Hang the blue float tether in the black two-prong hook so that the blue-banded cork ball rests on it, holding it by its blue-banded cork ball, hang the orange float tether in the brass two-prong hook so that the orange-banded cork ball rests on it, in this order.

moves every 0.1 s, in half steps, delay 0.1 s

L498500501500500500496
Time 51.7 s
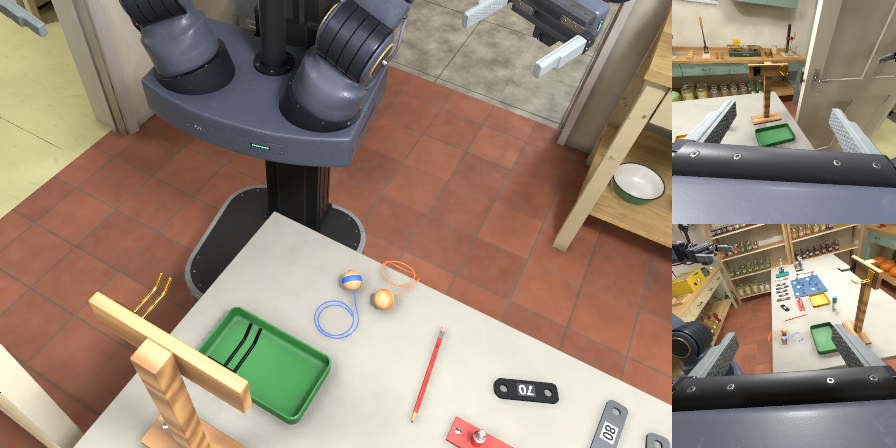C552 R420606424582526450445513417110e394567525 L555600402420514441440498580110e562582503

L492510497504496498500
L482526491509490495489
L469542484513482495500
L461554481518476495481
L455564478521474494500
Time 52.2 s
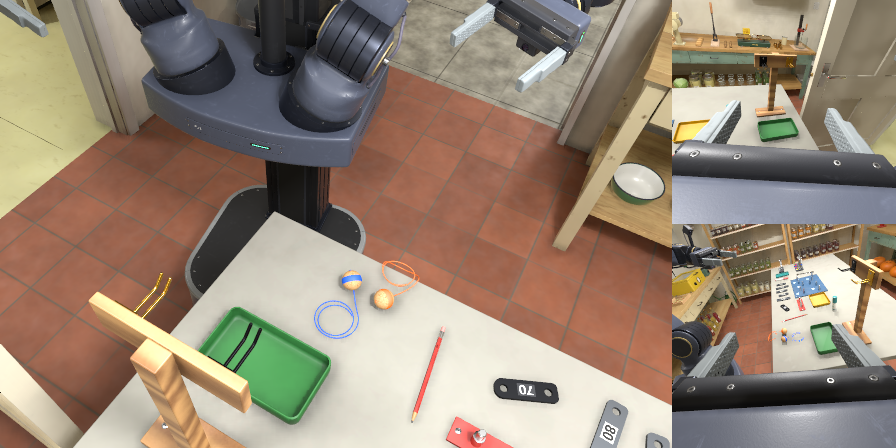C552 R420606424582526450445513417110e394567525 L549608399429523434431493572091e555579505

L452568477522472491492
R498500501 L454570476522472491500
L453572479525470492492
L455572478525470492500
L457570481522472491493
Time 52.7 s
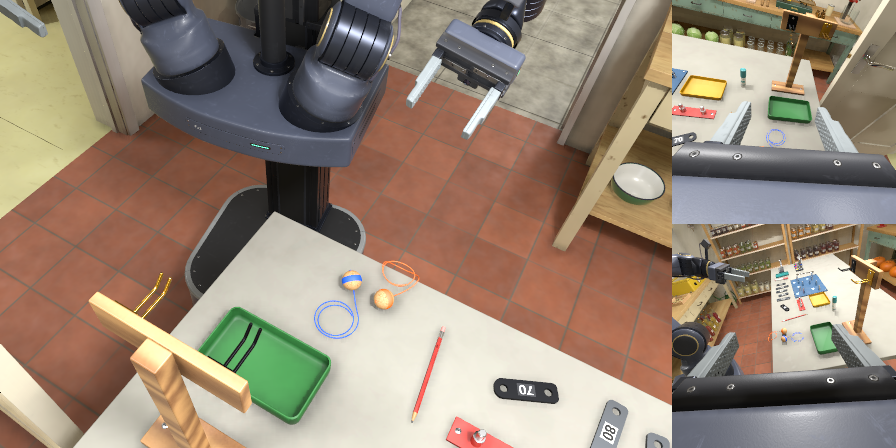C552 R419606424582526450445513417110e394567525 L536629392453545424412485546069e543573505

L460572482522472491500
L462572483523472493497
L465576484523470493500
R500498500 L469578487522470491500
L472578489522472491500
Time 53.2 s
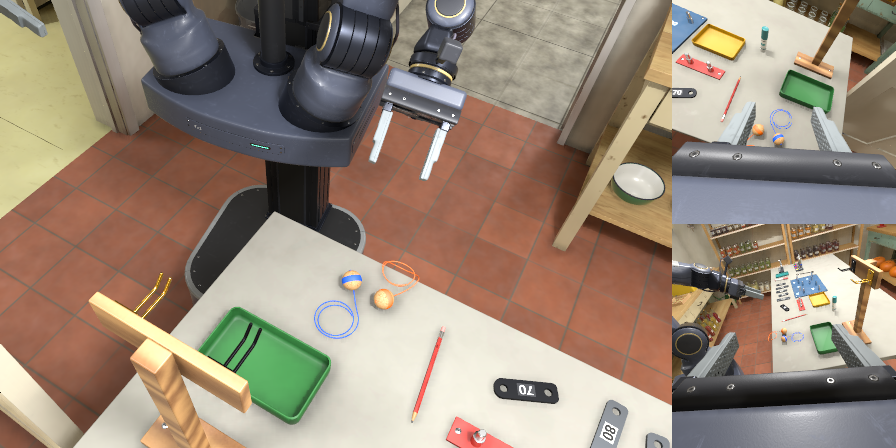C552 R419606424582526450445513417110e394567525 L527648388475562426403485521065e538567496

L475576490521472494500
L480566492519476493500
L484556495515480495500
L487546497512484496500
L487542497512486496500
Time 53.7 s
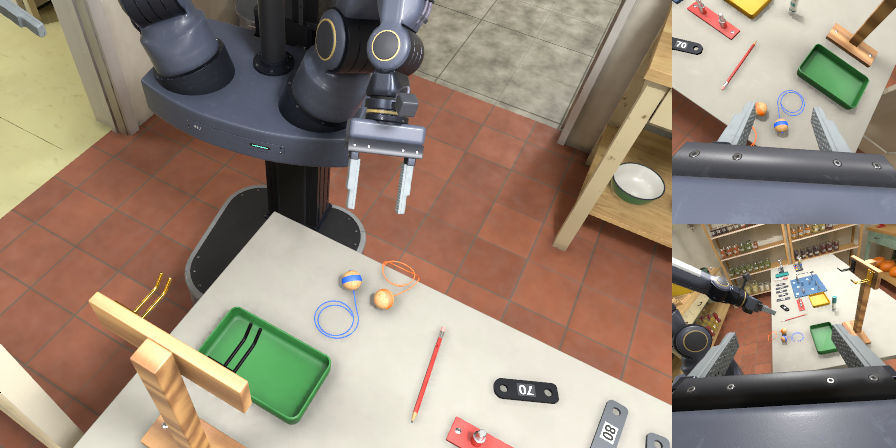C552 R419606424582526450445513417110e394567525 L521666386495576435401490496065e534562475

L487548496513486495500
L487556496515482495500
L486562498517478494500e617550382
L486562498518480495500e611568374
L486558498515482495500
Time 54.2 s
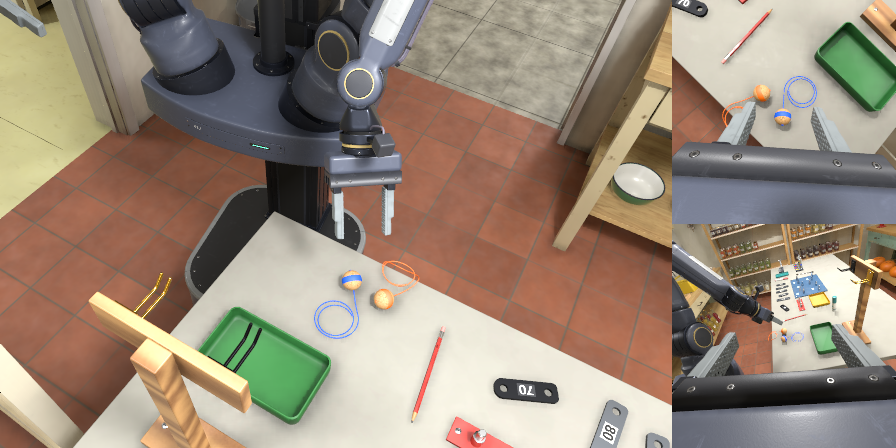C552 R419606424582526450445513417110e394567525 L518680385508584446402496479065e552570447

L489544501511484495500
L492528502507490496500
L496512502504496498500
L499502503502498499500
hold
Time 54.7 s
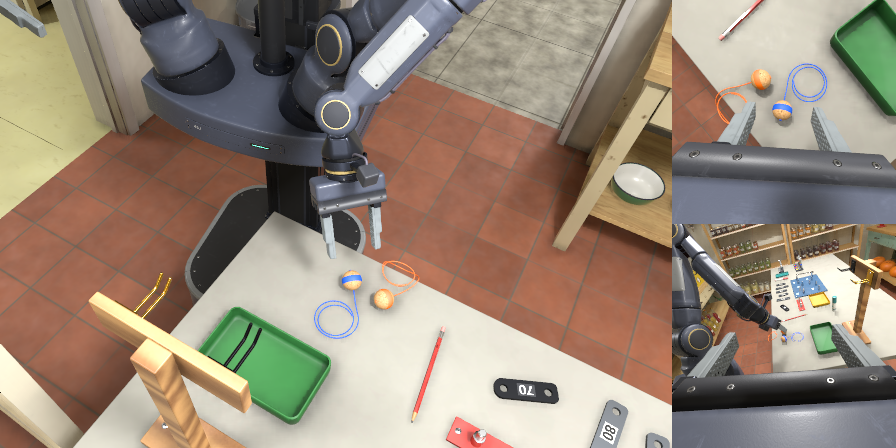C552 R419606424582526450445513417110e394567525 L516687385515587453404500471065e557579432

L500498500
L500504500500500500497
L501522497
L500540496
L502552495
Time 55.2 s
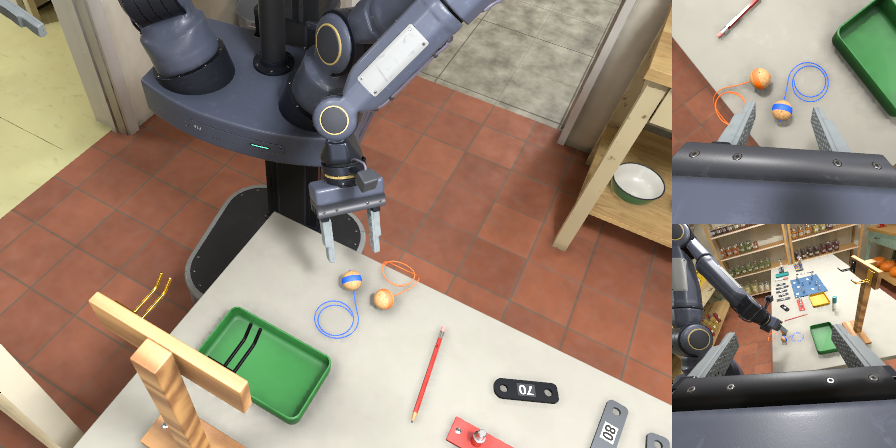C552 R419606424582526450445513417110e394567525 L516692384515587453404500471065e559584426

L502554495
L503546496498500501497
L501538497e516550465
L502534499500500500497e515546472
L500530500
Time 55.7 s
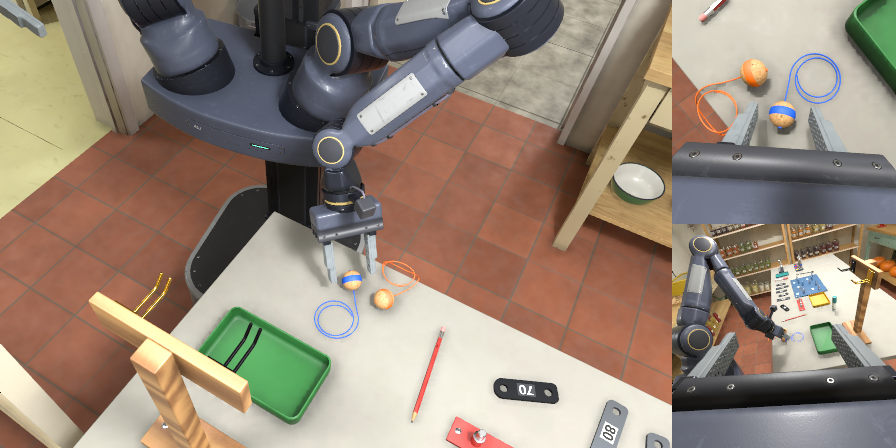C552 R419606424582526450445513417110e394567525 L517705382514587453404500471056e563599415

L500526500500500500497
L501520502
L501512502500500500497
L501502502
hold
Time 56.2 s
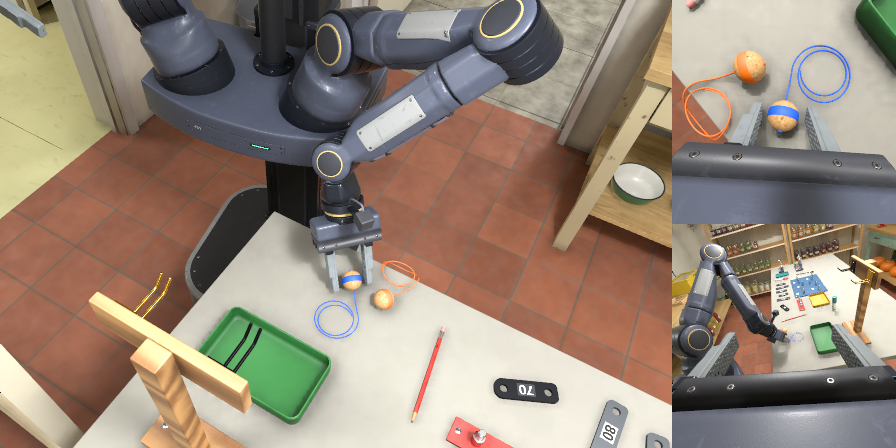C552 R419606424582526450445513417110e394567525 L517709382515587453404500471050e564604412

L499498503498500501497
hold
L501498502500500500497
hold
L501498502499500498497
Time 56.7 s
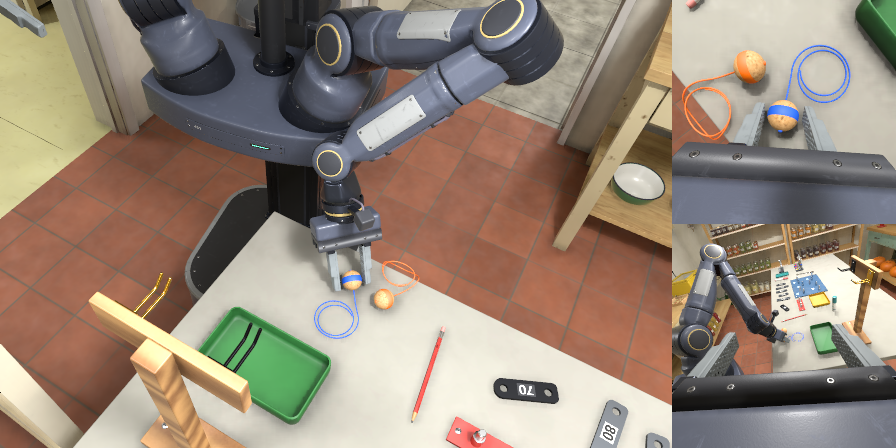C552 R419606424582526450445513417110e394567525 L517709382514587452404500471044e564604412

hold
L499500503500500500497
hold
L501498502500500500497
hold
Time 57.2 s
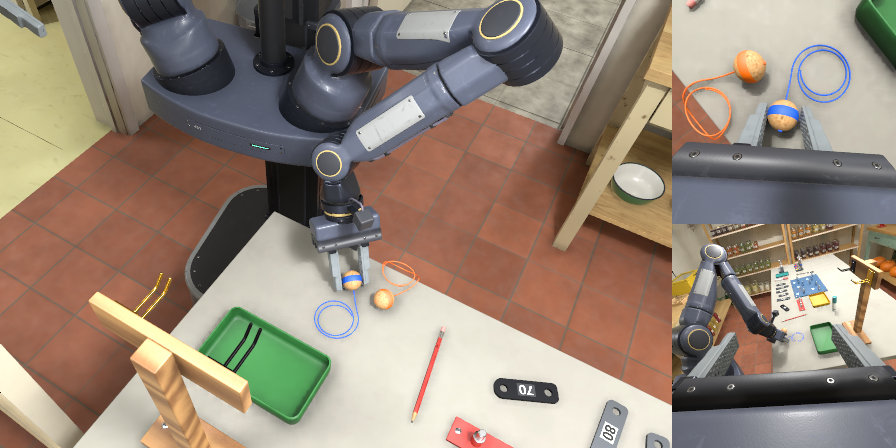C552 R419606424582526450445513417110e394567525 L517709382515587452404500471035e564604411

L501498502500500500497
hold
L498498501500500500497
hold
hold
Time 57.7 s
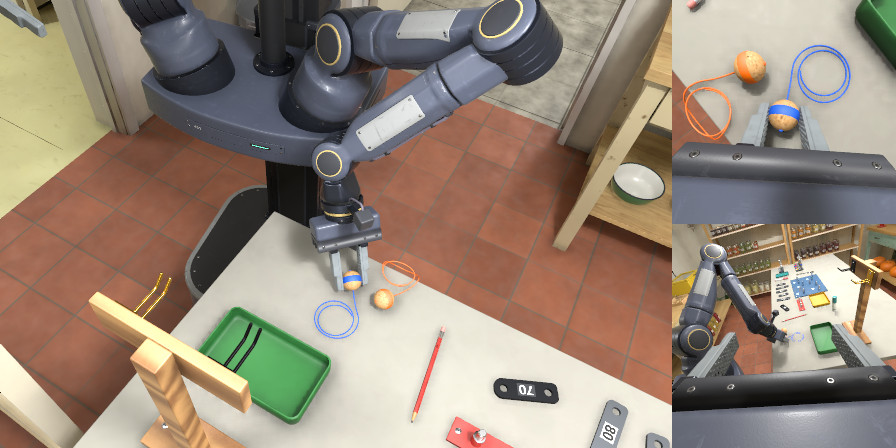C552 R419606424582526450445513417110e394567525 L517709382515587452404500471034e564604411

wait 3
L502498504
hold
hold
L501494502
L501474502
L501450502
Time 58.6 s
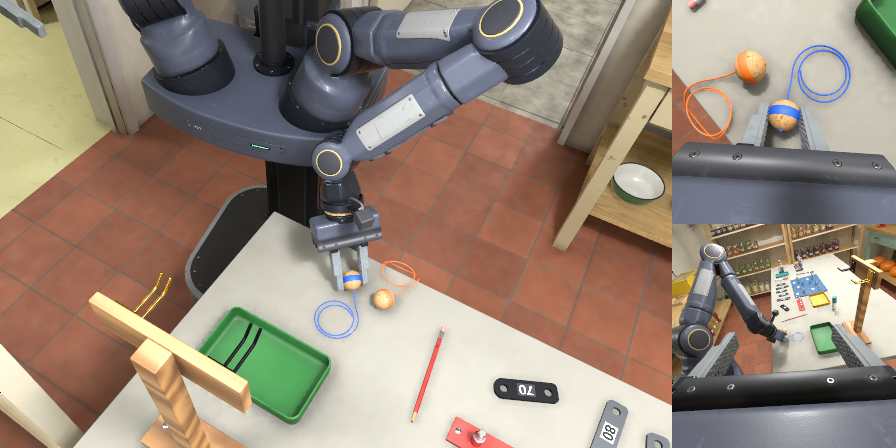C552 R419606424582526450445513417110e394567525 L517708382515587453404500471034e564601413

L497430499498502501500
L495418494498506501500
L495406489497508499500e470408591
L495394487497506499500e461406609
L495392489498506501500
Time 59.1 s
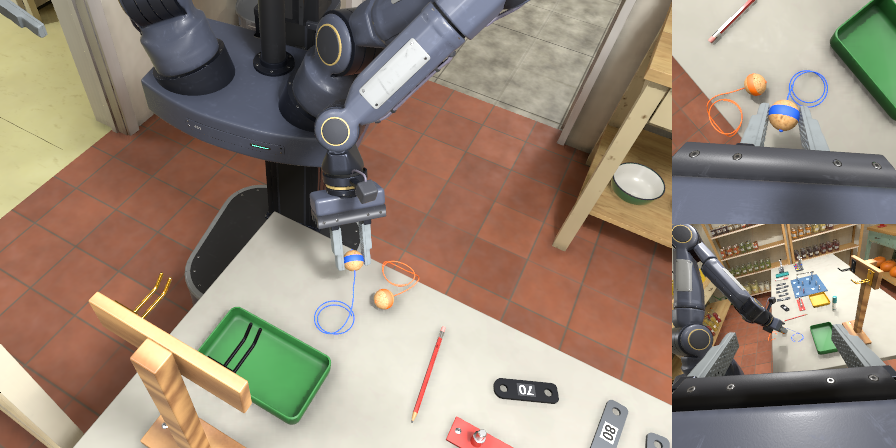C552 R419606424583526450446513417110e394567525 L516687380513586451403500475034e556578435

L492390488498508501500
L494390488497508499500
L494392488497508499500
L493390486497508499500
L491390487496508502500
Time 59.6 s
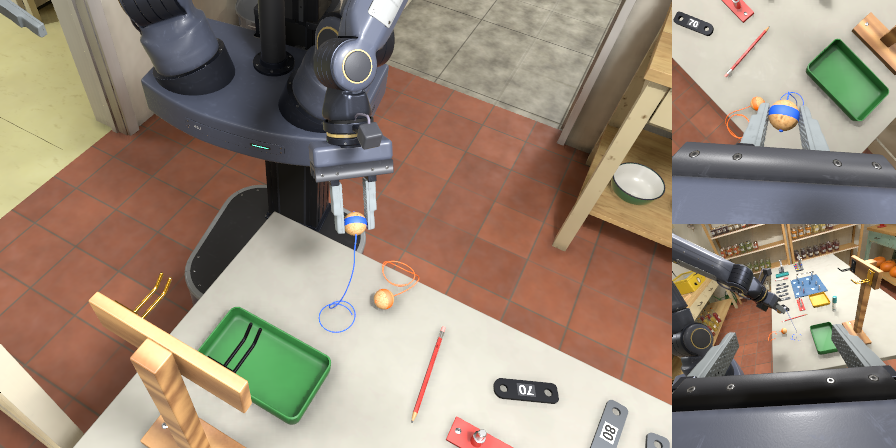C552 R419606424582526450446513417110e394567525 L514657377510585448402500481034e536562466

L491390487496510502500
L492390488498510501500
L494392488498508501500
L494392488497508499500
L494394488497508499500
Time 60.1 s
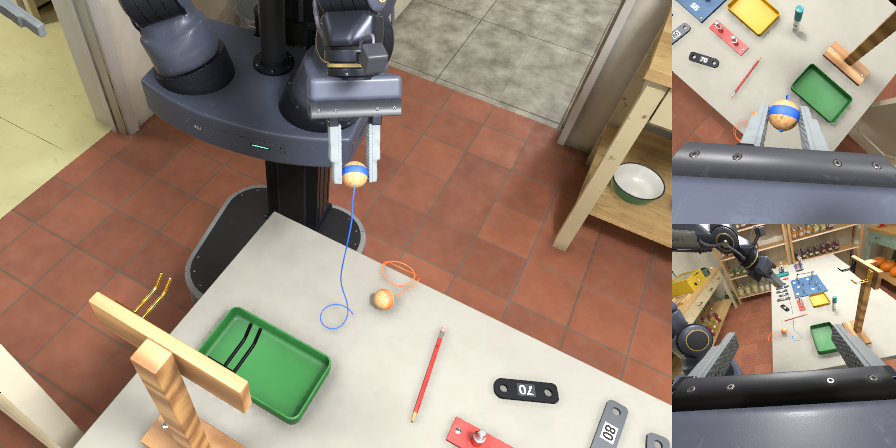C552 R419606424583526450446513417110e394567525 L511625373505583444401499490034e533562478

L493390486497508499500
L490394476497508499500
L483400466497510499500
L475416450496514500500
L467434436494514501500
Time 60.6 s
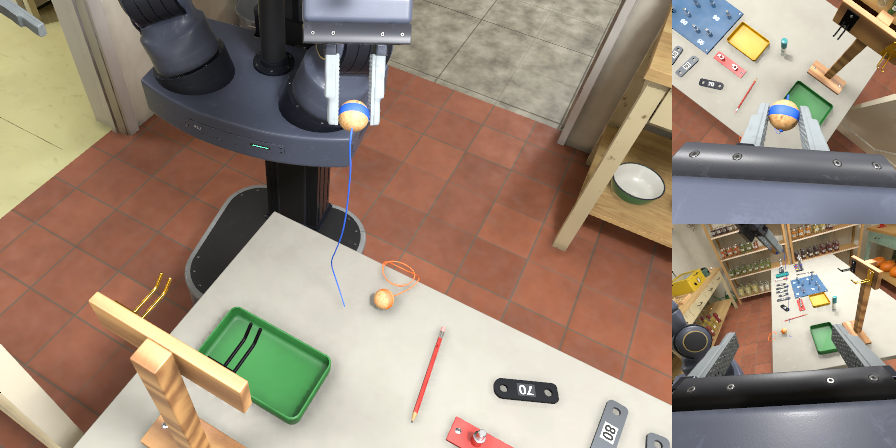C552 R419606424582526450445513417110e394567525 L508599366500582442400499498034e539563469

L462458425493514499500
L458476418493516499500
L454486414493516499500
L455494415494516501500
L458510427494514501500
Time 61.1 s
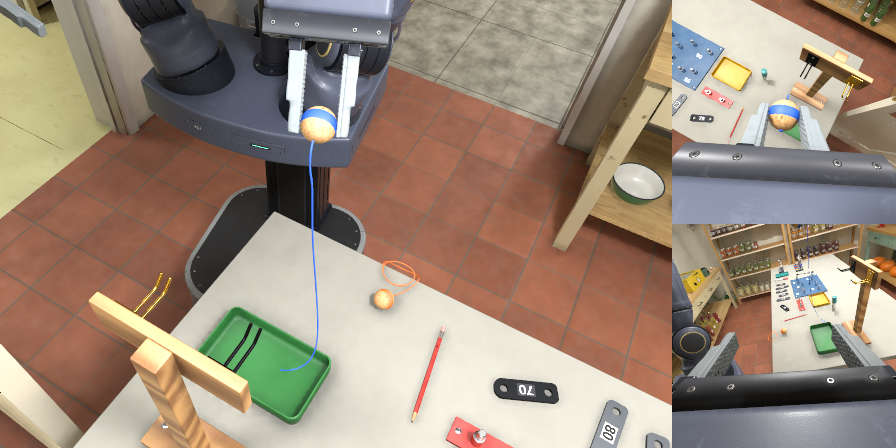C552 R419606424582526450445513417110e394567525 L497591345492579439401500513034e545570439

L468528442493510499500
L480544465496506500500
L490558485498504501500
L497564495
L500566500
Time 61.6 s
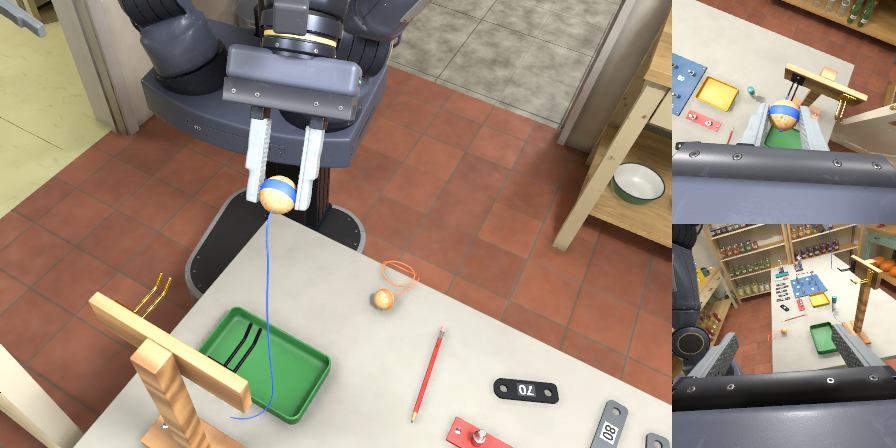C552 R419606424582526450445513417110e394567525 L490602333487577437402500520034e545574431

L502568504
L502566504
L499562503
L499558503
L501548502
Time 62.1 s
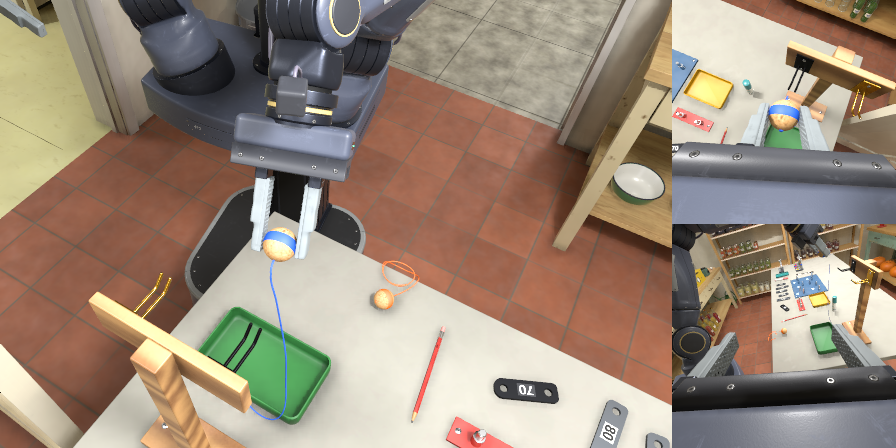C552 R419606424582526450445513417110e394567525 L490620333487577437402500520034e547574431

L502536504
L502518504
hold
hold
hold
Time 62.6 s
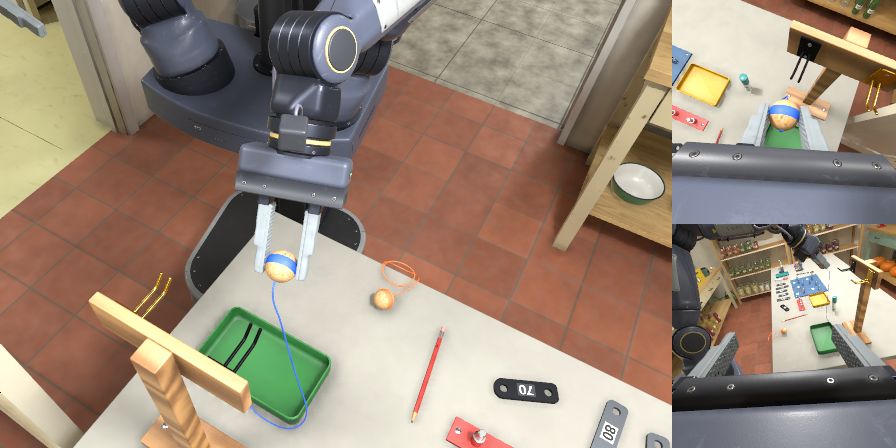C552 R419606424582526450445513417110e394567525 L490627333487577437402500520034e547575431

hold
hold
hold
hold
hold
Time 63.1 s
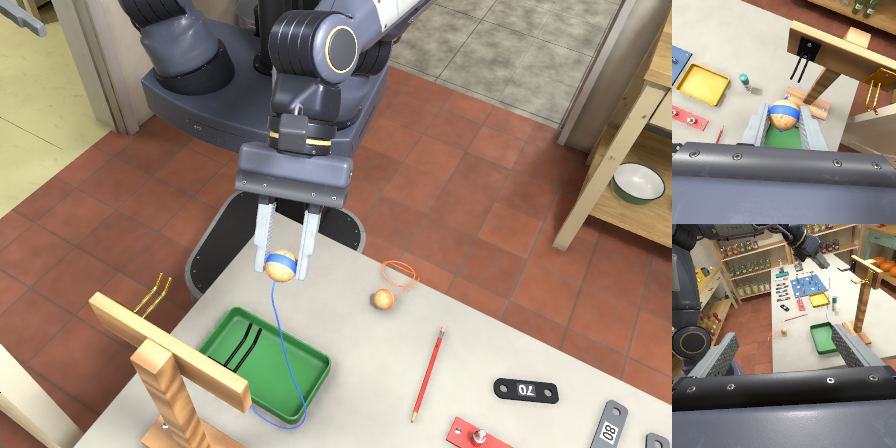C552 R419606424582526450445513417110e394567525 L490627333487577437402500520034e547575431

hold
hold
hold
hold
hold
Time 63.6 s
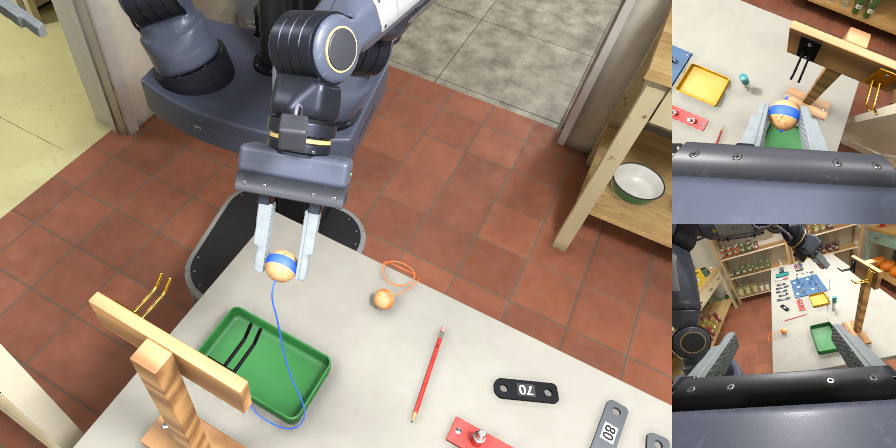C552 R419606424582526450445513417110e394567525 L490627333487577437402500520034e547575431

hold
hold
L492508488
L483514475
L479514468
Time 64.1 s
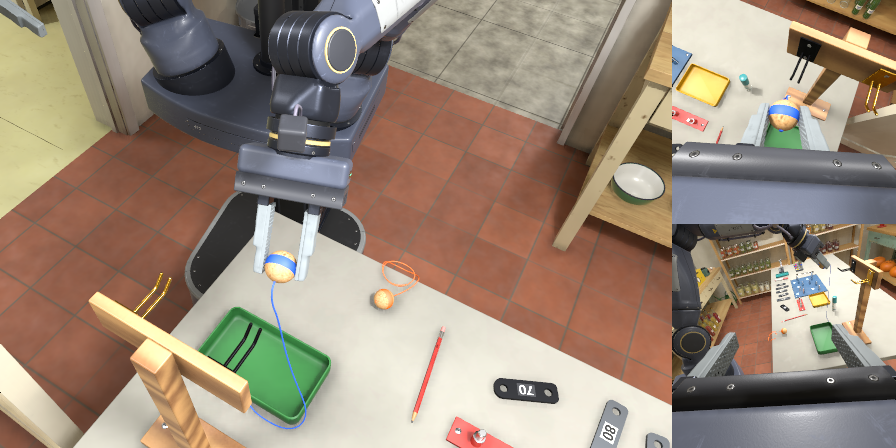C552 R419606424582526450445513417110e394567525 L489628332487577437402500520034e546576427

L481506471
L484500472
L484498472
L483498471
L483500471
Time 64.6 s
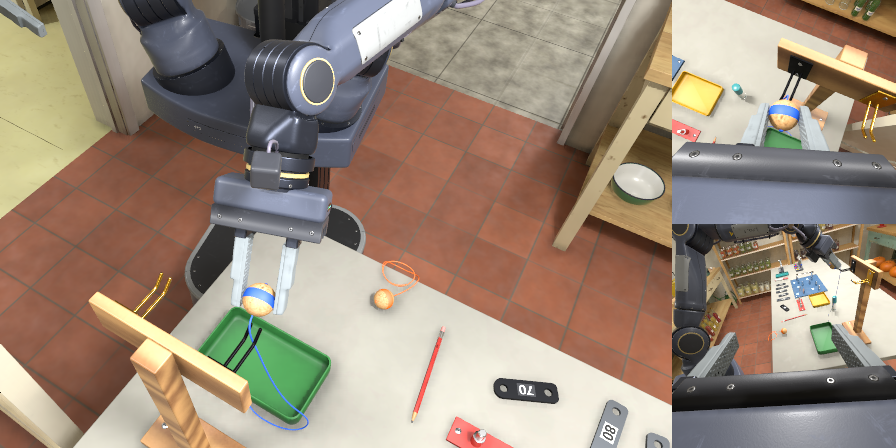C552 R419606424582526450445513417110e394567525 L484629323487577437402500520034e542581418

L486504473
L490508476
L496512479
L497514486
L498514492
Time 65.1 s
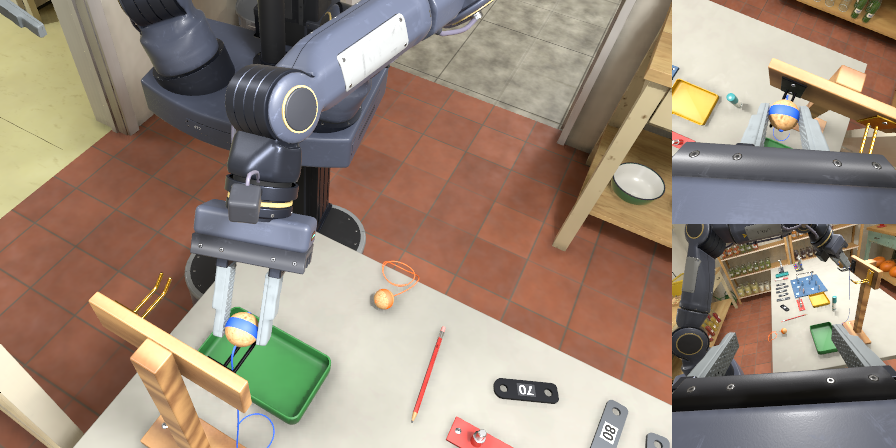C552 R419606424582526450445513417110e394567525 L481632315487577437402500520034e539585412

L500512496
hold
hold
hold
hold
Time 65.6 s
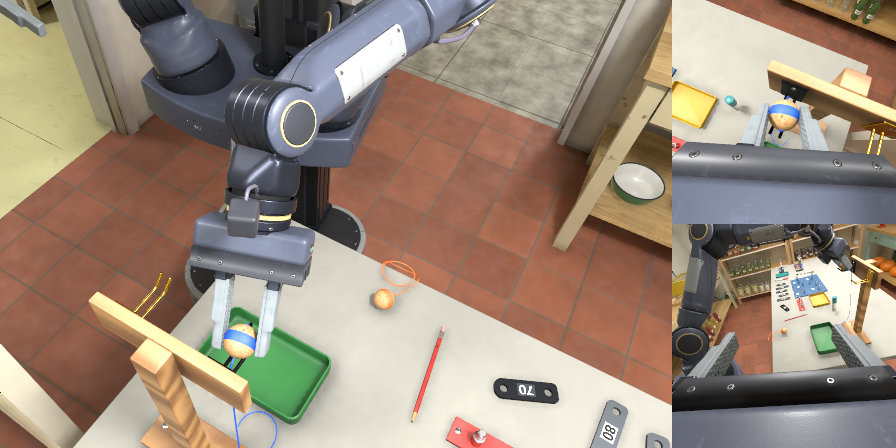C552 R419606424582526450445513417110e394567525 L481633315487576437402500520034e539586411

hold
hold
hold
hold
L501504502500500500522
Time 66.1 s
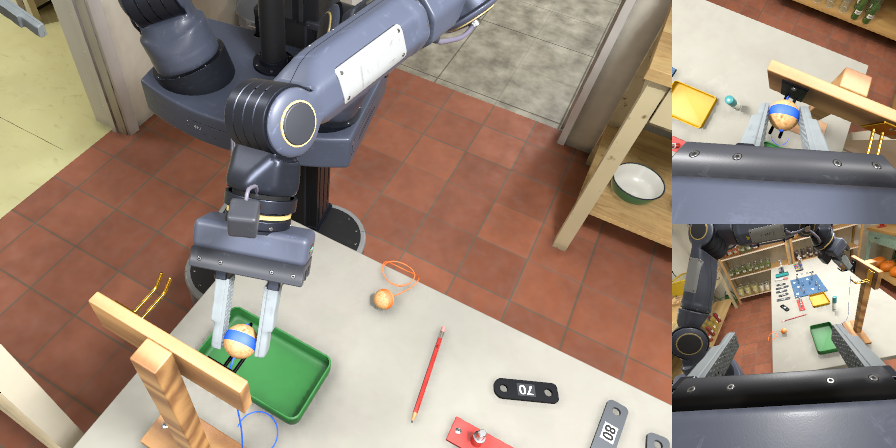C552 R419606424582526450445513417110e394567525 L481633315487576437402500520034e539586411

hold
hold
hold
L501500502
hold
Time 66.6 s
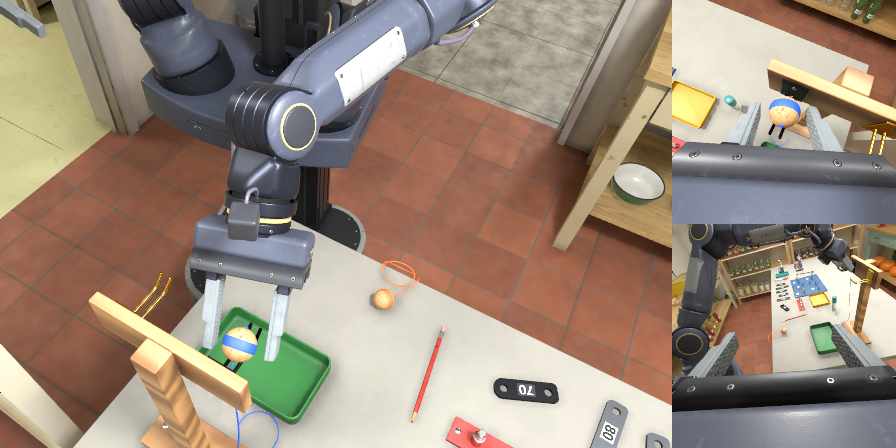C552 R419606424582526450445513417110e394567525 L481634314487577437402500520056e539586411

hold
L502486508
L504466516
L507452528500500500503
L511452539500500500507
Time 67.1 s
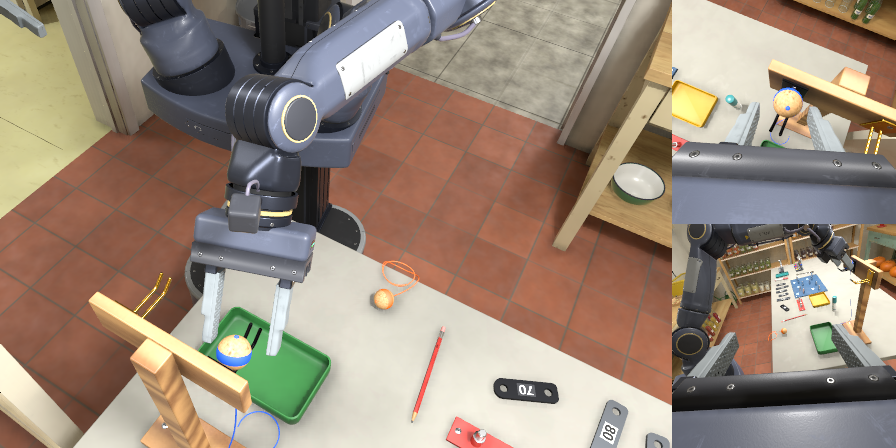C552 R419606424582526450445513417110e394567525 L481630317487576437402500520056e540583414

L520468553
L525482563500500500509
L526492561
L521496550
L512498532
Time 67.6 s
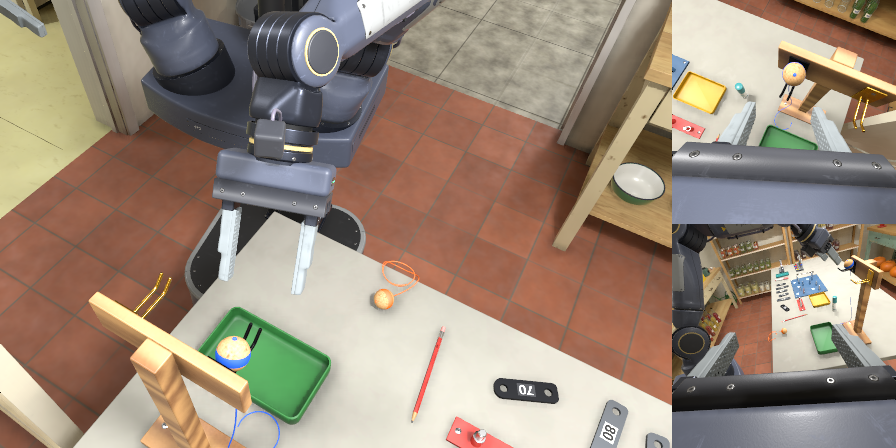C552 R419606424583526450446513417110e394567525 L487624331487576437402500520065e545575429

L505498515
hold
hold
L504500503
L512508510500492500500
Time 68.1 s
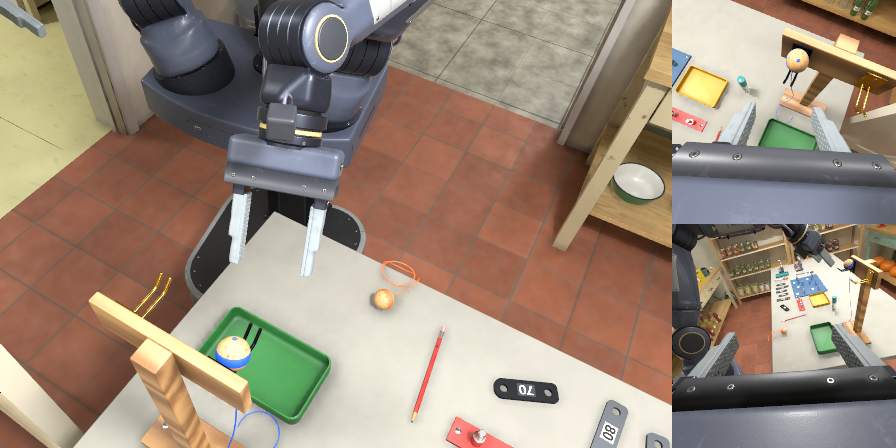C552 R419606424582526450445513417110e394567525 L488624333487577437402500520065e546574431

L520518517500482500500
L526526525500474500500
L531532531499468498500
L533534535499466498500
L536538536500462500500
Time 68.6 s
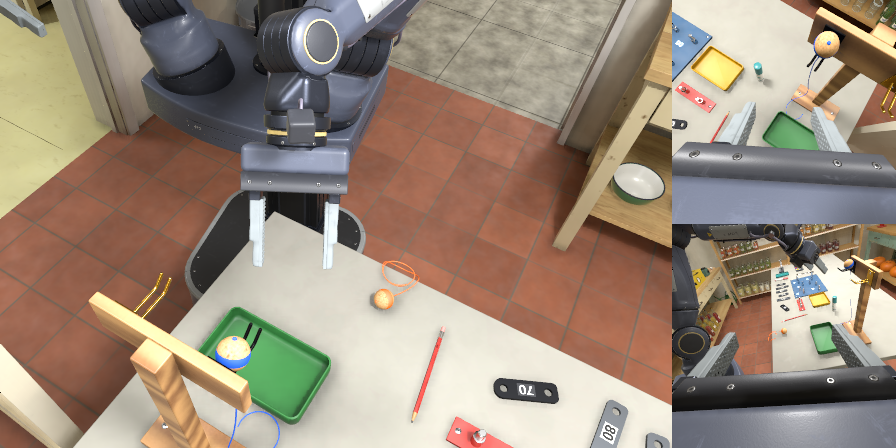C552 R419606424582526450445513417110e394567525 L496633341505576436400500492065e544571435

L539540536500462500500
L539540536500464500500e499500498
L540540538500462500500
L540540538500460500500
L536540540499462498500
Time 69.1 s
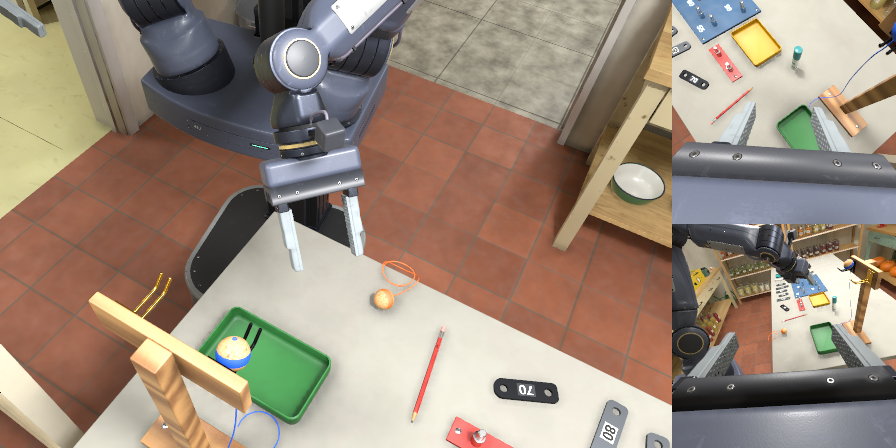C552 R419606424582526450445513417110e394567525 L506643349525576440408500461065e543571436

L538542539499462498500
L535542538500462500500
L534542536500462500500
L531544534500464500500
L530546532500464500500
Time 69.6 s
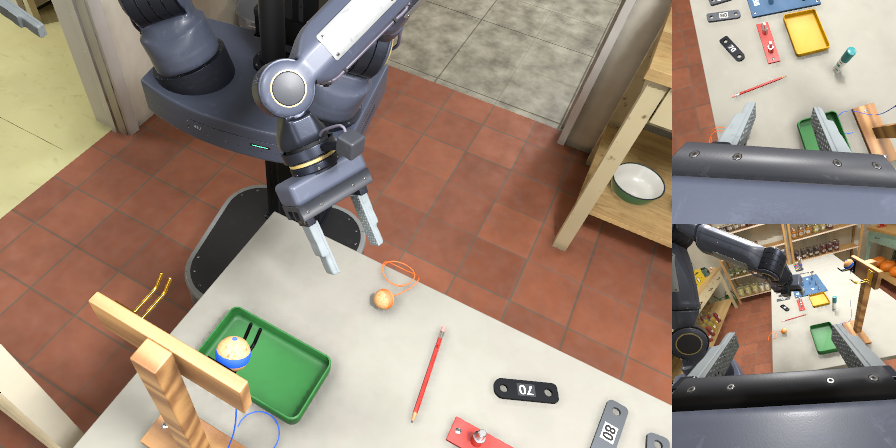C552 R419606424582526450445513417110e394567525 L515655359545576452427500432065e542573430

L529548530500462500500
L527548531500462500500
L524550530500462500500
L522552529500462500500
L521554528502462499500
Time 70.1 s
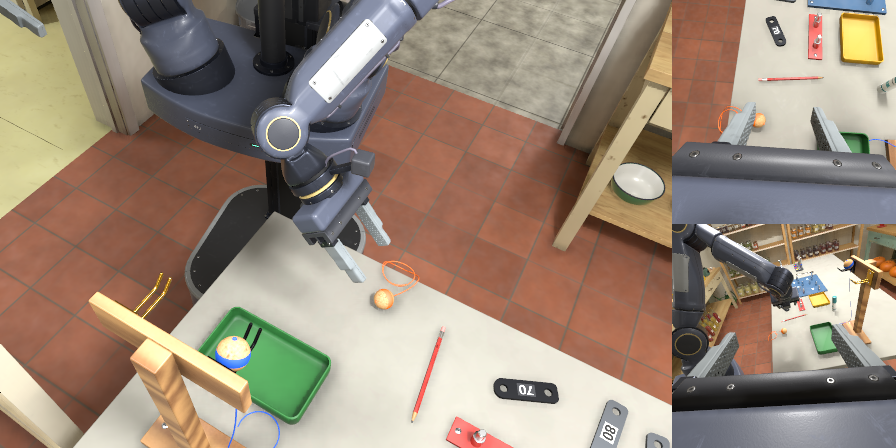C552 R419606424582526450445513417110e394567525 L522668366558576471455500411065e539578420

L521554528500462500500e495534455
L520552526500464500500
L520552526500464500500
L515546521500470500500
L512540519500474500500
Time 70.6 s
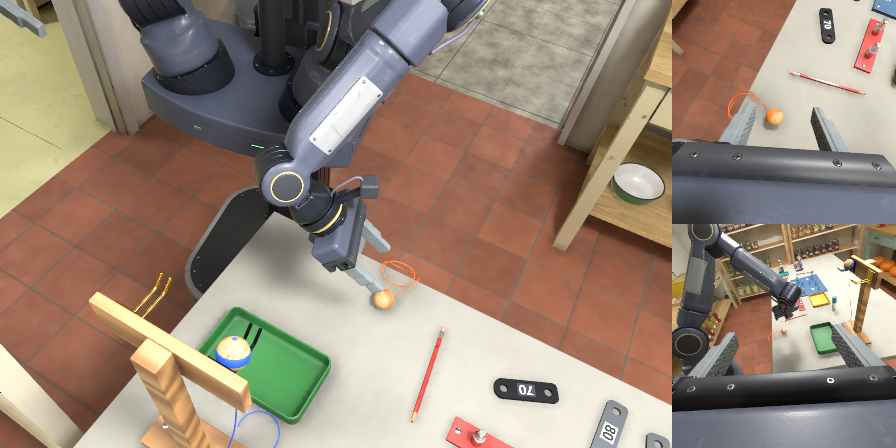C552 R419606424582526450445513417110e394567525 L527683372565576492487500401065e537586410

L510528515500480500500
L505520511500486500500
L504510507
hold
hold
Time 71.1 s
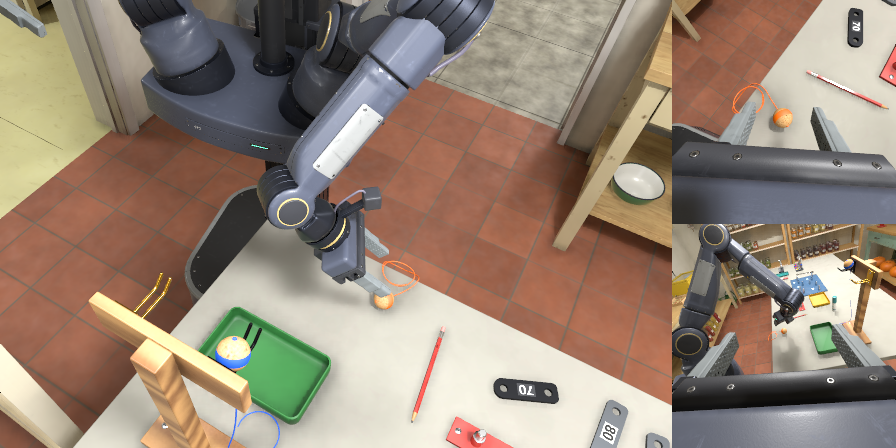C552 R419606424582526450445513417110e394567525 L528688375566575499498500400065e537590407

hold
L505524502500500500497
L510550502
L512562501
L511562499498500501497e503542470
L509552500e505538475
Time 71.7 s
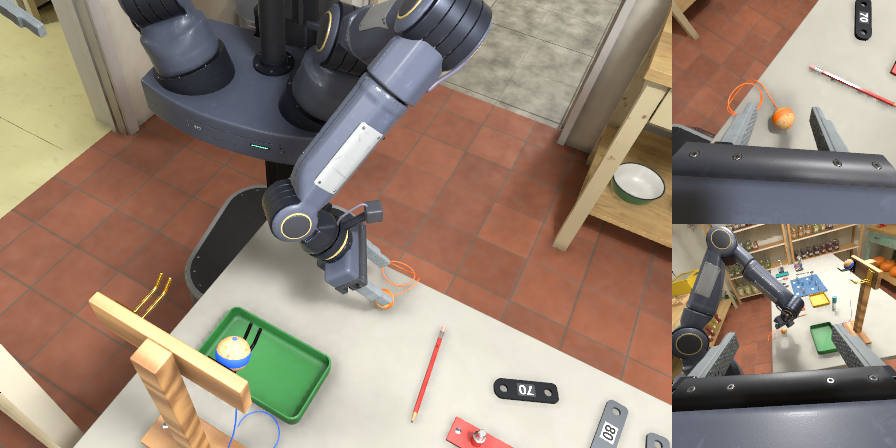C552 R419606424582526450445513417110e394567525 L530700374566575499498500400059e537597401

L505542502500500500497
L504532503
L504528503500500500497
L501516502
L501504502498500501497
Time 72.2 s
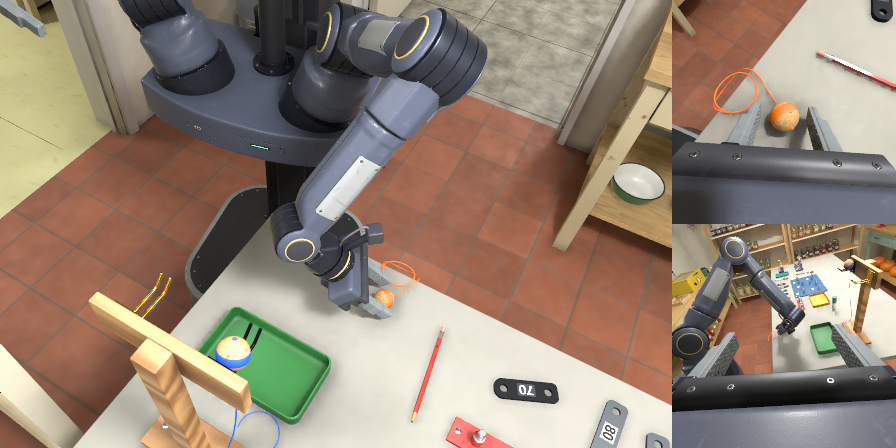C552 R419606424582526450445513417110e394567525 L532708374566575499498501400053e536603397

hold
L501498502500500500497
hold
L501498502500500500497
hold
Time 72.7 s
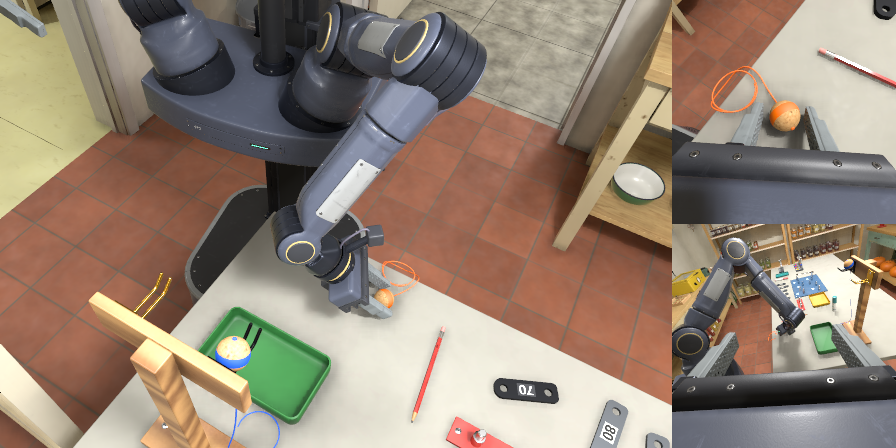C552 R419606424582526450445513417110e394567525 L531709374566575499498500400044e536603397

L501498502500500500497
hold
L498500501500500500497
hold
L501498502500500500497
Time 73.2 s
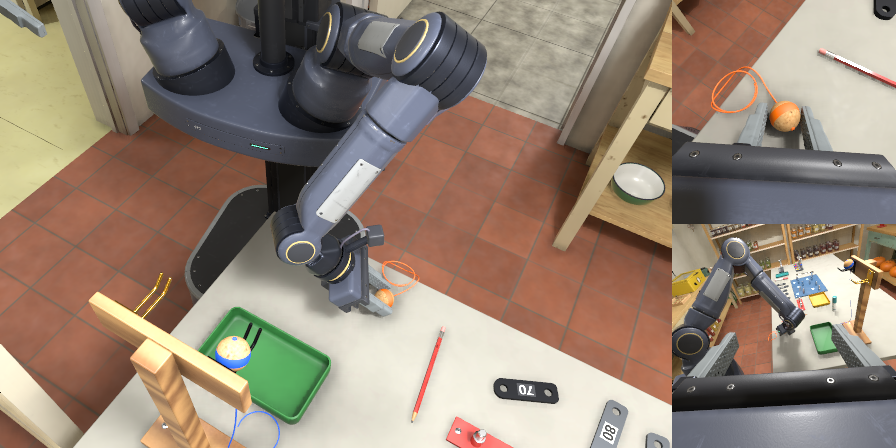C552 R419606424582526450445513417110e394567525 L531709374566575499498500400038e536603397

L501498502
L501498502500500500497
hold
L501498502498500501497
hold
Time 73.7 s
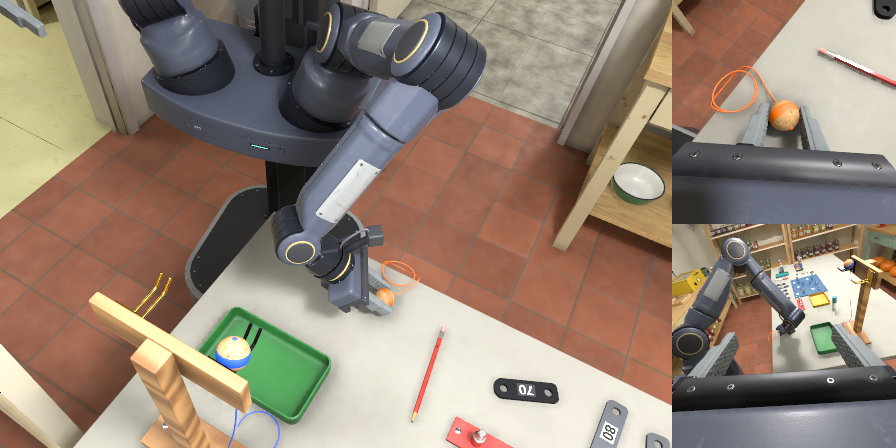C552 R419606424582526450445513417110e394567525 L531708374566575499498500400034e536603397

L501500502500500500497
hold
hold
L499476503500502500500
L498450501500504500500
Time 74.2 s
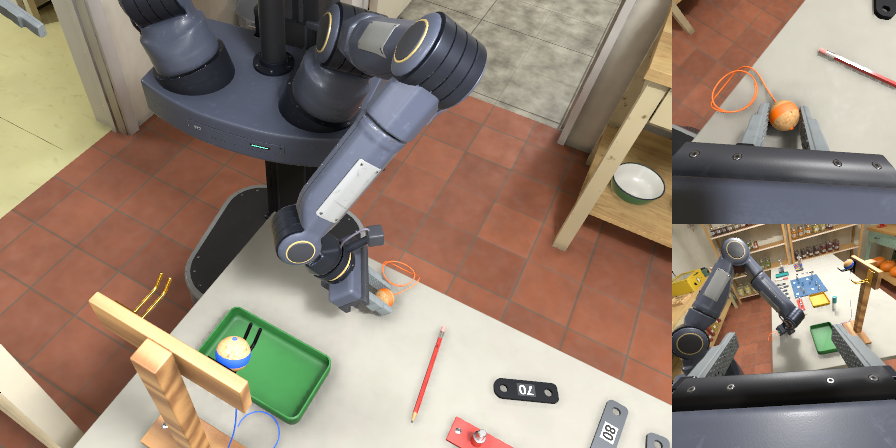C552 R419606424582526450445513417110e394567525 L532708374566575499498500400034e536602398

L495430498500510500500
L492420497500518500500
L488410495500528500500
L487400491500534500500e515436564
L485396492500534500500e517440572
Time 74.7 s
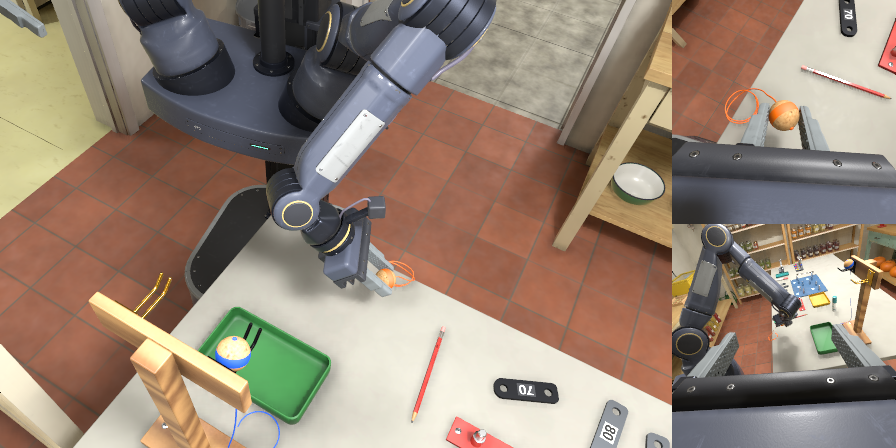C552 R419606424583526450446513417110e394567525 L529687373564576488481500402034e539586411

L485392492500536500500e514440580
L483396493500536500500
L482394491500536500500
L482396491502536499500
L482392491500538500500
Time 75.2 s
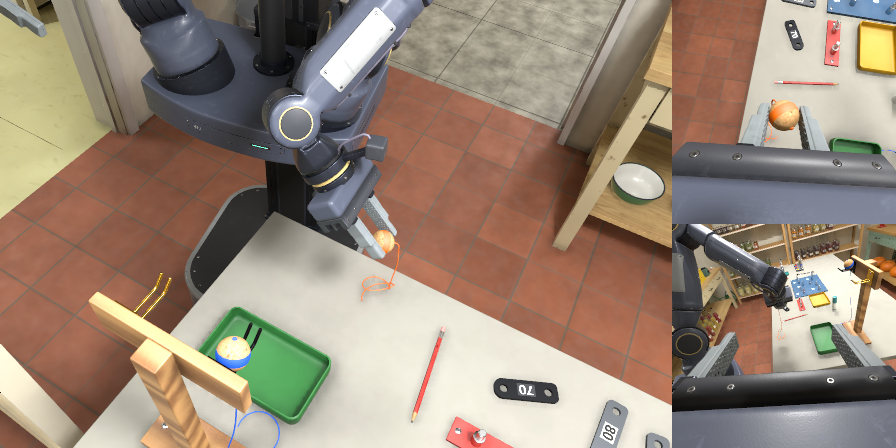C552 R419606424583526450446513417110e394567525 L524659371557576467450500414034e542571434

L483392493500538500500
L481394494500536500500
L480394492500536500500
L480394492500536500500
L478398493500536500500
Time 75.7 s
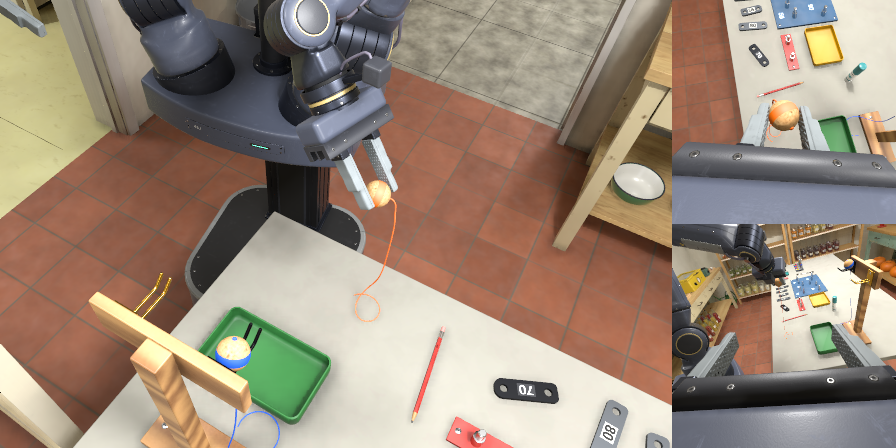C552 R419606424583526450446513417110e394567525 L519630368542576450423500436034e543565457

L476402492500538500500
L475412490500538500500
L470420489500538500500
L467432488500536500500
L465438489500536500500
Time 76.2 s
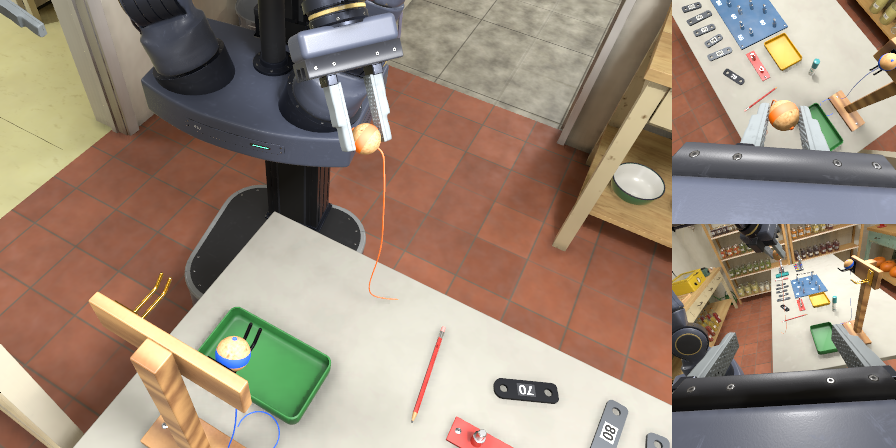C552 R419606424582526450445513417110e394567525 L512606365522576439406500466034e543564466

L465448489500534500500
L464458487500532500500
L461466486500532500500
L459472485500532500500
L454478485500534500500
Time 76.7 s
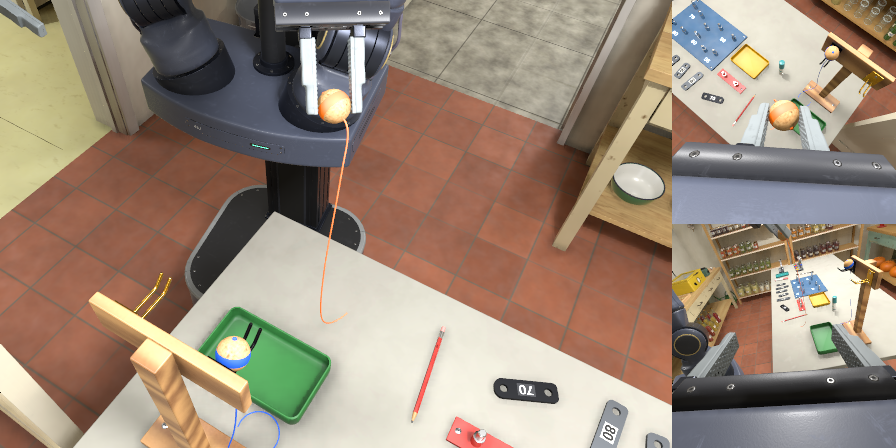C552 R419606424582526450445513417110e394567525 L501594362503576436400501497034e543564462

L453484483500534500500
L451490482498532501500
L451494482498532501500
L449496483501532502500
L450496485501532502500
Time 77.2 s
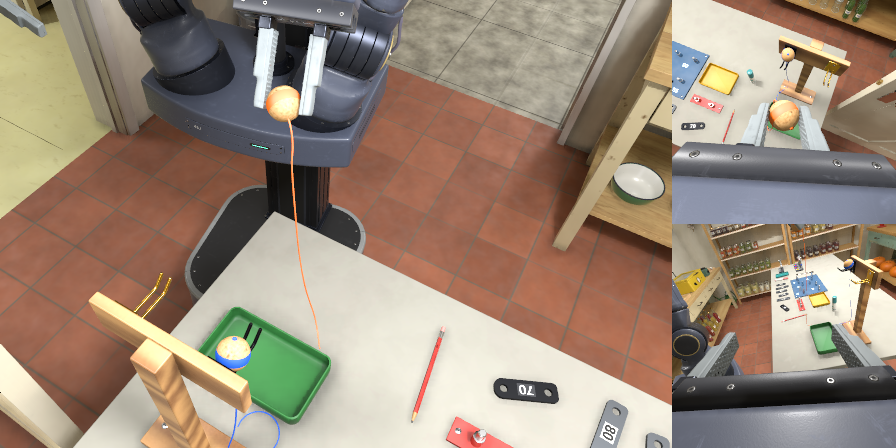C552 R419606424582526450445513417110e394567525 L488591357483576438404501527034e542565454

L449496483500532500500
L449496483500534500500
L447496484500534500500
L450496485498532501500
L451498487498532501500e495516446
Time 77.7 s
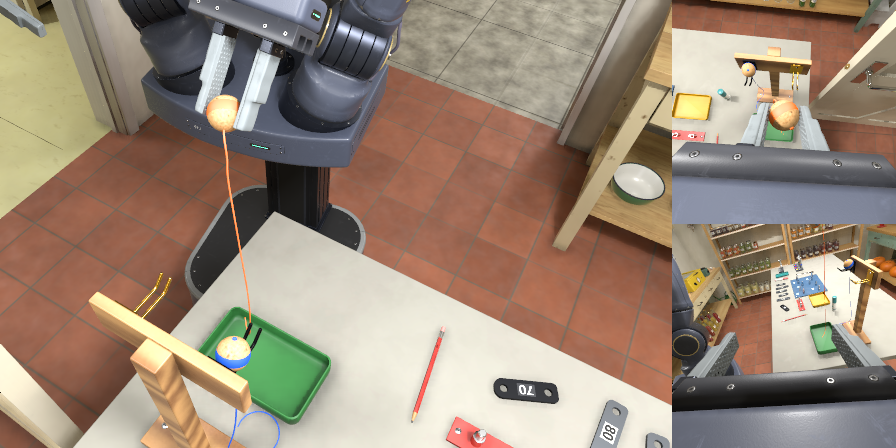C552 R419606424582526450445513417110e394567525 L474591352465577446417501555034e540567442

L453502488501530502500
L460518487501526502500
L464534491500522500500
L480552497500514500500
L494560501e517510494
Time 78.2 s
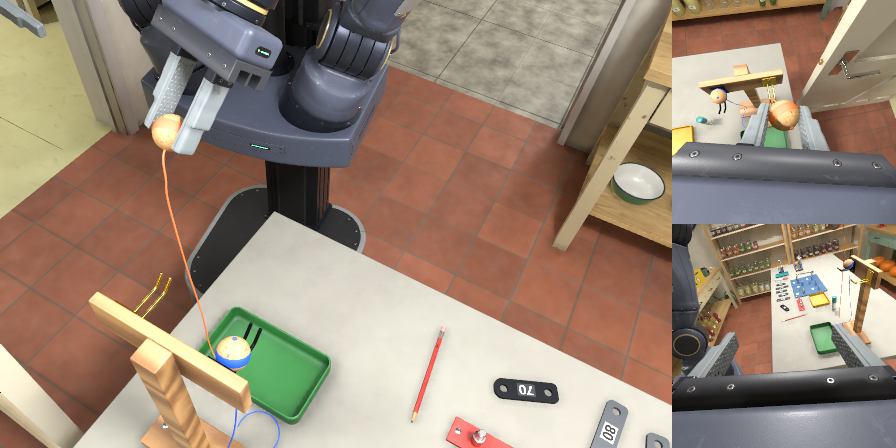C552 R419606424582526450445513417110e394567525 L462598348453577457433500574034e539571432

L499564503498502501500
L501566502
L501566502
L502564504e517512489
L502560504
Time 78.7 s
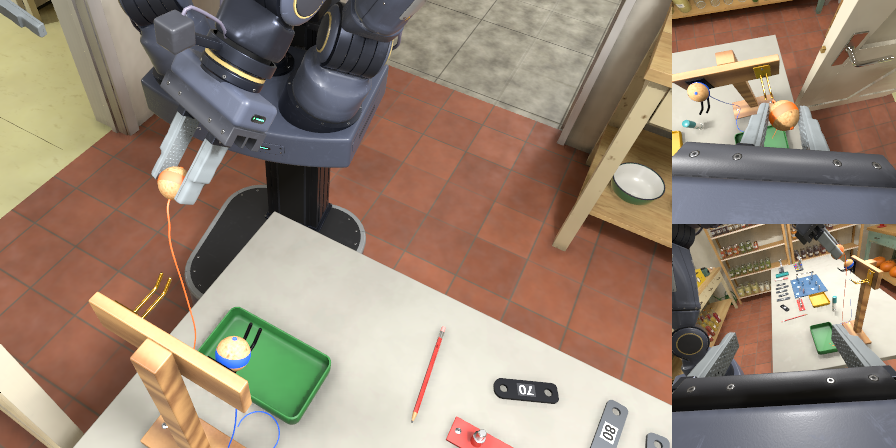C552 R419606424582526450445513417110e394567525 L462614348452576457433500575034e544573431

L503556501
L501546502
L501534502
L501518502
hold
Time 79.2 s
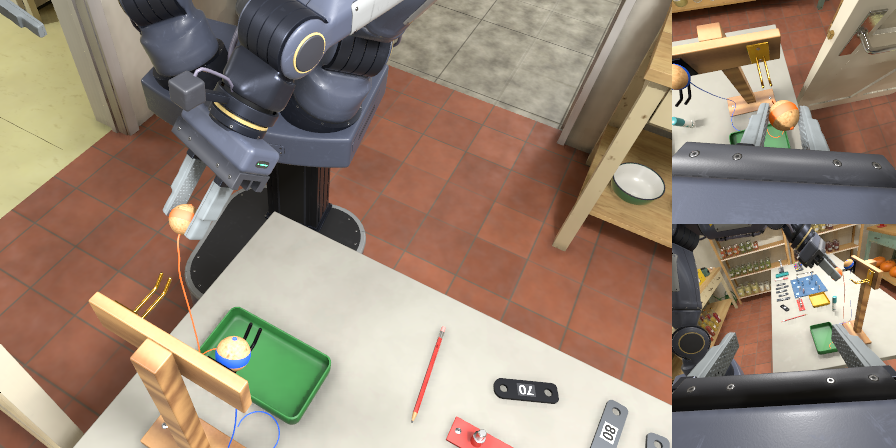C552 R419606424582526450445513417110e394567525 L462627348452576457433500575034e545575429

hold
hold
hold
hold
hold
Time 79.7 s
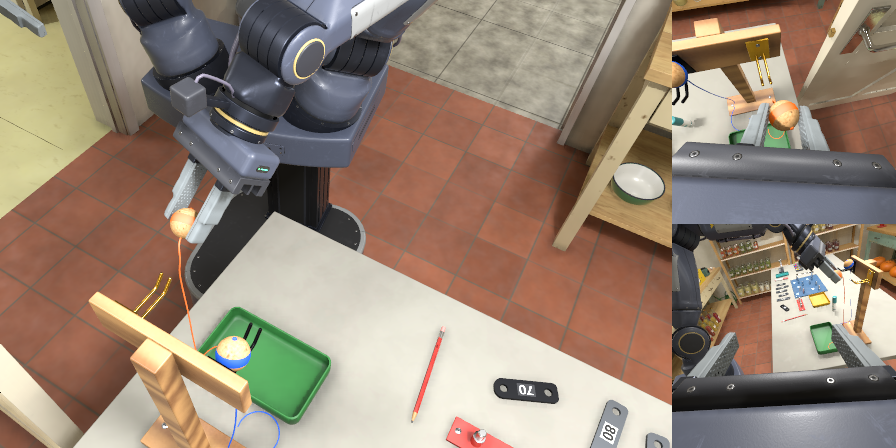C552 R419606424582526450445513417110e394567525 L462627348452576457433500575034e545575429

hold
hold
hold
hold
hold
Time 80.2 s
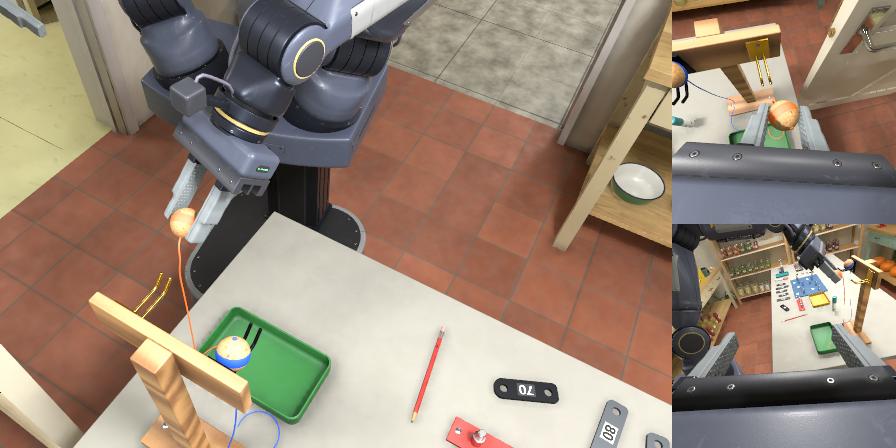C552 R419606424582526450445513417110e394567525 L462627348452576457433500575034e545575429

hold
hold
hold
hold
hold
L495506489
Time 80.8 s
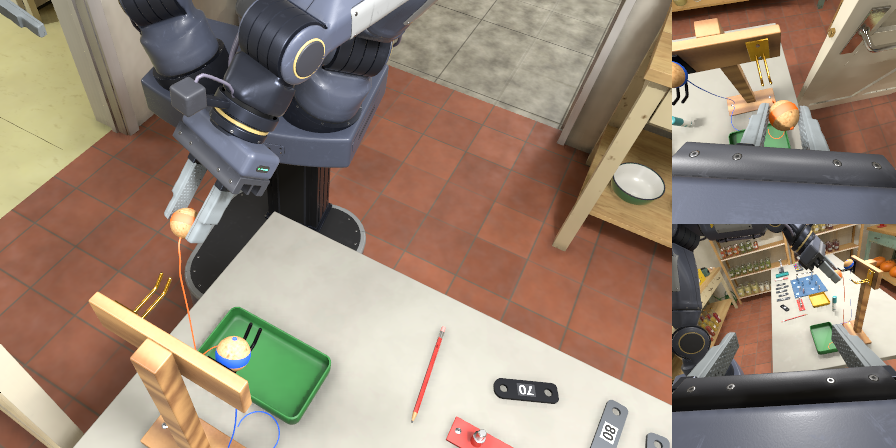C552 R419606424582526450445513417110e394567525 L462627348452576457433500575034e545575429

L487512475
L483510471
L483504471
L485500474500500500500
L485500474
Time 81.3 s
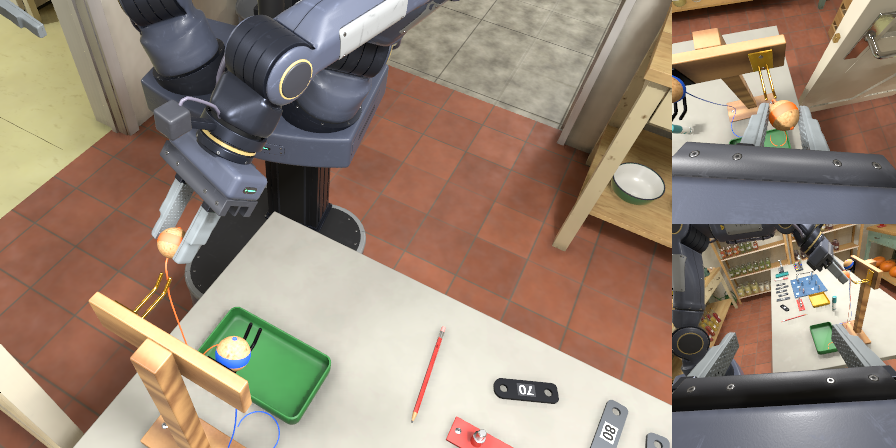C552 R419606424582526450445513417110e394567525 L458629341452577457433500575034e542579420

L486500471
L486502473
L489504474
L493506477
L497512481
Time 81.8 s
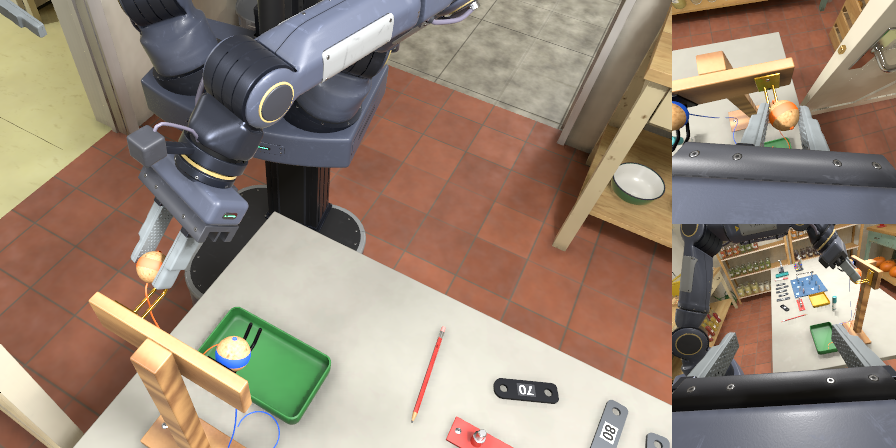C552 R419606424582526450445513417110e394567525 L455630334452577457434500575034e538583413

L500516487
L500514491
L500512496
hold
hold
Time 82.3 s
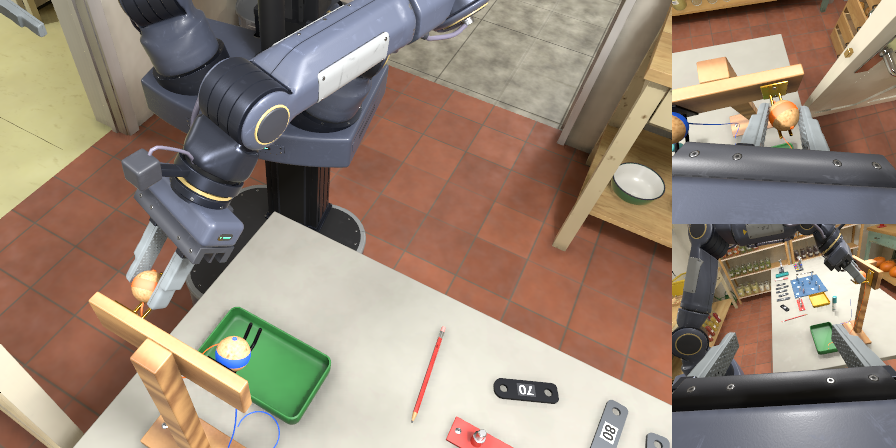C552 R419606424582526450445513417110e394567525 L454633331452576457434500575034e538585411

hold
hold
hold
L503510501502500499522
hold
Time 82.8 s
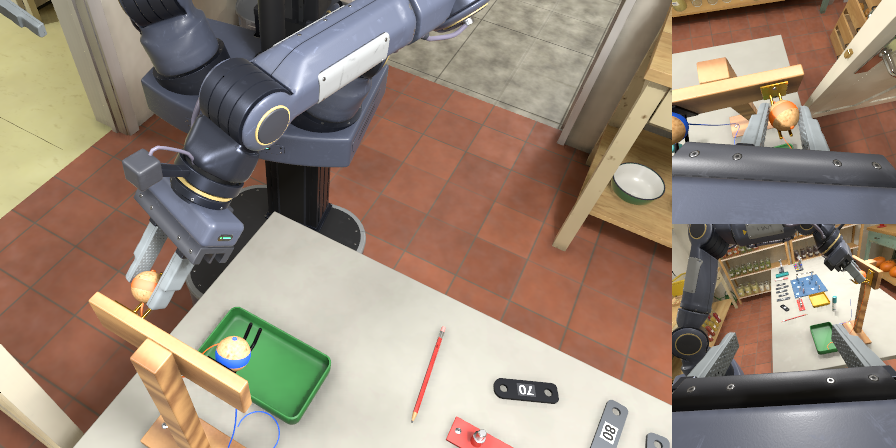C552 R419606424582526450445513417110e394567525 L454633331451576457434500575034e538585411

hold
hold
hold
hold
L503490505
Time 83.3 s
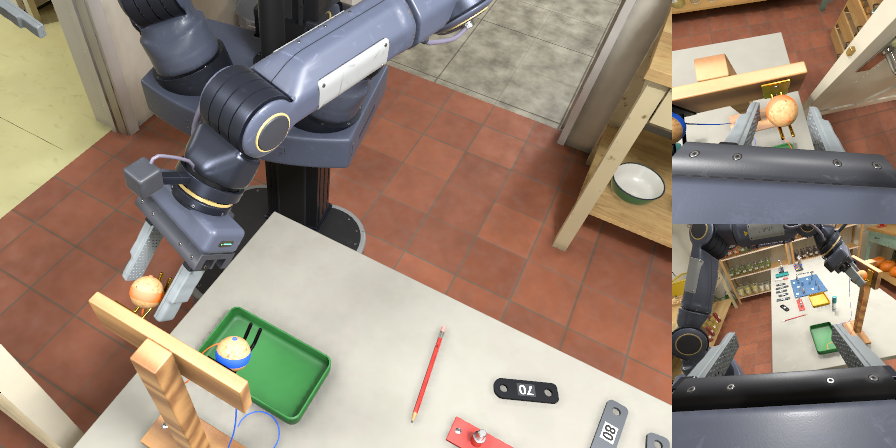C552 R419606424582526450445513417110e394567525 L454634330452577458434500575056e538585411

L508474507
L513460513500500500506
L522452525
L529454535500500500527
L541464549
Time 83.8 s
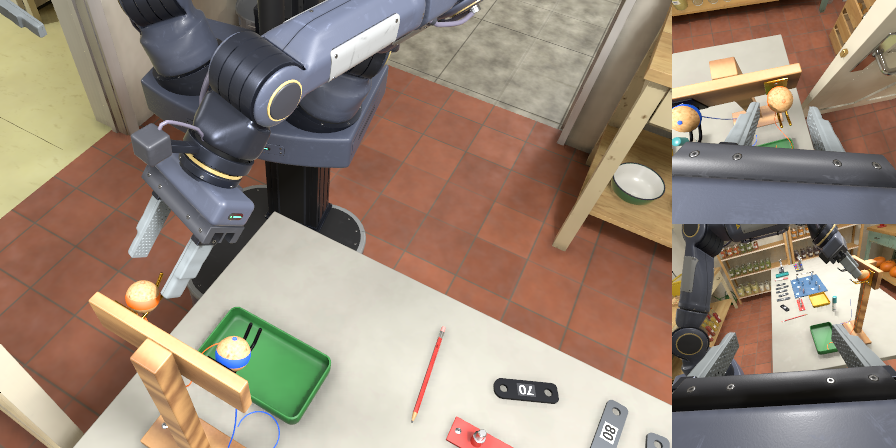C552 R419606424583526450446513417110e394567525 L459625335452577457433500575061e541581417

L546474560500500500539
L547480561e536472567
L542484557500500500520e535482556
L535486547e532490546
L526490534e522496534
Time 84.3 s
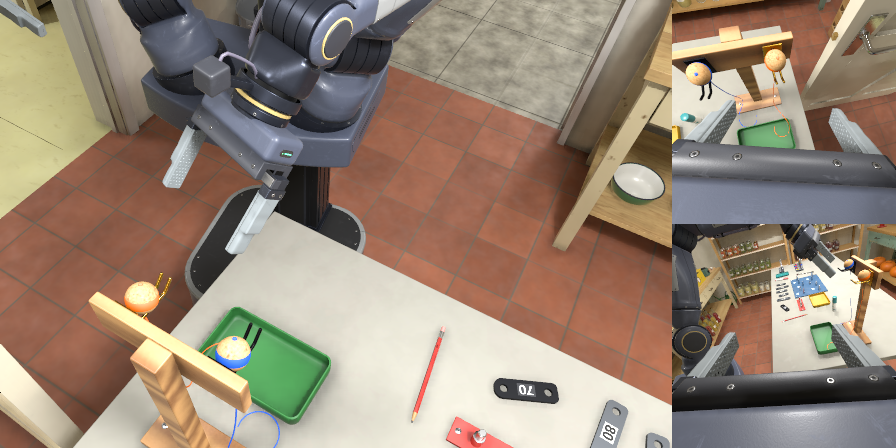C552 R419606424583526450446513417110e394567525 L470620349452576457433500574110e550575433

L514494520e511498517
Le504500504
hold
hold
hold
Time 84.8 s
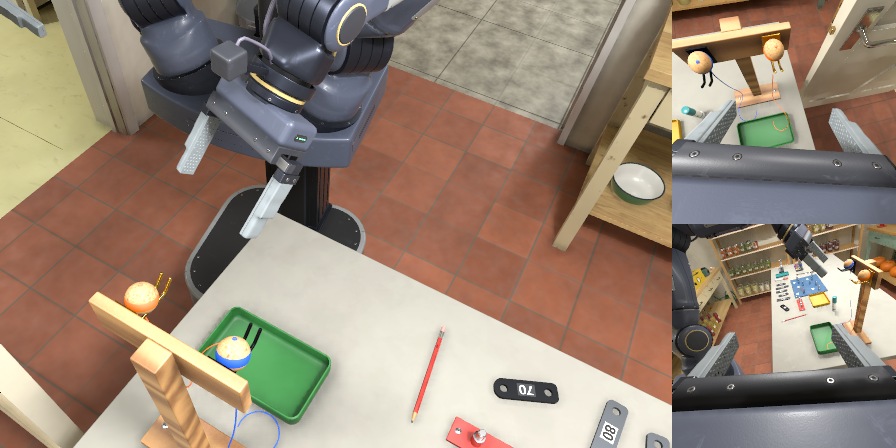C552 R419606424582526450445513417110e394567525 L472619352452577457433500575110e552575435

hold
hold
hold
hold
hold
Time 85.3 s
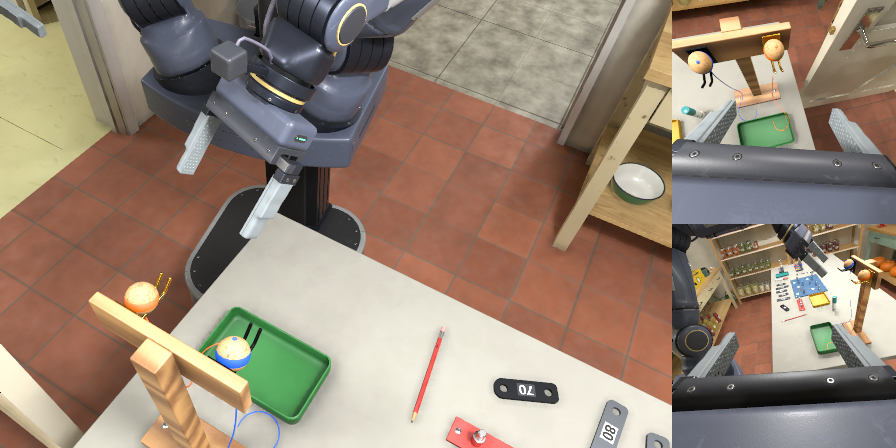C552 R419606424582526450445513417110e394567525 L472619351452577457433500575110e552575435

hold
hold
hold
hold
hold
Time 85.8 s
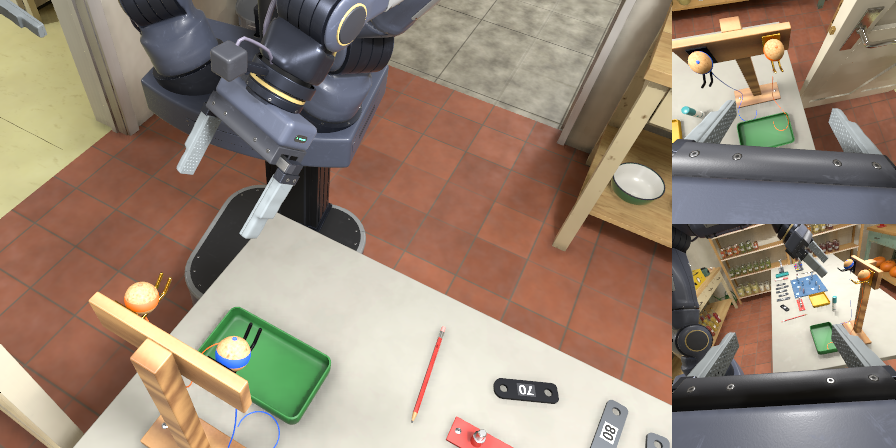C552 R419606424582526450445513417110e394567525 L472619351452577457433500575110e552575435

done
